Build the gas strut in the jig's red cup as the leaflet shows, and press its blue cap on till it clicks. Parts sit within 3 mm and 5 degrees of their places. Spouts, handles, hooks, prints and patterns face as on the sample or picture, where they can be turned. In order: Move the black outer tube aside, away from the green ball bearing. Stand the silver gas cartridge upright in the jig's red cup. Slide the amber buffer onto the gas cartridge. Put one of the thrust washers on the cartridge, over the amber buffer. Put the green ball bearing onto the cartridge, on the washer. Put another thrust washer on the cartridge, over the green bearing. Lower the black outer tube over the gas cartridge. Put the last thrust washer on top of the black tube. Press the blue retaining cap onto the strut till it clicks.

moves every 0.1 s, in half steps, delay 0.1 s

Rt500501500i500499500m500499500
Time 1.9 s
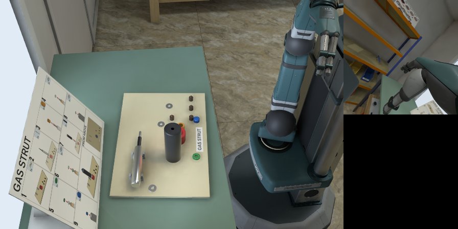C548 R588658432493588453477452415096t515488623i521606624m504606625e603707518

R492502497500502500500t500512501i500488501m500488500
R481508494502508500500t500511501i500486501
R458518486504514500500t500514501i500487500m500488500
R433528479508522499500t500505501i500498500m500499500
R413538473510528497500t500516501i500491501m500495500
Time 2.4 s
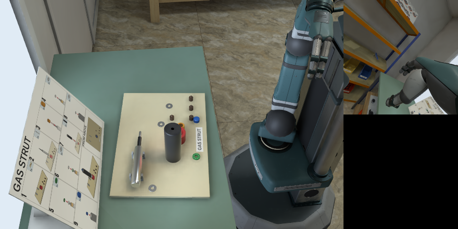C548 R582660430490589455471454416075t515502625i521590625m504593625e604707518

R402542473510530497500t500505500i500496500m500498500
R397544477512530497500t501516499i500488500m500493500
R395546481512528497500t500495499i500502499m500499500
R394550484513526494500i500504500m500498500
R394550489513524494500
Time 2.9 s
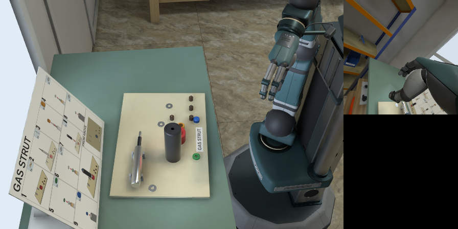C548 R558671424484593467449464422060t515512625i521584625m504589625e605706511

R395554497515524492500
R396556509517524490500
R399560517517524490500
R400560521517522490500
R402560523515520488500
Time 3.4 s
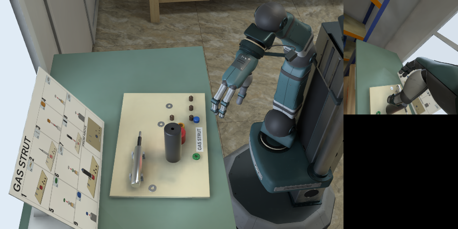C548 R533686425487598483431479431067t515505624i521588626m504588625e600705502

R400560521515520488500
R400560523513520489500
R402560523511518489500
R412554520509514491500
R423544516509512491500
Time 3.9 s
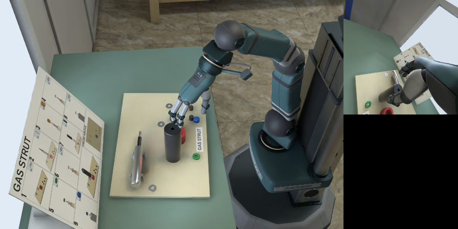C548 R509701430496600496419494442067t515505624i521588626m504588625e590706494

R443532514505508493500
R461524508504506496500
R481510506
R490504503
hold
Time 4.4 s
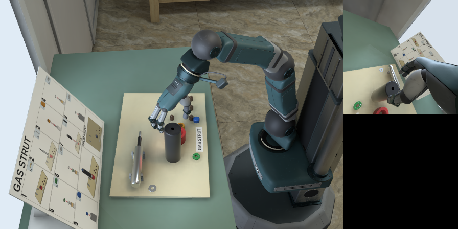C548 R498708432500600500416500446067t515505624i521588626m504588625e581708490

hold
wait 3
R500502500e506492503
Re511486507
Re513480507
Re513478509
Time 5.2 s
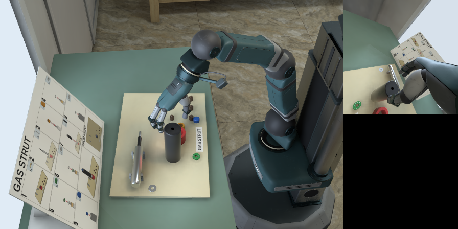C548 R498708433500600500416500446067t515505624i521588626m504588625e582707491

Re517466512
Re519464512
Re519464512
Re519464512
Re519464512
Re519464512
Re520464514
Re520464514
Re520464514
Re520464514
Re520464514
Re520464514
Re520464514
Re520464514
Re520464514
Re520464514
Re520464514
Re520464514
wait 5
Re507488505
R500502500e511482507
Re515474510
Re517470510
Re513474511
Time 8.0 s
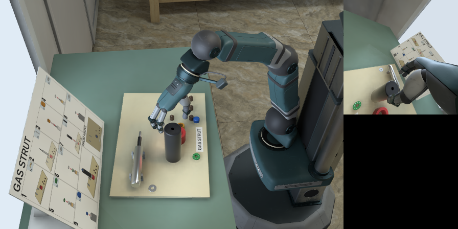C548 R498708432500600500416500446067t515505624i521588626m504588625e583704491

Re513472509
Re515470508
Re515466510
Re515464510
Re515462510
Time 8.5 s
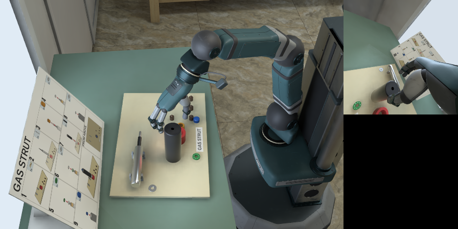C548 R498708432500600500416500446067t515505624i521588626m504588625e587697494

Re515460510
Re515456510
Re515456508
Re513456509
Re513456507
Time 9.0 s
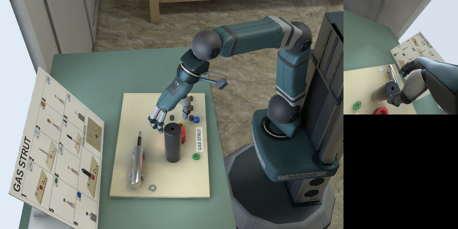C548 R498708432500600500416500446067t515505624i521588626m504588625e591686496

Re511456507
Re511456507
Re509456505
Re508456503
Re507456505
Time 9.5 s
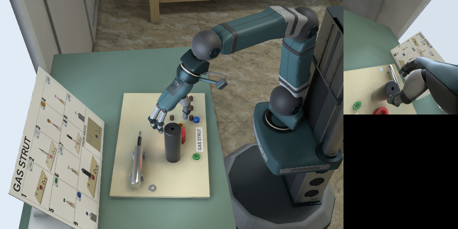C548 R498708432500600500416500446067t515505624i521588626m504588625e593675498

Re506456503
Re504456504
Re504456502
Re502456502
Re502456502
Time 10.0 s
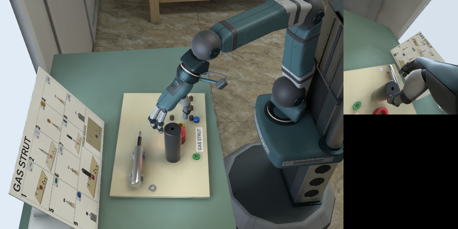C548 R498708432500600500416500446067t515505624i521588626m504588625e595664499

Re502456500
Re500456500
Re498456500
Re498456498
Re498456498
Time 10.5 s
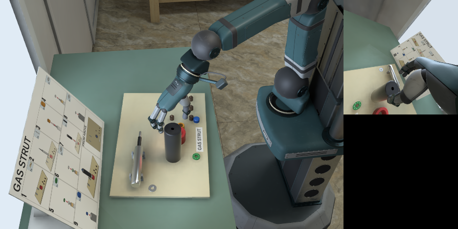C548 R498708432500600500416500446067t515505624i521588626m504588625e595652499

Re496456498
Re496456496
Re494456499
Re494458497
Re494464497
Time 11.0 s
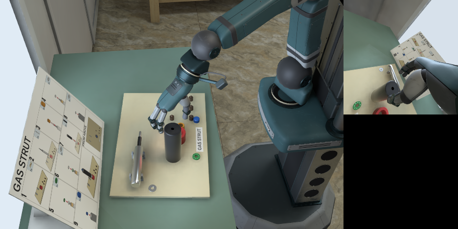C548 R498708432500600500416500446067t515505624i521588626m504588625e594641498

Re496470496
R500498500e496474496
Re496476496
Re496480498
Re498484498
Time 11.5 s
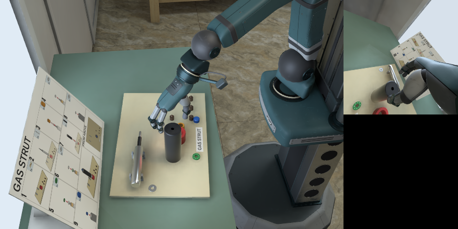C548 R498708432500600500416500446067t515505624i521588626m504588625e592633497

hold
Re498490498
hold
hold
hold
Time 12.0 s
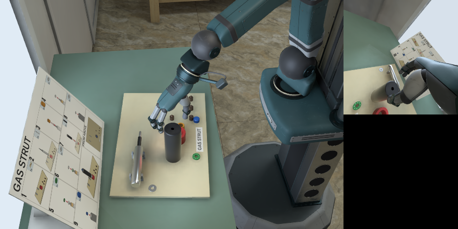C548 R498708432500600500416500446067t515505624i521588626m504588625e592630497

hold
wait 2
Re498492500
hold
Re496486498
Re496484496
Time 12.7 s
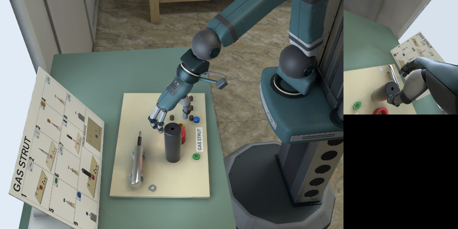C548 R498708432500600500416500446067t515505624i521588626m504588625e591629497

Re494480497
R500502502e494480497
Re493478495
Re491474495
Re491474493
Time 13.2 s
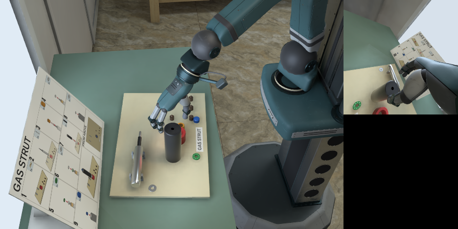C548 R498708433500600500416500446067t515505624i521588626m504588625e590625496

Re491472495
Re491472493
Re491472493
Re489472493
Re489472493
Re489472493
Re489472493
Re489472493
Re489472493
Re489472493
Re489472493
R500500500e494482497
Re489472493
Re491478495
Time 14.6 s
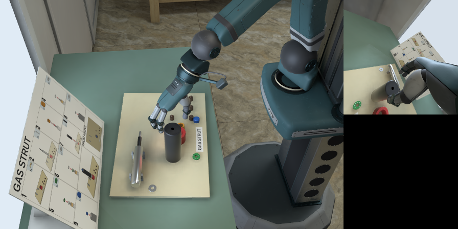C548 R498708433500600500416500446067t515505624i521588626m504588625e590624496

Re496492498
Re498490498
R500500500
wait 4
Re498492498
Re496486496
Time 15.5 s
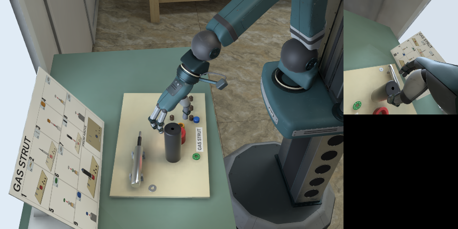C548 R498708432500600500416500446067t515505624i521588626m504588625e589623495

Re494482497
Re493482495
R500502500e491480495
R500502500e489476493
Re489474493
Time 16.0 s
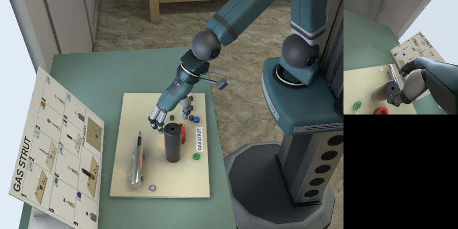C548 R498708432500600500416500446067t515505624i521588626m504588625e588619494

Re487472491
Re485470492
Re483466490
Re481464488
Re481464488
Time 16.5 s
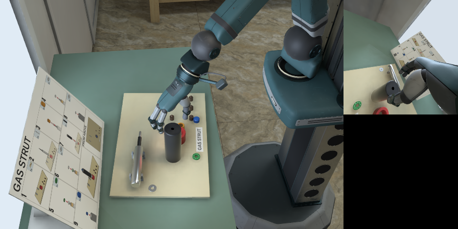C548 R498708432500600500416500446067t515505624i521588626m504588625e584611492

Re478464486
Re478464486
R500502502e476464485
Re472462483
Re478468486
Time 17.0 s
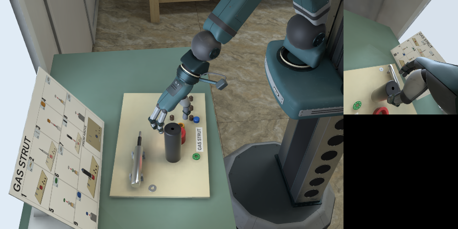C548 R498709433500600500416500446067t515505624i521588626m504588625e579602489

Re485478490
Re485476490
Re483476490
Re483476490
Re483476490
Re483476490
Re483476490
Re483476490
Re483476488
Re483476488
Re483476488
R500500500e489486493
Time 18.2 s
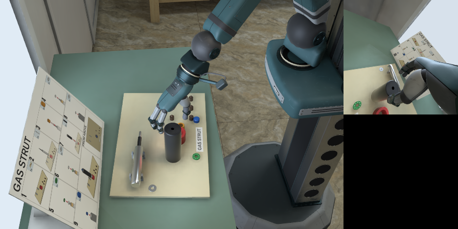C548 R498709433500600500416500446067t515505624i521588626m504588625e578601488

Re483476488
Re487480491
Re493492495
Re494490497
R500500500
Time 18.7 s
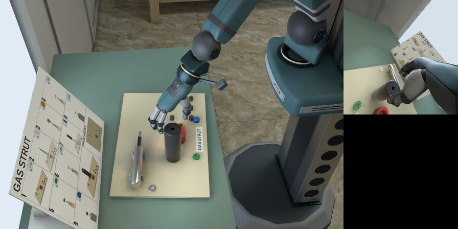C548 R498709433500600500416500446067t515505624i521588626m504588625e577599487

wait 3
Re496494496
Re491488495
R500502500e489486493
Re478474486
Re476470485
Re476474486
Re476476486
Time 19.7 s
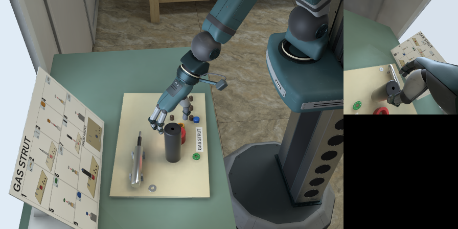C548 R498709432500600500416500446067t515505624i521588626m504588625e574595485

Re474472485
Re474472483
Re472472483
Re472474483
Re472474483
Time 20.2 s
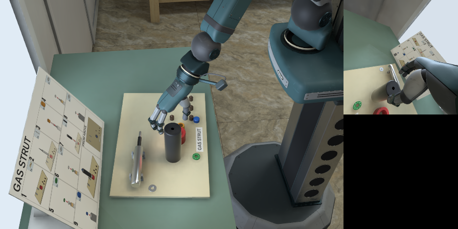C548 R498709432500600500416500446067t515505624i521588626m504588625e567589481

Re472476483
Re472476483
Re472478483
Re472478483
Re472480483
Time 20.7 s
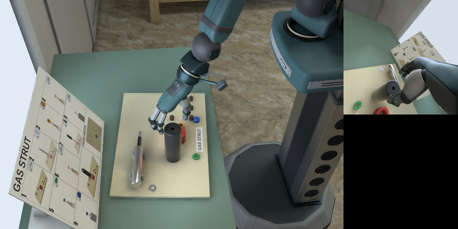C548 R498709432500600500416500446067t515505624i521588626m504588625e560582477

Re472480483
R500498502e474482485
Re478484486
Re483490490
Re485490492
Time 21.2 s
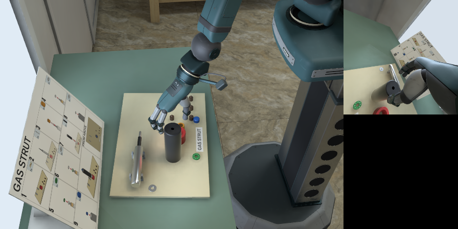C548 R498709433500600500416500446067t515505624i521588626m504588625e554578473

Re483488490
Re483488488
R500498500e489492493
Re481486488
Re485490490
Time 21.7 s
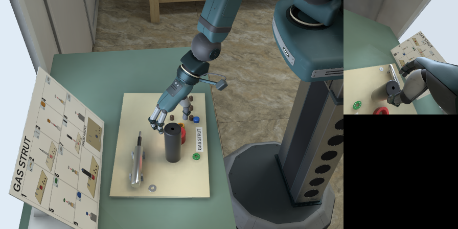C548 R498709433500600500416500446067t515505624i521588626m504588625e554578473

Re491496495
Re493494495
Re491494495
Re491494495
hold
hold
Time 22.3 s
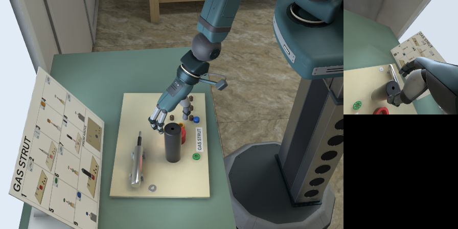C548 R498709433500600500416500446067t515505624i521588626m504588625e553577472

R500510502e485502490
R500522502
R498532502
R498536504
R500534504
R500532502
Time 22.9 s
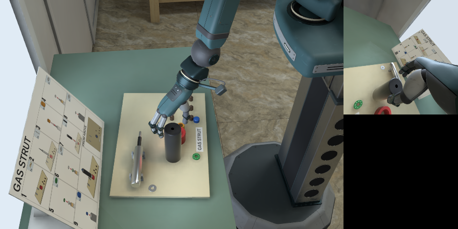C548 R498715433500600500416500446067t515505624i521588626m504588625e548580469

R500526500
R500520500
hold
R500504500500500500500
hold
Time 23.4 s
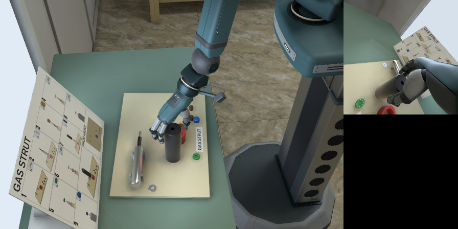C548 R498721433500600500416500446067t515505624i521588626m504588625e545585467

hold
Rt500505500i500496500m500495500
hold
Rt500505500m500495500
Rt500505500i500496500m500495500
Rt500504500i500496500m500495500
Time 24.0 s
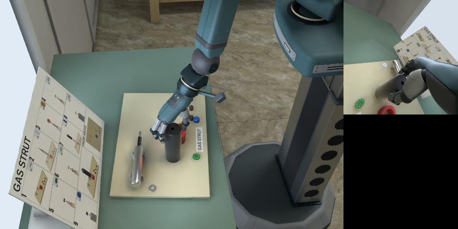C548 R498721433500600500416500446058t515510624i521584626m504583625e545585467

Rt500504500i500495500m500495500
Rt500504500i500495500m500495500
Rt500504500i500495500m500495500
Rt500499500i500495500m500495500
Ri500494500m500495500
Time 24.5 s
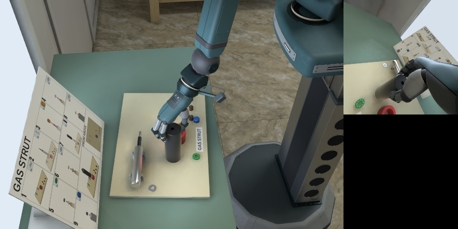C548 R498721433500600500416500446046t515515624i521576626m504576626e545585467

Ri500494500m500500499
Ri500494500
Rt500505499i500497499m500498499
Rt501515498i500492498m500494499
Rt501523496i499487496m500491498
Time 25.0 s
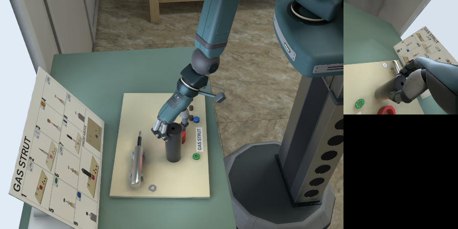C548 R498721433500600500416500446044t515514624i521571626m504574625e545585467

Rt502525495i499485496m500492498
Rt501525495i499484496m500491498
hold
hold
hold
R500488502
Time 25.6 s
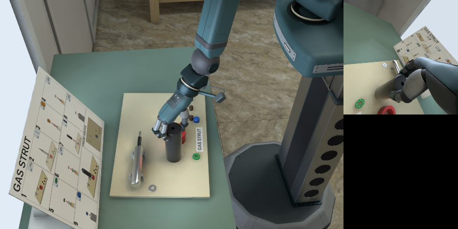C548 R498721433500600500416500446041t515515624i521570625m504572625e545585467

R500476500
R501462494
R504454485500498500500
R506464463500492500500
R509482439500486500500
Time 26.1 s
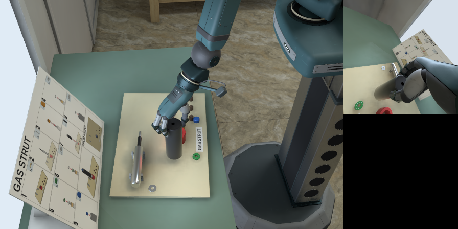C548 R498714431500600500416500445041t515515624i521570625m504572625e548580469

R515500418500482500500
R522506409500482500500
R523512417500484500500
R519514436498488500500
R512520460498492500500
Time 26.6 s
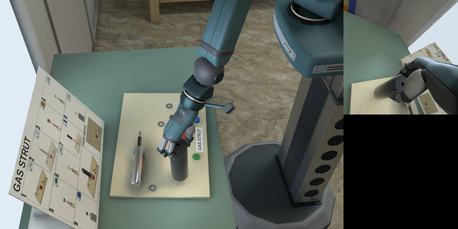C548 R503715412500600501425501434041t515515624i521570625m504572625e552583461

R506524479
R503524492500498500500
R502520500
hold
hold
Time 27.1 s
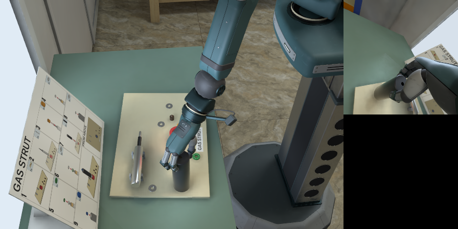C548 R504721407500600500427500432041t515515624i521570625m504572625e550588456

R500498500
hold
R500500500t501519497i500489497m501493498
Rt500506499i500496499m500498499
Rt500499500i500501500m500501500
Rt500497500i500503500m500503500
Rt500496500i500505500m500505500
Rt500487500i500519500m500516500
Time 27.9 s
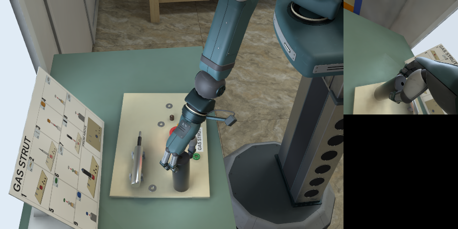C548 R504721407500600500427500432045t515513624i521572625m504574625e550589456

Rt500489500i499518499m500513500
Rt500496500i500511500
Ri500501500
Rt500503500
hold
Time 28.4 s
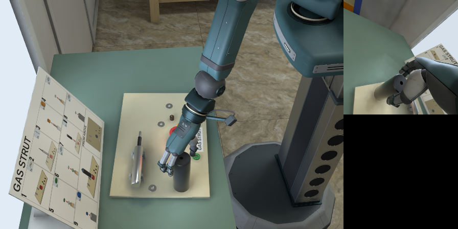C548 R504721407500600500427500432069t515504624i521589626m504588625e550589456

hold
R500492500
R500482502
R498474504498502500500
R495472507498506498500
R487474509496510496500
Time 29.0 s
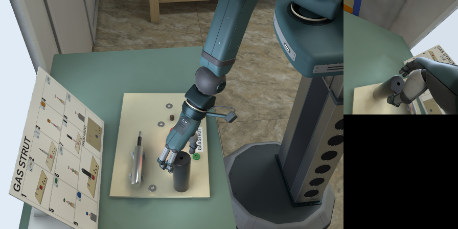C548 R503717408500600499426499433068t515505624i521588626m504588625e551586457

R483482510494514497500
R477486511492516497500
R475488511492516497500
R479490508494512497500
R485494506496508498500
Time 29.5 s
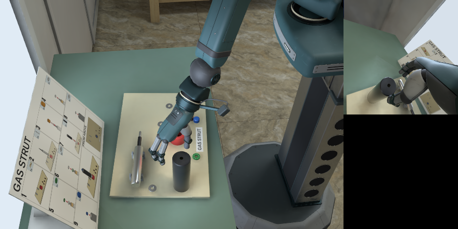C548 R498713410502600493418498443068t515505624i521588626m504588625e551584460

R492496505
hold
hold
hold
R496496502498504498500t500506500i500495500m500494500
R490494505496510496500t500512500i500489500m500489500
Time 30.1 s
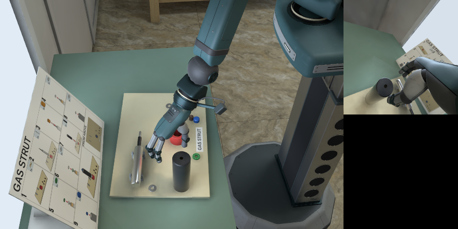C548 R497712411503600492417498445068t515505624i521588626m504588625e550583461

R477500513490518497500t500502500i500500499m500499500
R466510518485524496500t500507500i500497500m500498500
R456522523483530494500t500503500i500495500m500496500
R450532526483532494500i500495500m500495500
R449542528481534494500i500499500m500499500
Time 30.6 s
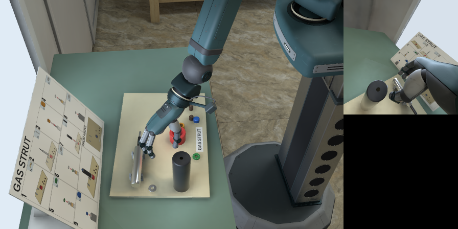C548 R491713413504598482409497460051t515515624i521581625m504581625e547586463

R447550530481534494500t500510499i500494499m500497499
R445556530481534494500t500499500i500499500m500499500
R447558530481532496500t500507499i500494499m500496499
R453556527484528498500t500497500i500501500m500500501
R462548524486522498500
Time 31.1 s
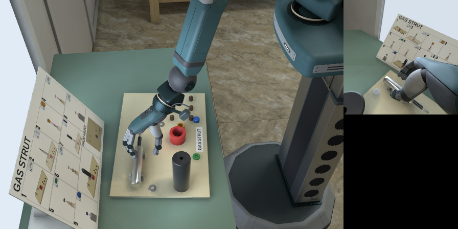C548 R478726419502594465401498489042t515519624i521575625m504577625e536598463

R472534517490516499500i500503501
R483520512494510499500
R491508507
hold
hold
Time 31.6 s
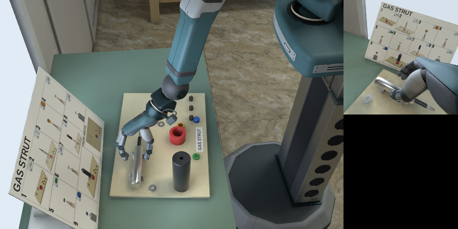C548 R471734423499590457400500501044t515518624i521577626m504577626e531607464

hold
R500512502
R500526502
R500536502
R500538500
R500534500
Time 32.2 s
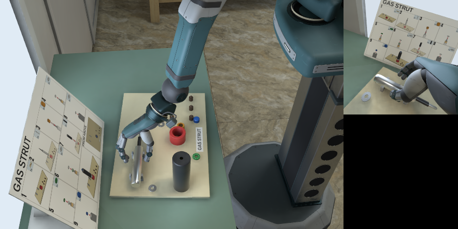C548 R471738423499591458400500501044t515517624i521577626m504577626e529610464

R500526502
R500514502
hold
R500500500
hold
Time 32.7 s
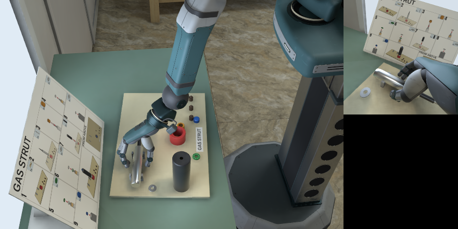C548 R471744423499591458400499501044t515517624i521577626m504577626e528615463

Rt500505501i500494500m500494500
hold
Rt500505500i500494499m500494499
Rt500505500i500494500m500494500
Rt500505500i500495500m500494500
Rt500504500i500496500m500495500
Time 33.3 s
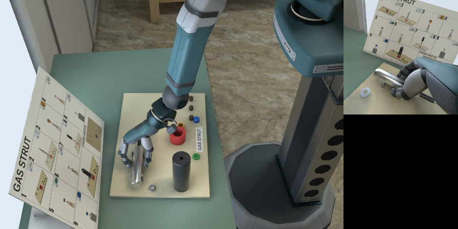C548 R471744423499591458400499501032t515523625i521570625m504570625e528615463

Rt500505500i500499500m500494500
Rt500505500m500499500
Rt500506499i500495499m500497499
Rt501518494i500487496m501493496
Rt503529488i499479493m501488495
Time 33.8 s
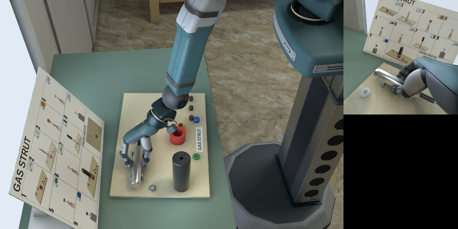C548 R471744423499591458400499501024t515527625i521567626m504566626e528615463

Rt503532487i499478492m501488495
Rt503532487i499478492m500487495
hold
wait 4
R500496500
hold
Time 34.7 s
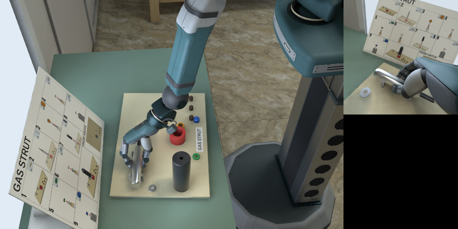C548 R471744423499591458400499501021t516529624i522566625m504565625e528616463

hold
hold
R500488502
R500480502
R502472502500500502500
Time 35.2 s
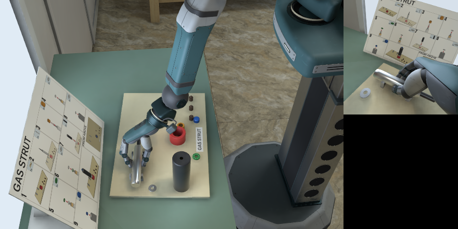C548 R471743423499591458400499501021t515529624i522565625m504565625e528615463

R502472502502498502500
R502478504507492507500
R505490508511486511500
R507496513514480517500
R508496515518476520500
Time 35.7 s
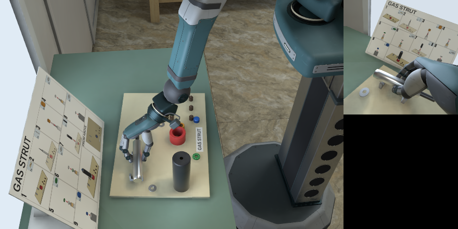C548 R472739425496593462400494494021t515529624i522565625m504565625e529611464

R512496517520476520500
R514494515520476520500t505532486
R516492516521476522500
R516492516523474522500
R516490516523476522500
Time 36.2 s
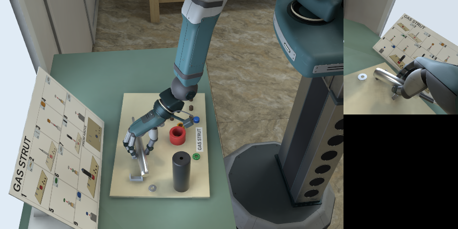C548 R474738429485596477407479470021t516529624i522565625m504565626e529609465

R516490516523476522500
R520488516523476522500
R522484516523478522500
R522482516523478522500
R520482518523478522500
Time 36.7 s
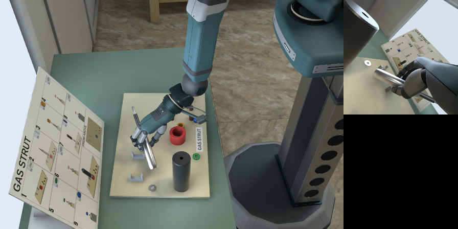C548 R478735434469595492421470447021t516529624i522565625m504565626e530607465

R522482518523478522500
R524480517523478522500
R526480517525478523500
R526480517525480523500
R526482517523480522500
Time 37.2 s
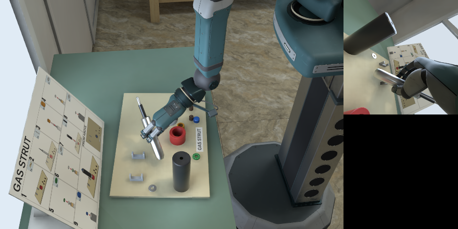C548 R484730439451587504440469426021t517529624i522565625m504564626e532604465

R526482517525480523500
R528482519525480523500
R528482519525482523500
R530482519525482523500
R530484519525482523500
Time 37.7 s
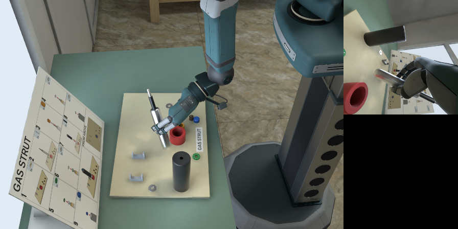C548 R490725444433573511459477412021t517529624i522565625m504564625e533602464

R532486521525482523500
R532486521525484523500t502532487i498478492
R532486521525484525500
R532488519523484524500
R530492517520486520500
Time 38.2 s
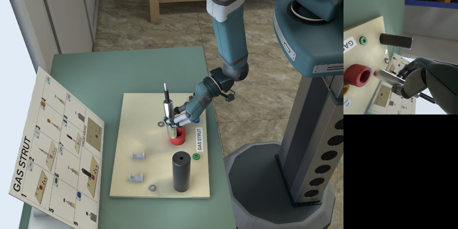C548 R498721449417554514477491403021t517529624i522566625m504564625e533604463

R526496515516490516500
R517502512511494513500
R509508507507496507500
R504506502
hold
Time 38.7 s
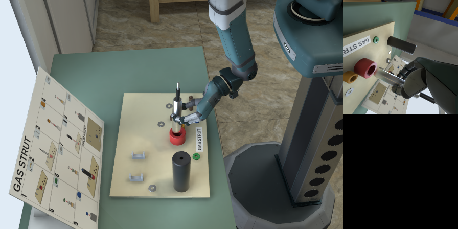C548 R502721451411543514485499401021t517529624i522566625m504564625e531609461

hold
Rt501531487
R500500502
R500506502502500502500
R500514502
R500520500
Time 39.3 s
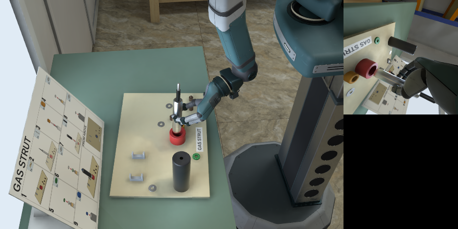C548 R502722451410542514485500401021t517529624i522566625m504564625e531610460

R502522500500500502500
R502522500
R502522500500500500500
R500524500
R500526500
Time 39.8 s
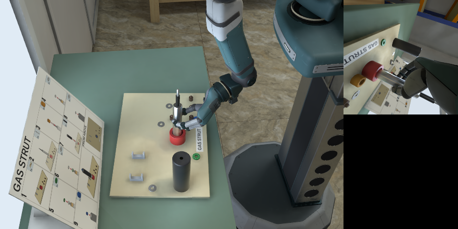C548 R502727451410541513485500401021t516529624i522565625m504564626e529617459

R500522500
R500516500
R500508500
hold
hold
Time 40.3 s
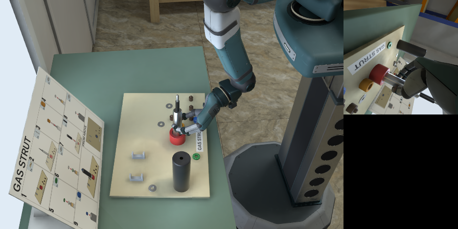C548 R502733451410542514485500401021t516529624i522565625m504564626e528623459

hold
R500500500t500517495i499488496m501493497
Rt501500500i500499500m500499500
Rt500498500i500502500m500502500
Rt500497500i500504500m500504500
Rt499491500i500511500m500511500
Rt499488500i500512500m500511500
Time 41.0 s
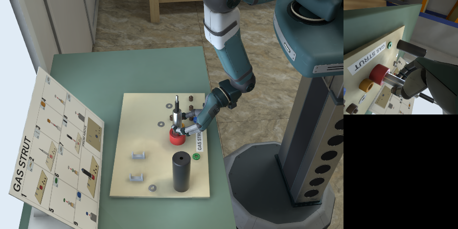C548 R502733451410542513485500401026t517526624i522568625m504567626e528623459

Rt499492500i500506500m500507500
Rt499497500
Rt500501500i499498500
Rm500500499
Rt500501500
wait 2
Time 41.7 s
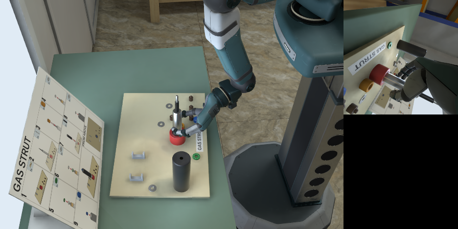C548 R502733451410542513485500401044t515517625i521576625m504576625e528623459

R510492499500498500500
R520486498498498498500
R514480498495500494500
R500476500491506489500
R482466502484512484500
R472460503479516478500
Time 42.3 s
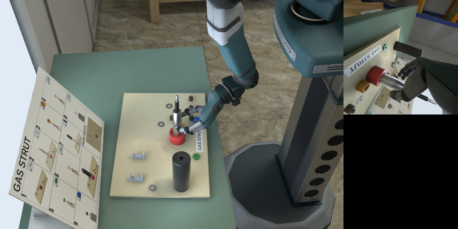C548 R504729451412545513484497401044t515517625i521576625m504577625e529618458

R468456503479520474500
R468456505477522474500
R470456505477522474500
R470456505477522474500
R474456505477522474500
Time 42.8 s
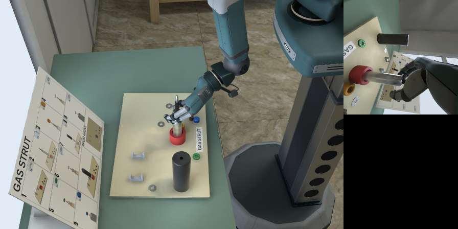C548 R498719452426566516466484407044t515517625i521576625m504577625e534599466

R477456507477522476500
R481458508479522476500
R487458509479524474500
R499458512479524472500
R511458513481524472500
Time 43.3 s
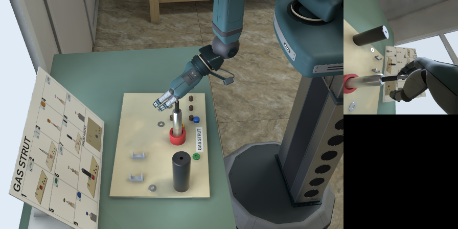C548 R493709453446583514444477420044t515517625i521576625m504577625e543582475

R522460516483522474500
R530462517483522474500
R532468519485522477500
R530474517488518481500
R521484512491514487500
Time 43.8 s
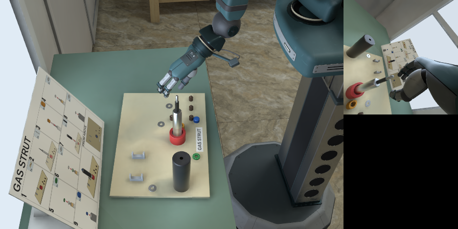C548 R500700457469595509424481437044t515517625i521576625m504577625e556569483

R513490509495508492500
R505496506498504496500
hold
R500500500
hold
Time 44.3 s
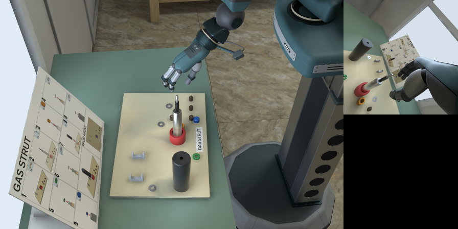C548 R503697459476597506419483444044t515517625i521576625m504577625e561566485

hold
hold
hold
R500502500
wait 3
Rt500499500i500502500m500499500
Rt500493501i499509501m500490497
Rt500483501i497519501m501475480
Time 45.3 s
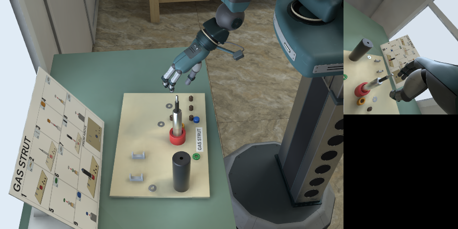C548 R503697459476597506419483444044t515517625i521577626m504576625e561566485

Rt500476499i495522499m502469460
Rt500478497i496519497m502480461
Ri497512497m501492474
Rm500499488
Rm500500493
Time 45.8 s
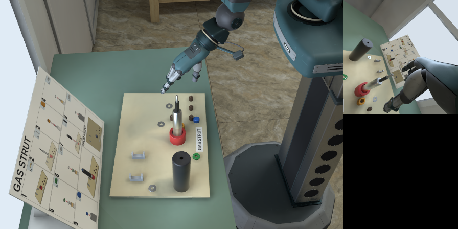C548 R503697459476597506419483444070t515490623i515605624m506544580e561566485

Rm500500496
Rt500499500
hold
R498504502500502498500t500515502i500485502
R495516509498506496500t500518499i500483500
R492538517495512494500t500516497i500485497
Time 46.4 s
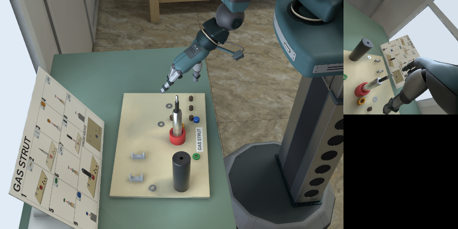C548 R503698459476597506419484444067t515491623i515602625m506543575e560566485

R487566528491520493500t500511490i500487486
R487590532485526492500t501511485i501488484
R491606527481530490500t501510487i501490488
R498612516479530490500t500504496i500500499
R504612504478526486500t499506498i500496499m500500498
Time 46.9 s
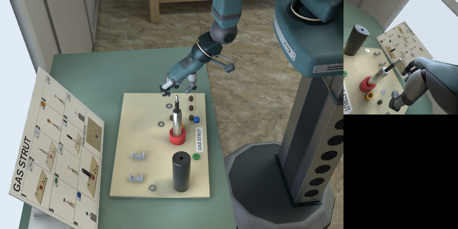C548 R501716464484599500409485461030t516515610i516577609m506543574e542580482

R508606495482522482500t500502498i500498498m501500500
R509592489490516479500i500498497m500500501
R507572489494512481500t501500498i500499499m500500501
R505546491496508486500t501503499i501495499m500500499
R504526496499504490500t500501500i500499500m500500499
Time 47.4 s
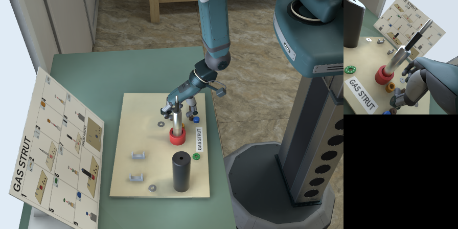C548 R503741463498599489402496480025t516519607i516574608m506543575e527602477

Rt500501500
Rm500500501
hold
hold
R500510500
R500520500
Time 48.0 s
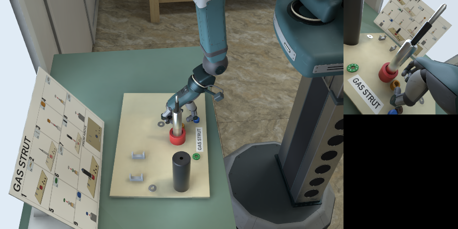C548 R504744462502599488402500482023t516521606i516573607m506543575e527604476

R500526500
R500526500
R500524502
R500518502
hold
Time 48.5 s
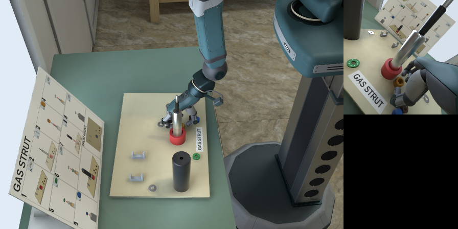C548 R504750462502599488402500482023t516521606i516573607m506543575e524610475

R500502500
hold
hold
Rt501505500i501495500
hold
Ri501495500
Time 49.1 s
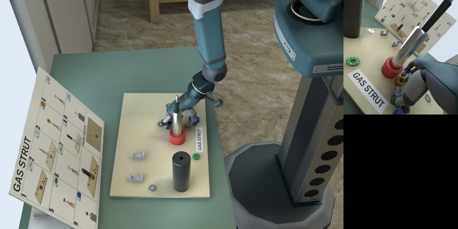C548 R504751462502599488402500482019t517523606i517571608m506543575e524611475

Rt500502500i500495500
Ri500495500
Rt500502500i500495500
Rt500503500i500495500
Rt500501500i500499500
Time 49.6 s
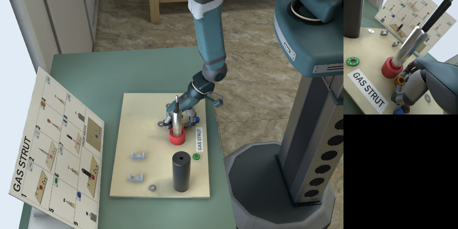C548 R504751462502599488402500482012t517526607i518564608m506543575e524611475

Rt500501499i500499499m500500499
Rt501503498i501497498m500500497
Rt501505498i501495497
Ri501495498m500500497
Rt500505499i501493498m500500497
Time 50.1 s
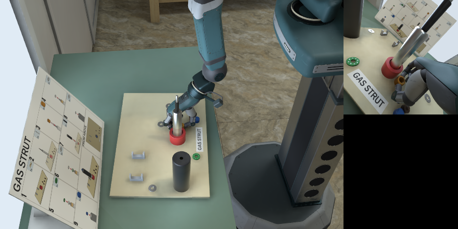C548 R504751462502599488402500482010t518528606i518563607m506544572e524611475

Rm500500497
Rm500500497
Rm500500497
hold
R500496500m500500497
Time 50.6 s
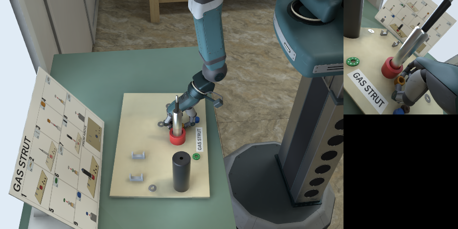C548 R504751462502599488402500482010t518529607i518563608m506544567e524611475

R500486500
R499474508500502500500m500500497
R498464522500506500500
R497444528500508500500
R497416525500506500500m500501499
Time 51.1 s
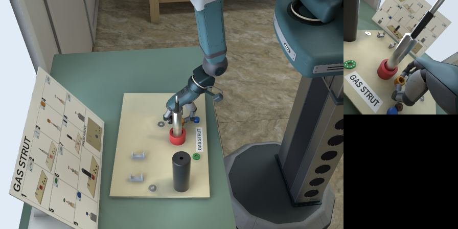C548 R503745465502599488401500485010t518529607i518563608m506544563e525607477

R495396513500504500500
R498388500500500500500
R499386488500498500500
R498386480500494500500
R497392472500492500500
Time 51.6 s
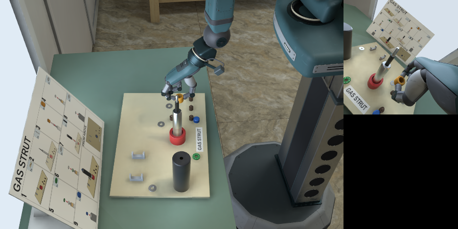C548 R503718466501599488401500486010t518529607i518563608m506545563e540582483

R496402464500490500500
R495422454500490498500
R494450448500488498500
R495478450500488500500
R496500464500492500500
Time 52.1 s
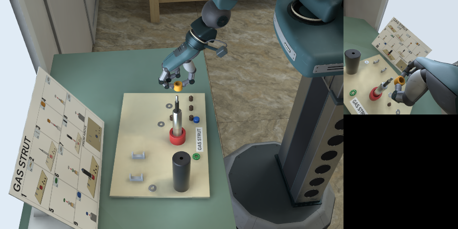C548 R502699456503599488403500477010t518529607i518563608m506545563e560566486

R498508478
hold
hold
hold
R500510500
R498520500500500500500
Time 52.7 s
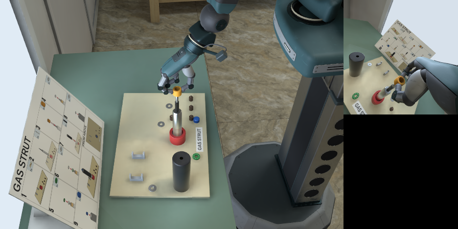C548 R501699452503599488403500474010t518529607i518563608m506545563e559567484

R498528500
R500532500
R500530500
R500526500
R500526500
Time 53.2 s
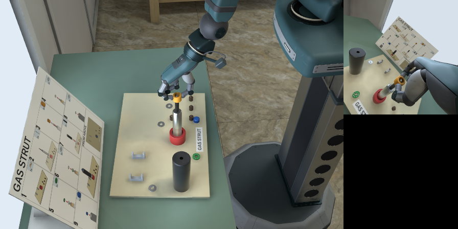C548 R501706452503599488403500474010t518529607i518563608m506545563e554571481

R500530500
R500534500
R500534500
R500530500
R500522500
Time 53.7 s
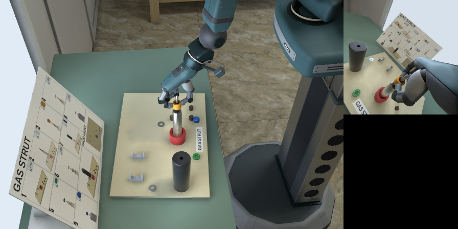C548 R501714452503599488403500474010t518529607i518563608m506545563e547577478

R500512500
hold
hold
hold
Rt500502499i501497499
Rt499500500i500499500
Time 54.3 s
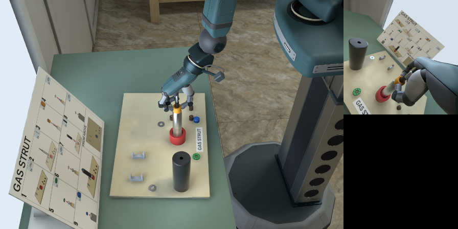C548 R501717452503599488403500474010t518529607i518563608m506545563e545580477

Rt500498500i500502500
Rt499495500i499504500
Rt499491500i498510499m500499503
Rt499491501i499509499m500499506
Rt500496499i500505499
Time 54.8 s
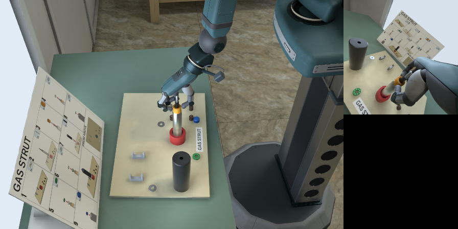C548 R501717452503599488403500474018t517523607i517568608m506544563e545579477

Rt500500499i500501500m500500506
Rm500500506
hold
hold
R500492504i500498500
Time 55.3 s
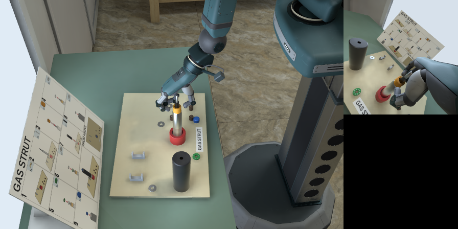C548 R501717452503599488403500474024t516520606i517574608m506543573e545579477

R499484508t500503500i500496499m500500499
R496490523502502502500t500501500i500499500m500500501
R494506539504504502500t500503499i500497499m500500499
R490532557506506501500t500501500i500501500m500500501
R488552570506508501500
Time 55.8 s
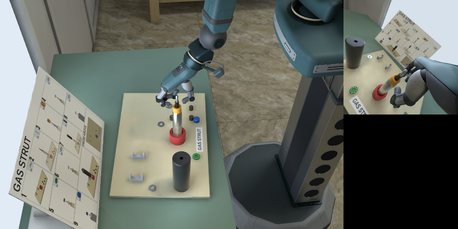C548 R500716456502599490403500476020t516522606i517571607m506543574e545578480

R486570576508510501500
R484582578508510501500
R485586580508510501500
R485582580508512501500
R486570572506510501500
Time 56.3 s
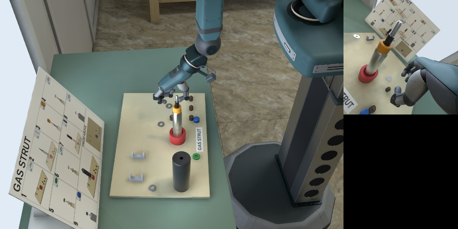C548 R497733474501600496401500484020t516522606i517572607m506543574e530593486

R489556562504510502500
R493538545504506502500
R495522529
R496510515502502500500
hold
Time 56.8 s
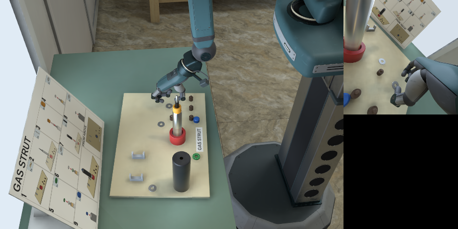C548 R494746487500600500400500490020t516522606i517572607m506543574e522606494

hold
hold
R500508502
R500518502
R500524500
R500526500
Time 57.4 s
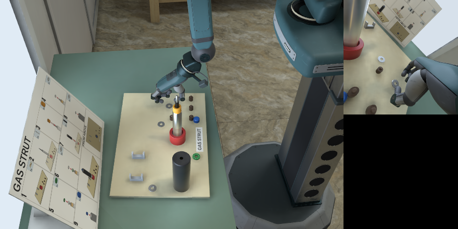C548 R494749488500600500400500491020t516522606i517572607m506543574e521608495

R502522500
R500516500
hold
Ri500500501
hold
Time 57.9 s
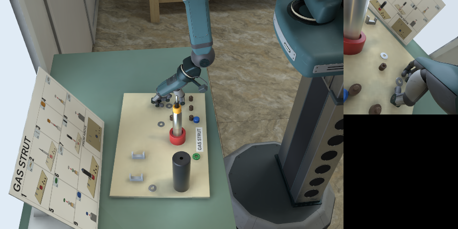C548 R494753488500600500400500491020t516522606i517571607m506543574e519612494

hold
Rt501505500i500496501
hold
R502504500500500500500i501496501
Ri500496501
Rt500502500i500496501
Rt500497500i500496500
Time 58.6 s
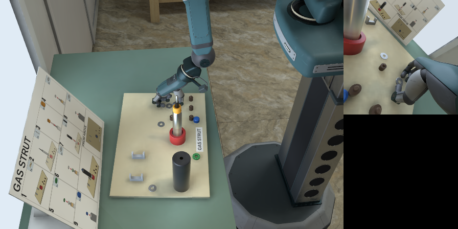C548 R494753488500600500400500491012t517527606i517566607m506543574e519612494

Ri501496500
Ri501496500
Ri500496501
Ri500496501
Ri500496501
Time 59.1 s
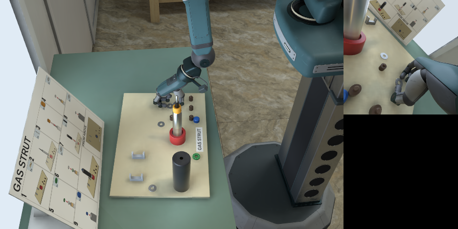C548 R494753488500600500400500491012t517525606i518560607m506543574e519612494

Ri501496501
Rt500501500i500500501
Rt500504499i500499499m500500498
Ri500498499m500500497
Rt500504499i500497499m500500497
Rm500500497
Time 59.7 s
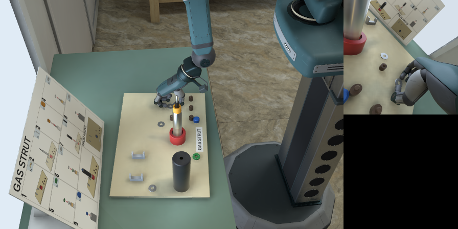C548 R494753488500600500400500491011t517526607i518560608m506544572e519612494

Rm500500497
Rm500500497
R498500502
R498494502i501495498m500500497
R500478496500498500500
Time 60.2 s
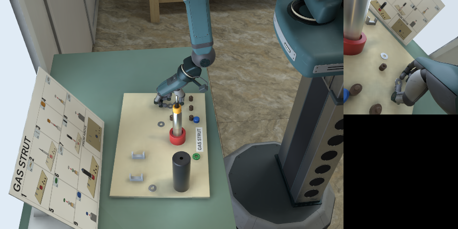C548 R494753488500600500400500491010t517526607i518560608m507544568e519612494

R504460485500496500500m500500497
R507440471500492500500m500501498
R510424459500488500500
R511412451500486500500
R512406446500486500500
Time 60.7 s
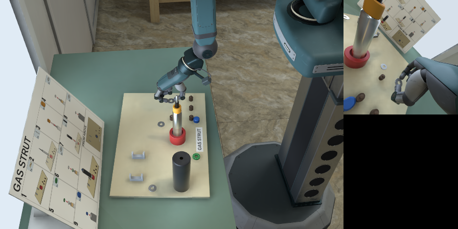C548 R495739482500600500401500485011t517526607i518560608m507544564e525600491

R512404444500486500500
R512406442500484498500
R512406442500484498500
R512406442500486500500
R512412442498486500500
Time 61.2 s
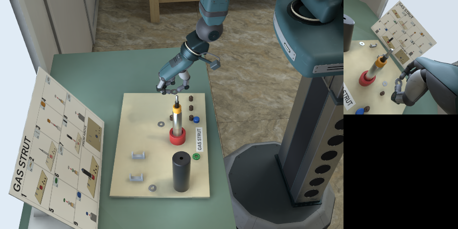C548 R498715468500600500404500472011t517527607i518560608m507545564e543578486

R512424444500486500500
R510444445500486498500
R504466441500486498500
R500488448500488500500
R498506466500492500500
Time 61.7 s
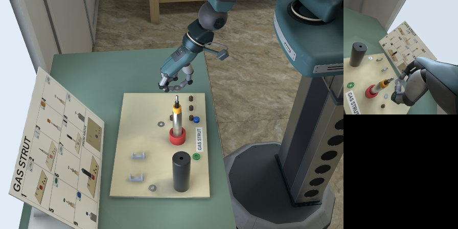C548 R500699455500600500408500460011t517527607i518560608m507545564e559567485

R500512482
hold
hold
hold
R500506502
R500512502
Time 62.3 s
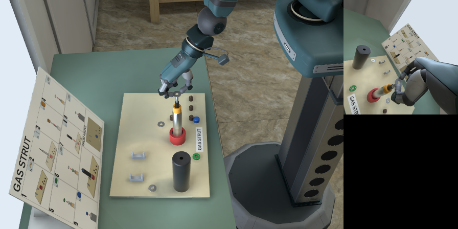C548 R500701451500600500409500458011t517527607i518560608m507545564e558568482

R500514502
R500514500
R500520500
R500524500
R500522500
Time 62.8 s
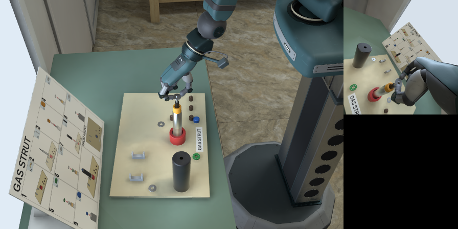C548 R500705451500600500409500458011t517527607i518560608m507545564e555571481

R500518500
R500512500
hold
R500500500
hold
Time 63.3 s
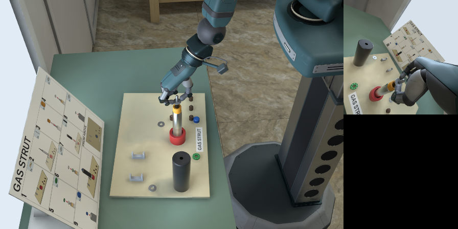C548 R500709451500600500409500458011t517527607i518560608m507545564e552573480

Rt499501499i500496498
Rt500500499i500499499
Rt500499500i500501500
Rt500497500i500504500
Rt500494500i500506500
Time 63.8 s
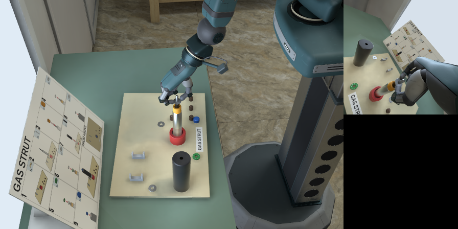C548 R500709451500600500409500458011t517526607i518560608m507545564e552573480

Ri499511500m500499504
Rt500499500m500499507
Rm500499507
Ri499501499m500500505
Rm500500503
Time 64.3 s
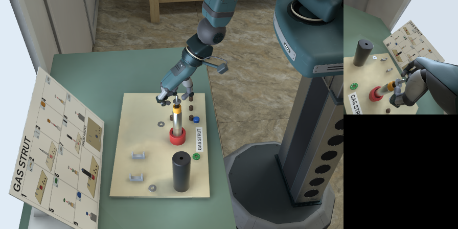C548 R500709451500600500409500458021t517522607i517572608m507543571e552573480

Rm500500502
hold
hold
R502488498
R505478493500498500500
R514478480500494500500
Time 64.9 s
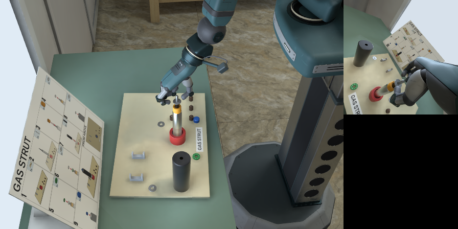C548 R500707451500600500409500458020t517522607i517571607m507543574e552573480

R525486469500490500500
R528504465500488500500
R529524469500490500500
R527550471500490500500
R525572473500490500500
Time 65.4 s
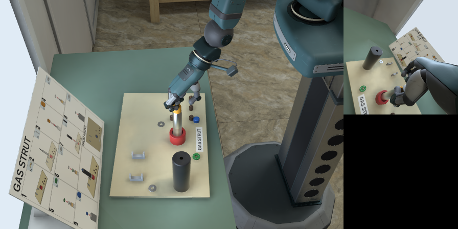C548 R506708444500600500413500450020t517522607i517571607m507543574e555572477

R523590471500490500500
R525598471500492500500
R525602471498492500500
R523598475498492500500
R520588478500492500500
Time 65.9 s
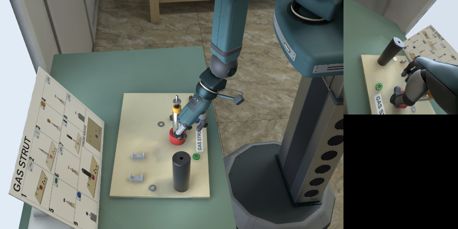C548 R512732437500600500418500443020t517522607i517571607m507543574e543589464

R516572482500494500500
R511548487500496500500
R507530493
hold
R502504498
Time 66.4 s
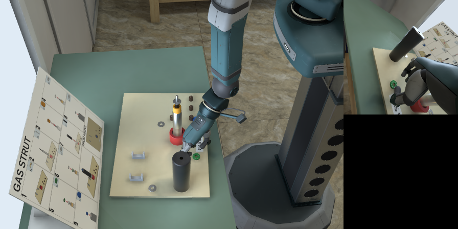C548 R515746434500600500420501440020t517522607i517571607m507543574e537605455

hold
hold
R500508500
R500518500
R500526500
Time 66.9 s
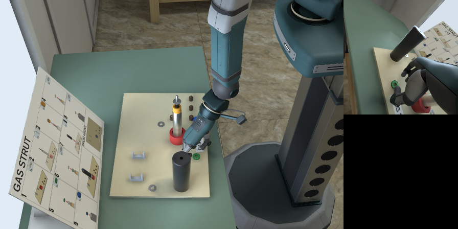C548 R515747434500600500420500440020t517522607i517571607m507543574e537606455

R502528502
R500522500
R500516500
R500508500
hold
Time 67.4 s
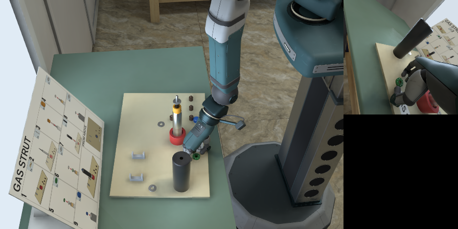C548 R515753434500600500420500440020t517522607i517571607m507543574e535612453

hold
Rt500505499i501495500
hold
hold
Rt500502500i500496500
Ri500496500
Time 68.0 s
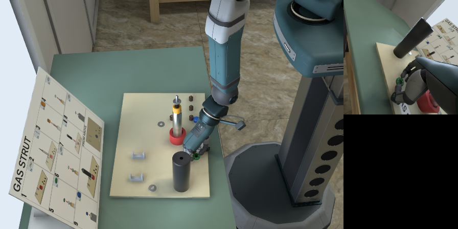C548 R515753434500600500420500440013t517527606i518567607m507543574e535612453

Rt500502500i500496500
Rt500503500i500496500
Rt500499500i500500501
Rt500501499i500498499m500500499
Rt500502499m500500497
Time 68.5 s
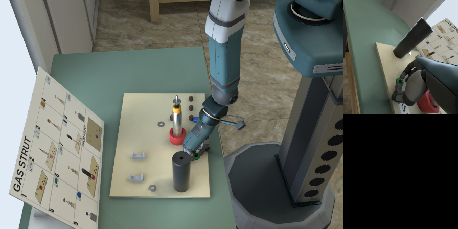C548 R515753434500600500420500440010t517528606i518563608m507543574e535612453

Rt501504499i501496499
Rm500500497
Rt500503499m500500497
Rm500500497
Ri500496498m500500497
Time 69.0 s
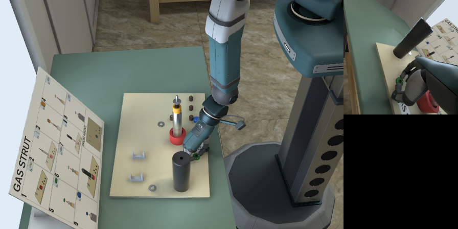C548 R515753434500600500420500440009t518529606i518563608m507543569e535612453

R500498500
R500490500m500500497
R496472502
R487448506500502500500
R475424509502506498500m500501499
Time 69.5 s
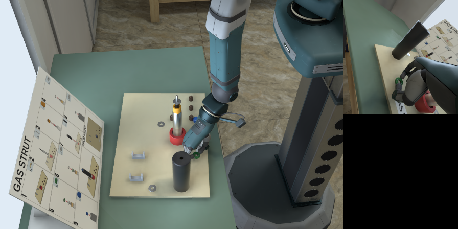C548 R515749434500600500420500440009t518530607i518563608m507543565e536609454

R467404512502508496500
R461392514504508496500
R460390517504508496500
R460390519504510496500
R460392520502510496500
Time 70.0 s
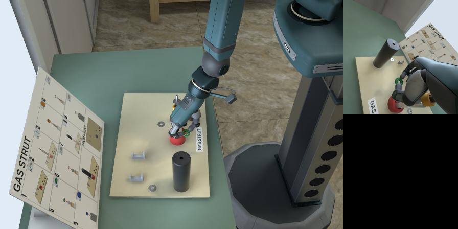C548 R506724437503600502416504446009t518530607i518563608m507544564e544587465

R463400526502510498500
R465412532502510500500
R481432542500510502500
R500454552497512506500
R512478551497510508500
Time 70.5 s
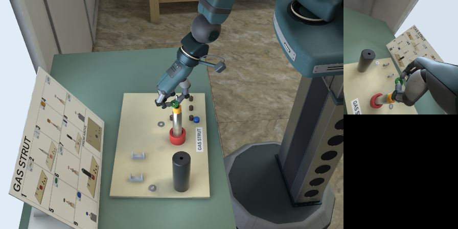C548 R499701445504600502411504454009t518530607i518563608m507544564e556570479

R510498537497506506500
R506506519
R501506508500502500500
R500502504
hold
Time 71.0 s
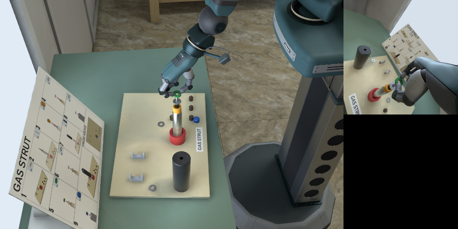C548 R501701451500600500409500458009t518530607i518563608m507544564e559568483

hold
R498500500498504500500
R498502502496508498500
R500504502492512497500
R500504502490516497500
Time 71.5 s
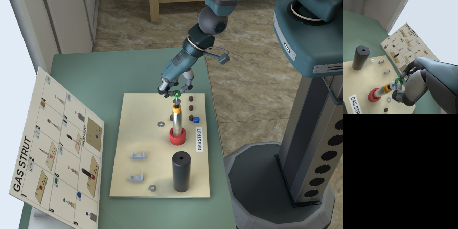C548 R501701452501600498408500461009t518530607i518563608m507544564e558568483

R500504502490514497500
R498504502494512497500
R500508502496506498500
R500512502
R500518500
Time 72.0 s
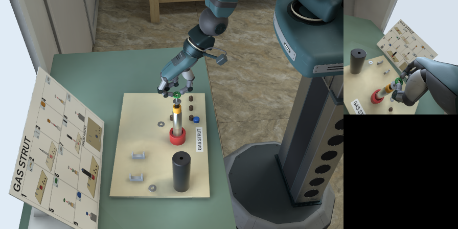C548 R501702452503600491405500470009t518530607i518563608m507544564e557569483

R500522500
R500522500
R500518500
R500512500
hold
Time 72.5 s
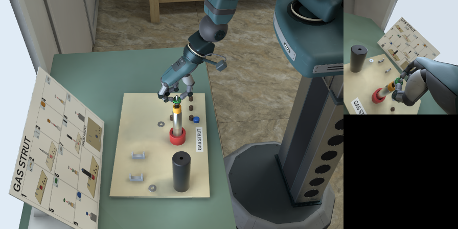C548 R501707452502600491405500470009t518530607i518563608m507544564e553572481

hold
hold
Rt499501500i500498499
Rt500499500i500499500
Rt500498500i500502500
Rt500495501i499505500
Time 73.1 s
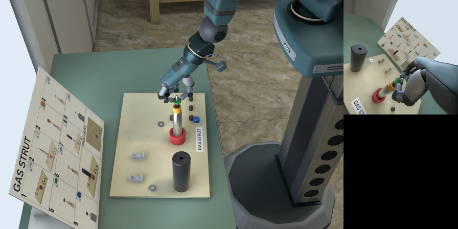C548 R501708452502600491405500470009t517529607i518563608m507544564e552572481

Rt500493501i499509500m500500502
Rm500499506
Rt499497499m500499507
Ri500501500m500500506
Rm500500504
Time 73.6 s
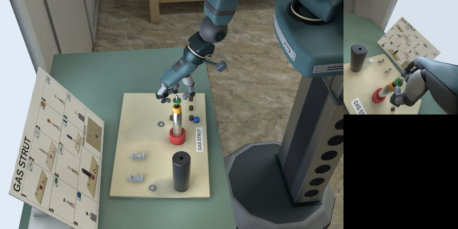C548 R501708452502600491405500470020t517522607i517572608m507543571e552572481

hold
Rm500500502
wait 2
R500490504
R499484510500504500500
R495494527498510500500
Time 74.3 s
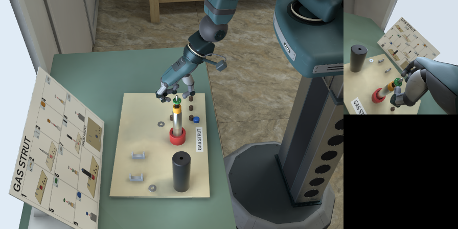C548 R501707452502600491405500470021t517522607i517572608m507543574e553572481

R491514543496516498500
R483548550494524499500
R477576547488528499500
R472596535486530500500
R471602525484530500500
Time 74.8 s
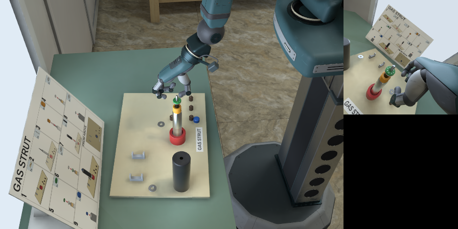C548 R497717462501599484401499488021t517522607i517572608m507543574e545577483

R470606521484528500500
R470600519484526500500
R472586519488522501500
R478570517490518501500
R485548512494512501500
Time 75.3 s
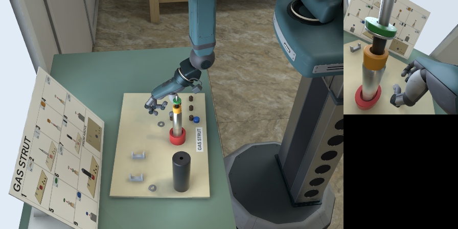C548 R490741466497596472401500511021t517522607i517572608m507543574e526602482

R489530509496508500500
R495514507
hold
hold
hold
R500508500
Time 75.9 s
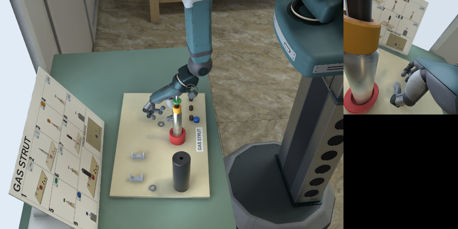C548 R488747467495595469401500516021t517522607i517572608m507543574e522610483

R500516500
R500524500
R500526500
R500522500
R500516500
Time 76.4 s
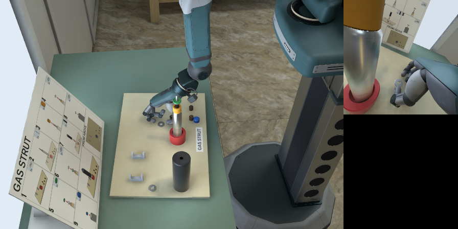C548 R488752467495595469401500516021t517522607i517572608m507543574e521614483

hold
R500506500
Rt500501500
hold
Rt500505500i500495500
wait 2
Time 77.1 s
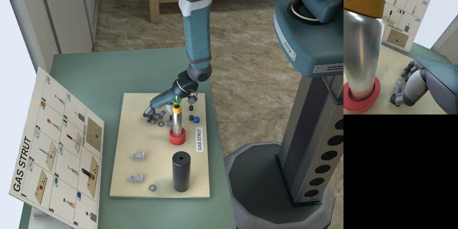C548 R488753467495595469401500516017t517524606i517569607m507543574e520616483

Ri501496501
Rt500502501i501496501
Rt500502501i501495501
R500504500t500503500i500495500
Rt500504500i500495500
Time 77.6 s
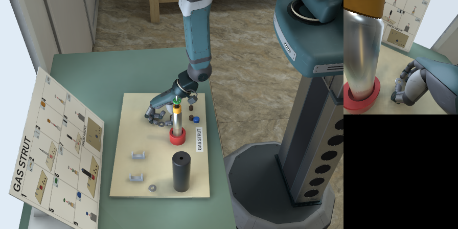C548 R488753467495595469401500516011t518527606i518563608m507543574e520616483

Rt499500500i500499500
Rt500502500i500498499m500500499
Rt500503499i501497498m500500497
hold
Ri501495498m500500497
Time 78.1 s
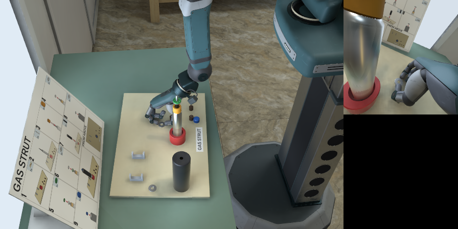C548 R488753467495595469401500515009t518529606i518562608m507544572e520616483

Rm500500497
hold
Rm500500497
R498496500
R500486500m500500497
R504464498i500495498m500500497
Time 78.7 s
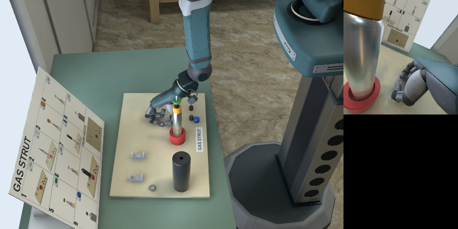C548 R488752467495595469401500516009t518529607i518562608m507544568e520616483

R510442495500498500500t499501499i500496499m500501499
R515418490500496500500
R521402486500496500500i501496498m500500502
R522392483500496500500
R520390484500494500500
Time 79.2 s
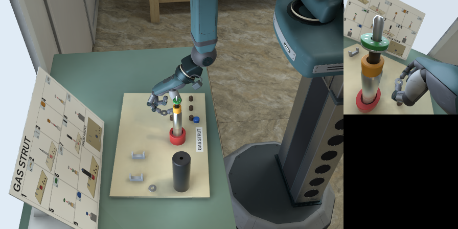C548 R491734465496595469401500513009t518529607i518562609m507544567e527600483

R516388484t500502498
R516390484500494498500
R517398476500494498500t500503498i501495498m500500499
R519412468500490500500m500500498
R523440455500488500500
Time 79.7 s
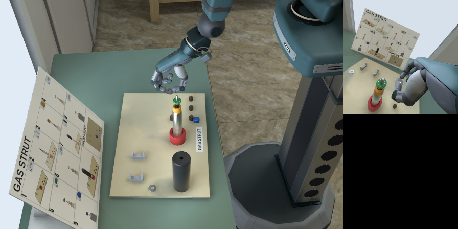C548 R496706461497595469400500508009t518529607i518562609m507544567e548575486

R527468451500486500500m500501498
R524494459500488498500t499501498i500496498
R513506474m500500501
R507508487m500499502
Rm500499503
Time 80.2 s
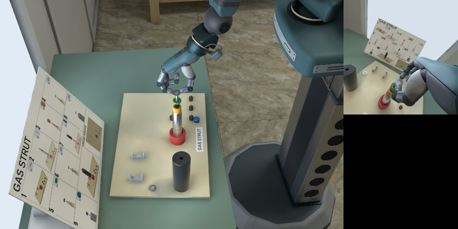C548 R501701452501595469400500499009t517529606i518562609m507544565e556569484

Rt500501499
hold
hold
R500504500
R500508500
R500510500
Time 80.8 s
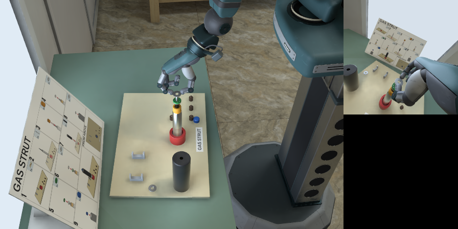C548 R501701452501595469400500499009t518529606i518562609m507544568e556569483

R500512500
R500516500
R500518500
R500516500
R500514500
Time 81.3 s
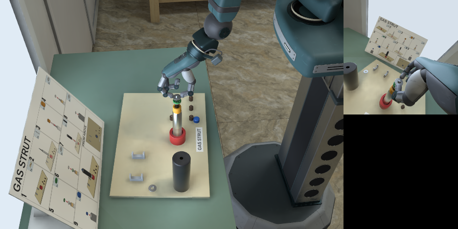C548 R501705452501595469400500499009t518529606i518562609m507544568e553572482

R500508500500500502500
hold
hold
hold
Rt500501500i501498499
Rt500499500i500499500
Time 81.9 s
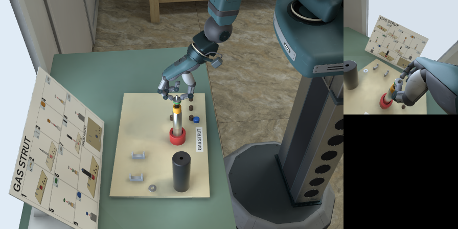C548 R501707452500595468400500499009t518529606i518562608m507544568e551573481

Rt500498500i500502500
Rt499495501i499505500
Rt499493501i499510499m500500502
Rt499496500m500500504
Rm500500505
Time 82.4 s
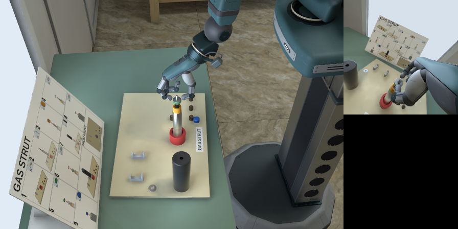C548 R501707452500595468400500499016t517524607i517567608m507544568e551573481

Rt500500499i500501500
Rm500500502
Rm500500501
hold
Rm500500501
hold
R500494500t498490505i498511507
R500486498502498500500t498487509i498513509
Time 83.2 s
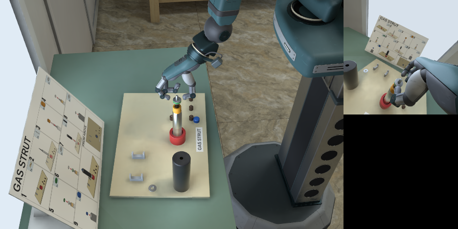C548 R501707452500595469400500499021t517522607i517572608m507543574e551573481

R501480488504492500500t498489508
R501482476506486501500i500504503
R502488460508480503500t500498502
R502494445512472503500
R503500435514468502500
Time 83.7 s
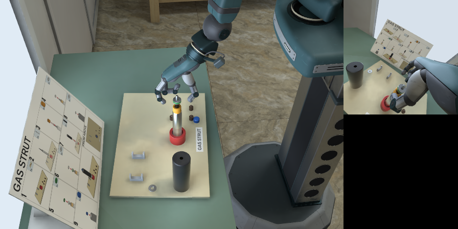C548 R501703446502596474401499488040t515509616i515585617m507543574e555571481

R506508429512468503500
R508520423512468503500
R507530415511466505500
R508536409511466505500
R508532409511468505500
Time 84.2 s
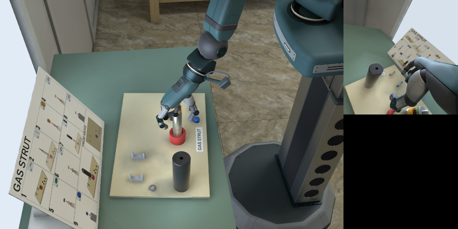C548 R502708427505599486409499459040t515509616i515585617m507543574e554575471

R509522417509470505500
R508514429507476505500
R506508447504482504500
R504504463504488502500
R504502481
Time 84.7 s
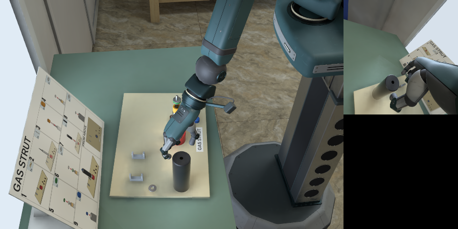C548 R503712410504600495420500440040t515509616i515585617m507543574e553582461

R501500492500498500500
hold
hold
hold
R502508500
R502518502
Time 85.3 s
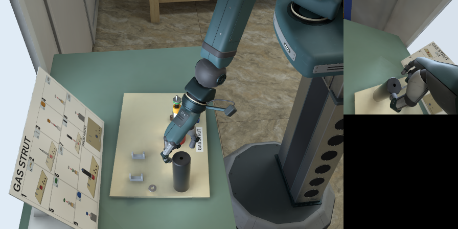C548 R504713408504600495421500439040t515509616i515585617m507543574e553583459

R500526500
R498530500
R500530500
R500528502
R500522500
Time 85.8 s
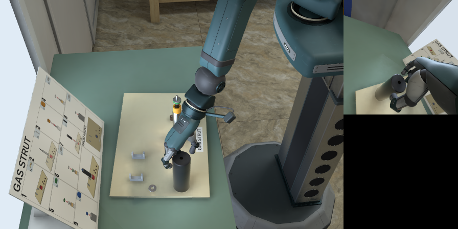C548 R504720408504600495421500439040t515509616i515585617m507543574e550587457

R500518502
hold
R500502500
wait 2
Rt500503497i500495493
Rt500505492
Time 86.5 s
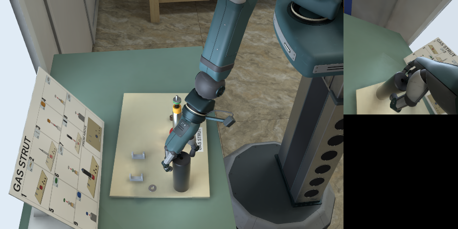C548 R504723408504600495421500439040t515509616i515585617m507543574e549590456

Rt501505493i501496493
Rt501504494i501496496
Rt501504497i501496498
Rt501505498i501496499
Rt500503499i500498499
Rt501508498i501493497m500500498
Rt501513497i502488495m500500497
Rt501515496i502486495m500500497
Rt501515496i502485495m500500497
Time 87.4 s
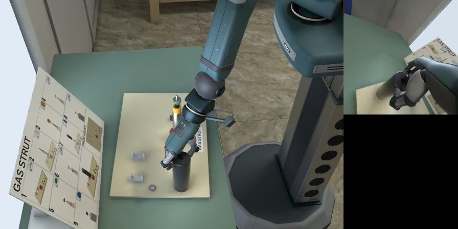C548 R504723408504600495421500439027t516518607i516576607m507544572e549590455

Rt501515496m500500497
Rm500500497
Rm500500497
hold
R500496500m500500497
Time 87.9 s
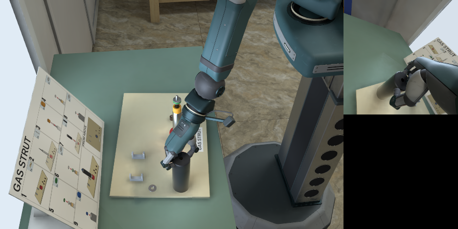C548 R504723408504600495421500439026t516518607i516576607m507544567e549590456

R500486500
R500472502m500500497
R501448506
R499424512500502500500
R497410530500504500500m500501499
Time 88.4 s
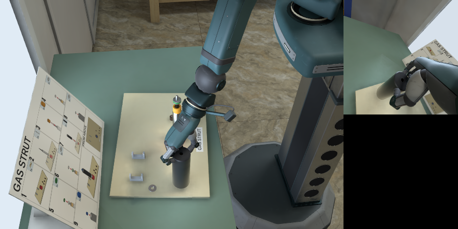C548 R504716409504600495421500439026t516518607i516576607m507544564e551586458

R498408553500508500500
R495410569500512500500
R494410575500514500500
R494408577500514500500
R494406575502514500500
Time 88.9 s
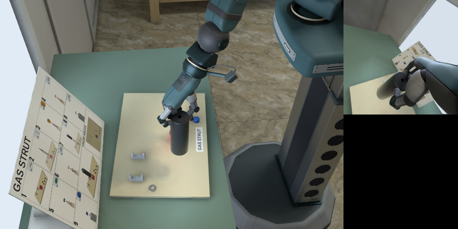C548 R503693423503600494415499447027t517518607i516576607m507545563e562569473

R492406573502514498500
R492412571500516498500
R492428569500516500500
R494448569500514500500
R495470565502514500500
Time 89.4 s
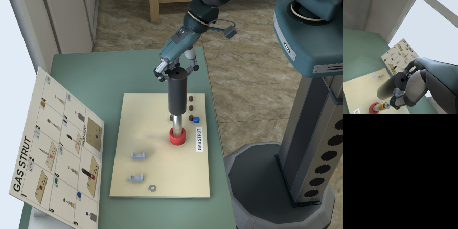C548 R502672441502600494409500458027t517518607i516576607m507545563e578559489

R498486557502512500500
R498498540500508500500
R499506524500506500500
R497504512
hold
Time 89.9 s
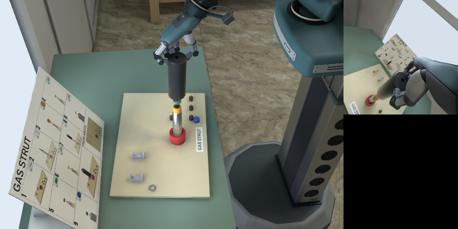C548 R501671451502600494406500466027t517518607i516576607m507545563e584557494

hold
hold
R500512500
R500530500502500498500
R500552502
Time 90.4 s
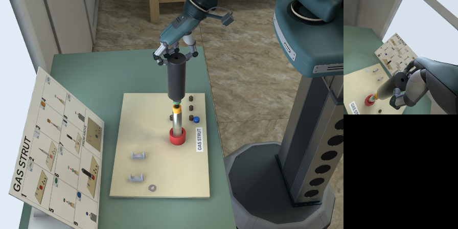C548 R501672451502600494406500466027t517518607i516576607m507545563e583557494

R500564502
R500572502t500515495
R500574500
R500574500
R502572500
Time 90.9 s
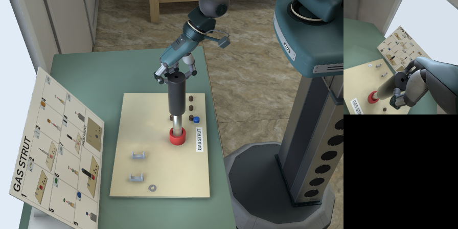C548 R501690452503600495406501466027t516519607i516576608m507545563e569562488

R502566500
R500556500
R500538502
R500524502
R502516502
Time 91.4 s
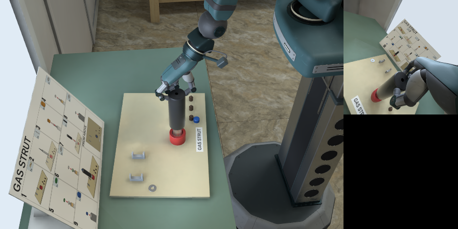C548 R501705452503600495406501466027t516519607i516576608m507545563e556570482

R500516500
R500516500
R500514500
hold
hold
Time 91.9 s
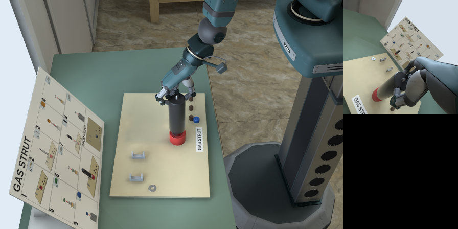C548 R501709452503600495406501466027t516519607i516576608m507545563e552573480

R500498500
hold
R500500500t499511496i502488496
Rt500504499i501496499
Rt500499500i500501500
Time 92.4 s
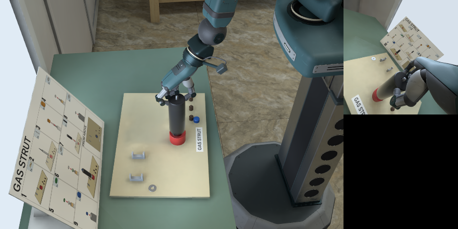C548 R501709451503600495406501466027t516519607i516576608m507545563e551573480

Rt500496502i499503502
Rt500495505i499505505
Rt498491509i499507510m500499505
Rt499494507m500498507
Rt500497503i500502504m500499508
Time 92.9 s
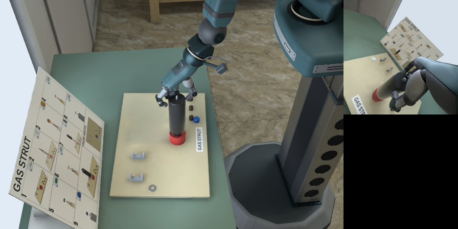C548 R501709451503600495406501466038t515511614i515584616m507544566e551573480

Rt500499501m500500506
Rm500501504
hold
hold
R500490502m500500501
R500482502
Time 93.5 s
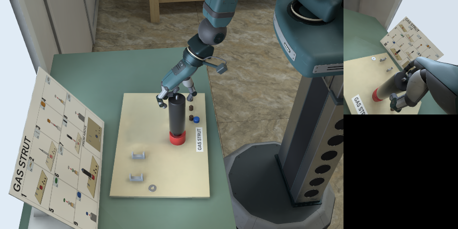C548 R501709451503600495406501466040t515509617i515585618m507544573e551573480

R500476500
R502476500
R502484500
R500494500
hold
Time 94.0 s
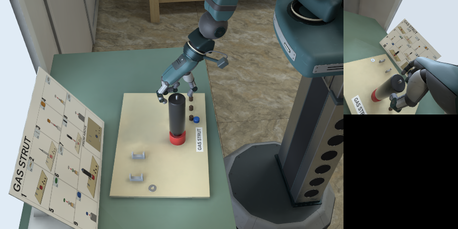C548 R501704452503600495406501466040t515509617i515585618m507544574e555570482

hold
R499492490500496502500t500503496i500495492
R500486478502492502500t502512490i502489490
R498486460502486502500i502489492
R496494444504482502500t501506497i500501500
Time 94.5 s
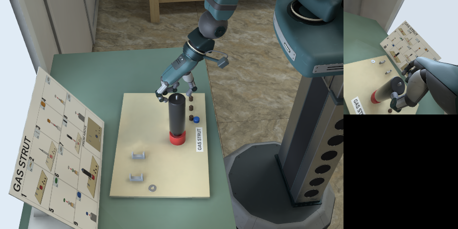C548 R501703450502600495407500463033t515513613i516578611m507544574e557569481

R489512435502482502500t500502498i500498498m500500499
R484532431502484502500t500503499i500497499m499500500
R478554432502486502500t500503498i501492497m500500499
R474568430502486502500t501508497i502489496m500500497
R470578431500488502500t500501499i500500501m500500501
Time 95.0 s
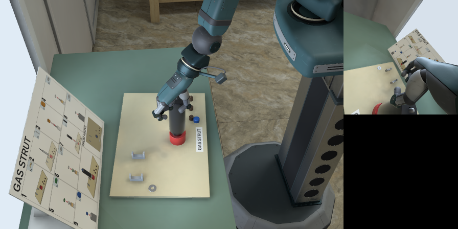C548 R498708434502600498413501450021t516522607i517571607m506544574e552576473

R468580433500490502500t500501499i500499500m500500501
R469582437500492502500t500497501i499505502m500500502
R467584441500492502500
R467584441500492502500
R468582445500494502500
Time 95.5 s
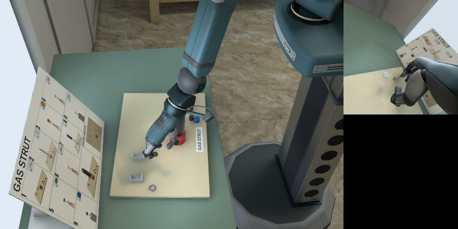C548 R490729418501600500418501442018t517523606i517570607m506544574e540596459

R473572453498496502500
R478558462498496502500
R485538473
R490524485
R495512494
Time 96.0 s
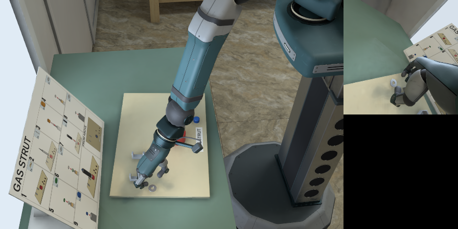C548 R483745407500600500421500439019t517523606i517571608m506544574e535614452

hold
hold
R500498500
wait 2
R500508500
R500518500
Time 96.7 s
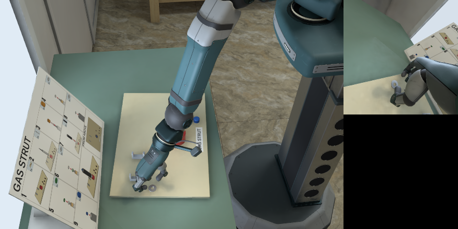C548 R482747406500600500421500439019t517523606i517571608m506544574e535616452

R500526500
R500526500
R500522502
R500516500
hold
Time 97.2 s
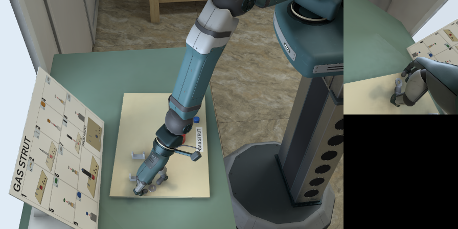C548 R482752406500600500421500439019t517523606i517571608m506544574e534621451

hold
Ri500501501
Ri500502501
Rt501505500i501496501
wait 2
Ri500495500
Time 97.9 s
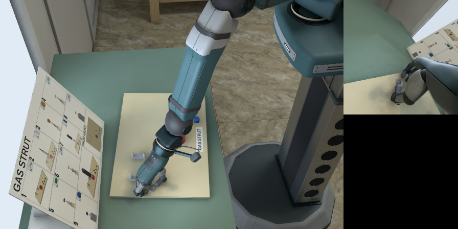C548 R482753406500600499421499439014t517527606i518567607m506544574e534622451

Rt500502500
Ri500496500
Rt500503500i500496500
Ri500498501
Rt500501500i500499500
Rt500502499i500497499m500500497
hold
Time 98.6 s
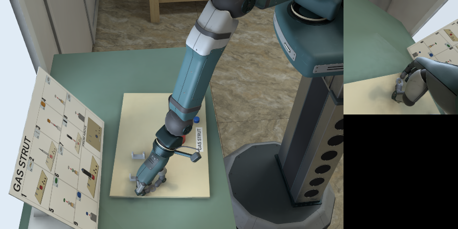C548 R482753406500600499421499439009t517529607i518563608m506544574e534622451

Rt500504498i501496498m500500497
Rm500500497
hold
R500504502m500500497
R500502502
R500496502t500503499m500500497
R502486504
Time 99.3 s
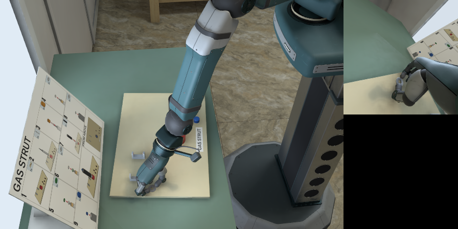C548 R482753406500600500421500439009t518530606i518563607m506544568e534622451

R507466513502500498500
R513446525502502498500m500501498
R522426540504504498500
R528414551504504496500
R530406557504506496500
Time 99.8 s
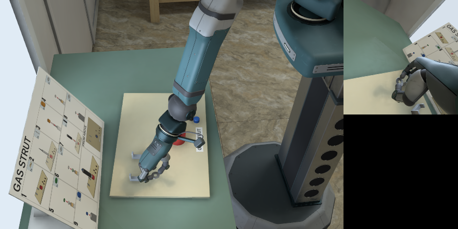C548 R486740412501600501420502440009t518529607i518563607m506545564e536610454

R533406559503506494500
R531406561505506493500
R529406561505506493500
R527406565505508493500
R528410569503510494500
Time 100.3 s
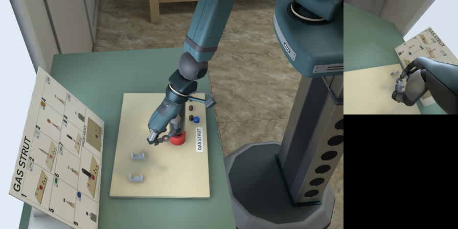C548 R494717427506600504417507445009t518529607i518563607m506545564e545586465

R526422576502512498500
R523436580498514502500
R521458578497514506500
R516478573495512511500
R510496553497510510500
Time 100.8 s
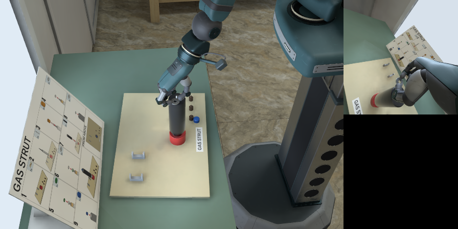C548 R500700446504600502411504454009t518529607i518563607m506545564e558569479

R504506534497506506500
R502508514
R501504506
hold
R498500502500500500500
hold
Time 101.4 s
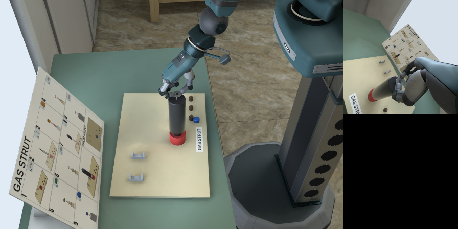C548 R501701452500600500409500458009t518529607i518563607m506545564e558568483

R500506500
R500510500
R500512502
R500512502
R500514500
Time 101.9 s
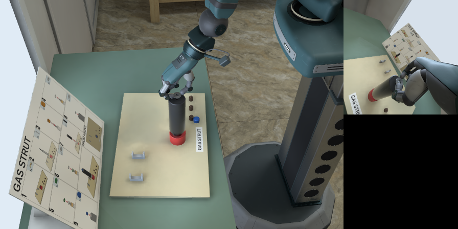C548 R501703452500600500409500458009t518529607i518563607m506545564e557569482

R500516500
hold
hold
hold
Ri500497499
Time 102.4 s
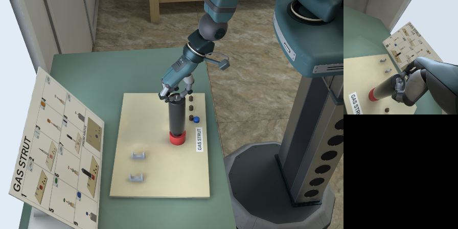C548 R501705452500600500409500458009t518529607i518563607m506545564e555571481

Rt500501500i500499500
Rt500499500i500501500
Rt500496500i500503500
Rt500494500i500506500
Rt499493501i499507500m500499504
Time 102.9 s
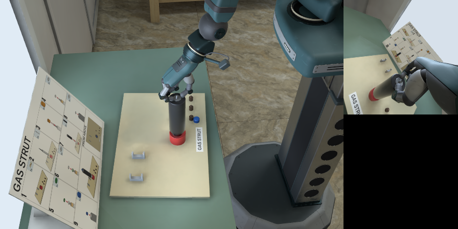C548 R501705452500600500409500458011t518528607i518564608m506545564e555571481

Rt499496500m500500506
Rm500500506
Rt500500499m500500506
hold
hold
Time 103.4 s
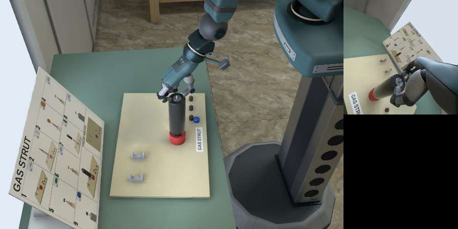C548 R501705452500600500409500458020t517522607i517571608m506544571e555571481

R500490504m500500501
R499480510500500502500
R496482533503500510500
R494494557506498515500
R499516579512496521500
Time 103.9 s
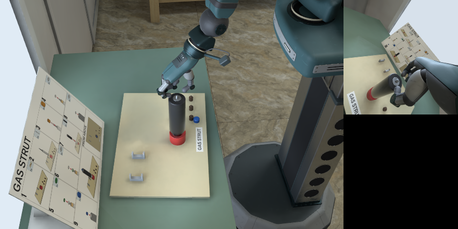C548 R501703454497600501409498458020t517522606i517571608m506544574e557569483

R505538586517492522500
R514566577520488518500
R523586562524484513500
R529600545523482508500
R536606530523480504500
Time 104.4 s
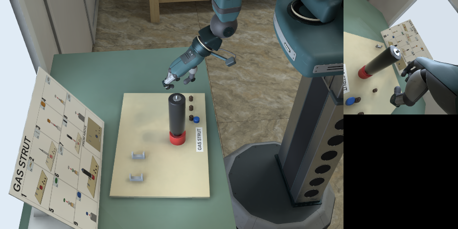C548 R502714473481597514414490449020t517522606i517571608m506544574e544577486

R540608514520478502500
R542604501518476502500
R541586485514476500500
R535566474510478501500
R525540471504482502500
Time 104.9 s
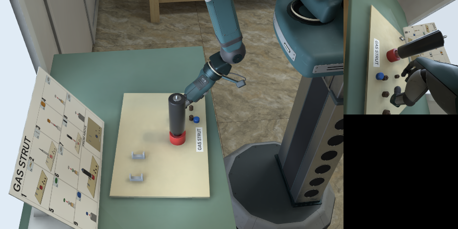C548 R512740476474593526426499433020t517522606i517571608m506544574e526604479

R517520476502490500500
R508506485
R503500494500498500500
R500500498
hold
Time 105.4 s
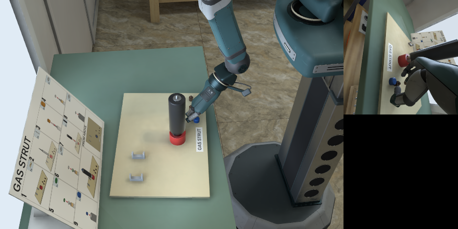C548 R516746472472592526433500426020t517522606i517571608m506544574e525611473

hold
R500506500
R500514500
R500522500
R500524500
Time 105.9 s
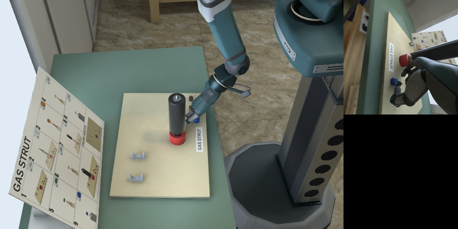C548 R516748472472592526433500426020t517522606i517571608m506544574e524612473

R500522500
R500516500
hold
hold
hold
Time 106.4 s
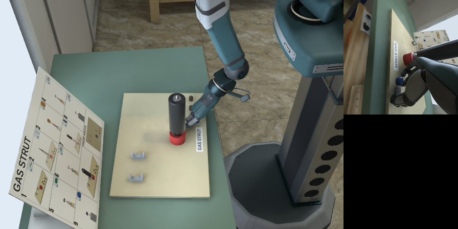C548 R516752472472592526433500426020t517522606i517571608m506544574e523617473

Rt500505500i500495500
hold
Ri500495500
Ri501495500
Rt501502500i501495500
Ri501495500
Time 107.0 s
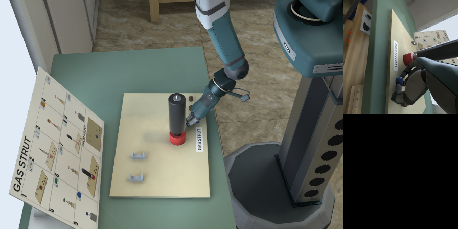C548 R516752472472592526433500426012t517527607i518564608m506544574e523617473

Rt500503500i500495500
Rt500504500i500495500
Rt500501499i500499499
Rt500503498i501497498m500500498
Rt500506497i501494496m500500497
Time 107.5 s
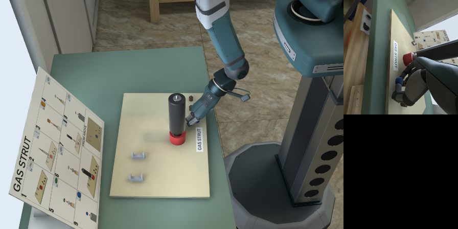C548 R516752472472592526433500426008t517529607i518561608m506544574e523617473

Rm500500497
Rt501506498i502492497m500500497
Rm500500497
Rm500500497
Rt500506497m500500497
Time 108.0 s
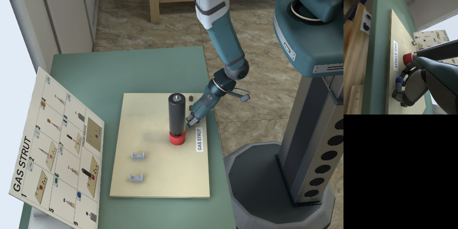C548 R516752472472592526433500426006t518531607i519560608m507544569e523617473

hold
R500496500i500492496m500500497
R500486500
R498478502m500500497
R496476504498502502500
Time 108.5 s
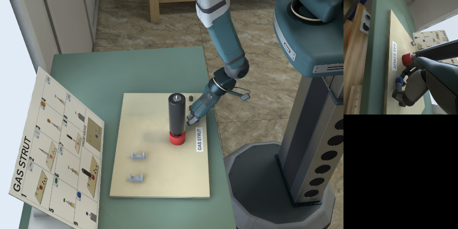C548 R516750472472592526433500426006t518531607i518561608m507544565e523616473

R491474507497504506500
R489474511497504508500
R483464514497506510500
R476448519495508513500
R468430520496510515500
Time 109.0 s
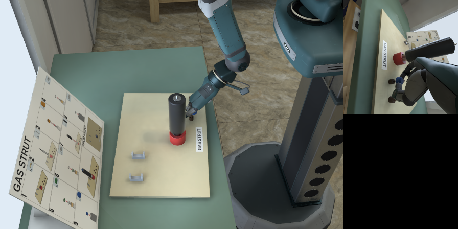C548 R513742474467591525430494429006t518531607i518560608m507544563e524611476

R462414520496508515500
R459402515499506508500
R458396505500504500500
R460394488503500492500
R464396470504494483500
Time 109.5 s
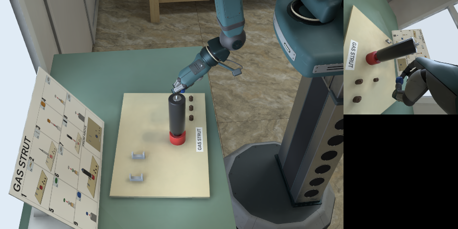C548 R503719477463589525427488433006t518531607i518560608m507544563e534588484

R474408447506488481500
R486424423506482483500
R498448412505478489500
R507472415501478494500
R511492432500484498500
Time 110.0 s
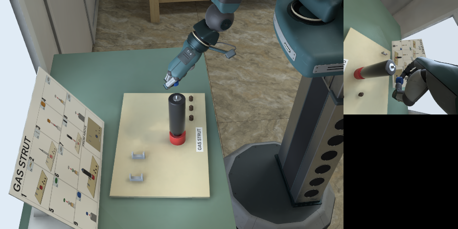C548 R499699460470592525436500423006t518531607i518560608m507544563e558568485

R509504457500490500500
R506510477
R503506490500498500500
R502502496
hold
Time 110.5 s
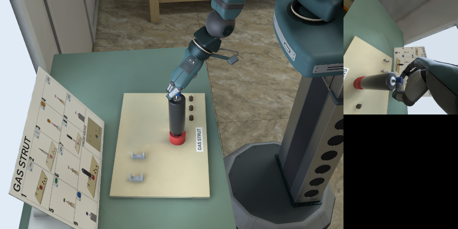C548 R500700453469592523442500419006t518531607i518560608m507544563e559568481

hold
R500502500500498502500t501511494i503488493m500501500
R500506500500496504500t502517491i504482489
R500508500503494506500
R500508500503494506500t502518490i503481488
R500510500i504481489
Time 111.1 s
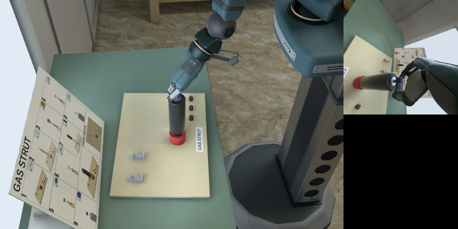C548 R500701452466591523443499418006t518531607i518560608m507545563e558569480

R500512500
R500514500
R500514500
R500514500
R502516502
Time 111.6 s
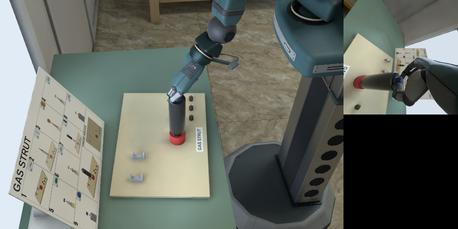C548 R500704452465591523445499417006t518531607i518560608m507545563e555571479

R502520502
R502524502
R500528502
R500530502
R500530502
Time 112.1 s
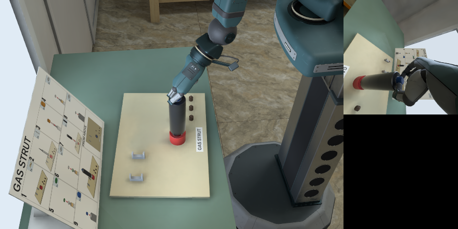C548 R500705452464591522445498417006t517531606i518561607m507545563e554572478

hold
hold
hold
R499522506
R499516506
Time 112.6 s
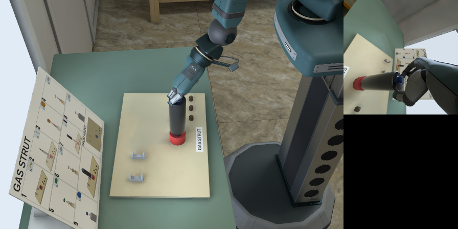C548 R500705452464591522445498417006t517532605i518561607m507545563e554572478

R498510504
R500502504
R500498504
R498494504
R498494504
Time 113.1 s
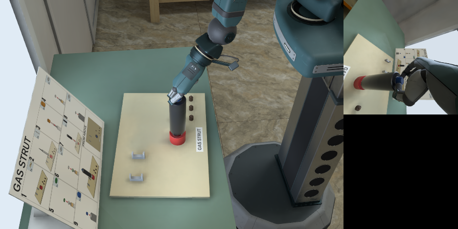C548 R500704452465591522445499417006t518531607i518560608m507545563e555571479

hold
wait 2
Rt500510495i502490495
Rt500500499i500499500
Rt500498500i500502500
Rt500495501i500504499
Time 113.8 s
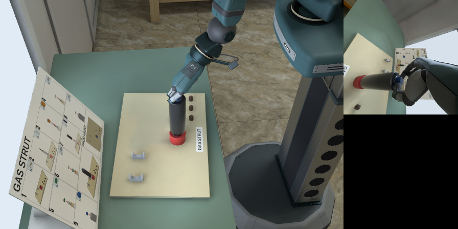C548 R500704452464591523445499417007t518530608i518561609m507545563e555571479

Rt499490499i499511498m500499503
Rt498490499i498512498m500499506
Rt499496499i499507500m500500506
R500500500m500500506
Rt500502499i500499500m500500505
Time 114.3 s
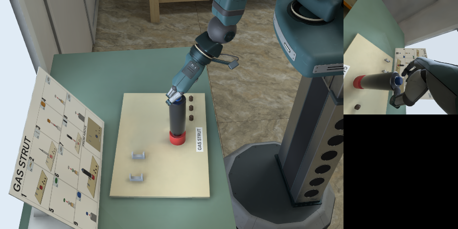C548 R500704452465591523445499417023t517520607i517573608m507544569e556571479

Rm500499504
hold
Rt500501500
hold
R500494500
R500484500
R500472502
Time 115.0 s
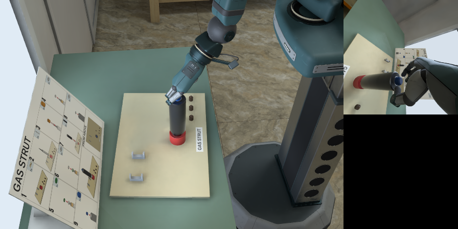C548 R500703452465591523445499417020t517522606i517572607m507543574e556570479

R500460504
R495450511500504500500
R486446524500508500500
R482448534500510500500
R482454536500510500500
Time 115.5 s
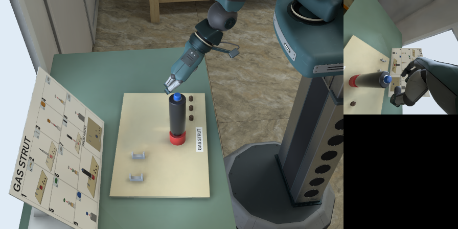C548 R499693455465591523443499418020t517522606i517572607m507543574e565564485

R485466532500508500500
R488478521500506500500
R491488513
hold
hold
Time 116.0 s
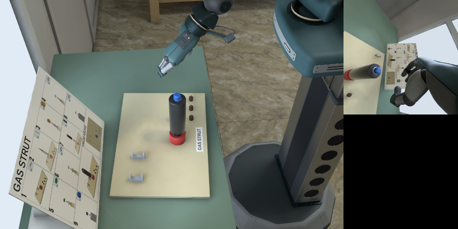C548 R496685461467591525437499422020t517522606i517572607m507543574e571561490

hold
hold
hold
hold
hold
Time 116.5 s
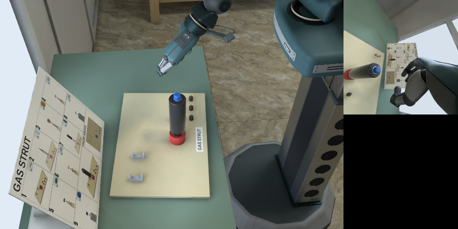C548 R495685461467591526437499422020t517522606i517572607m507543574e571561490

hold
hold
hold
hold
hold
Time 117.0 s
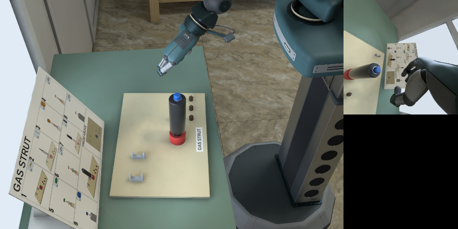C548 R495685461467591526437499422020t517522606i517572607m507543574e571561490

done
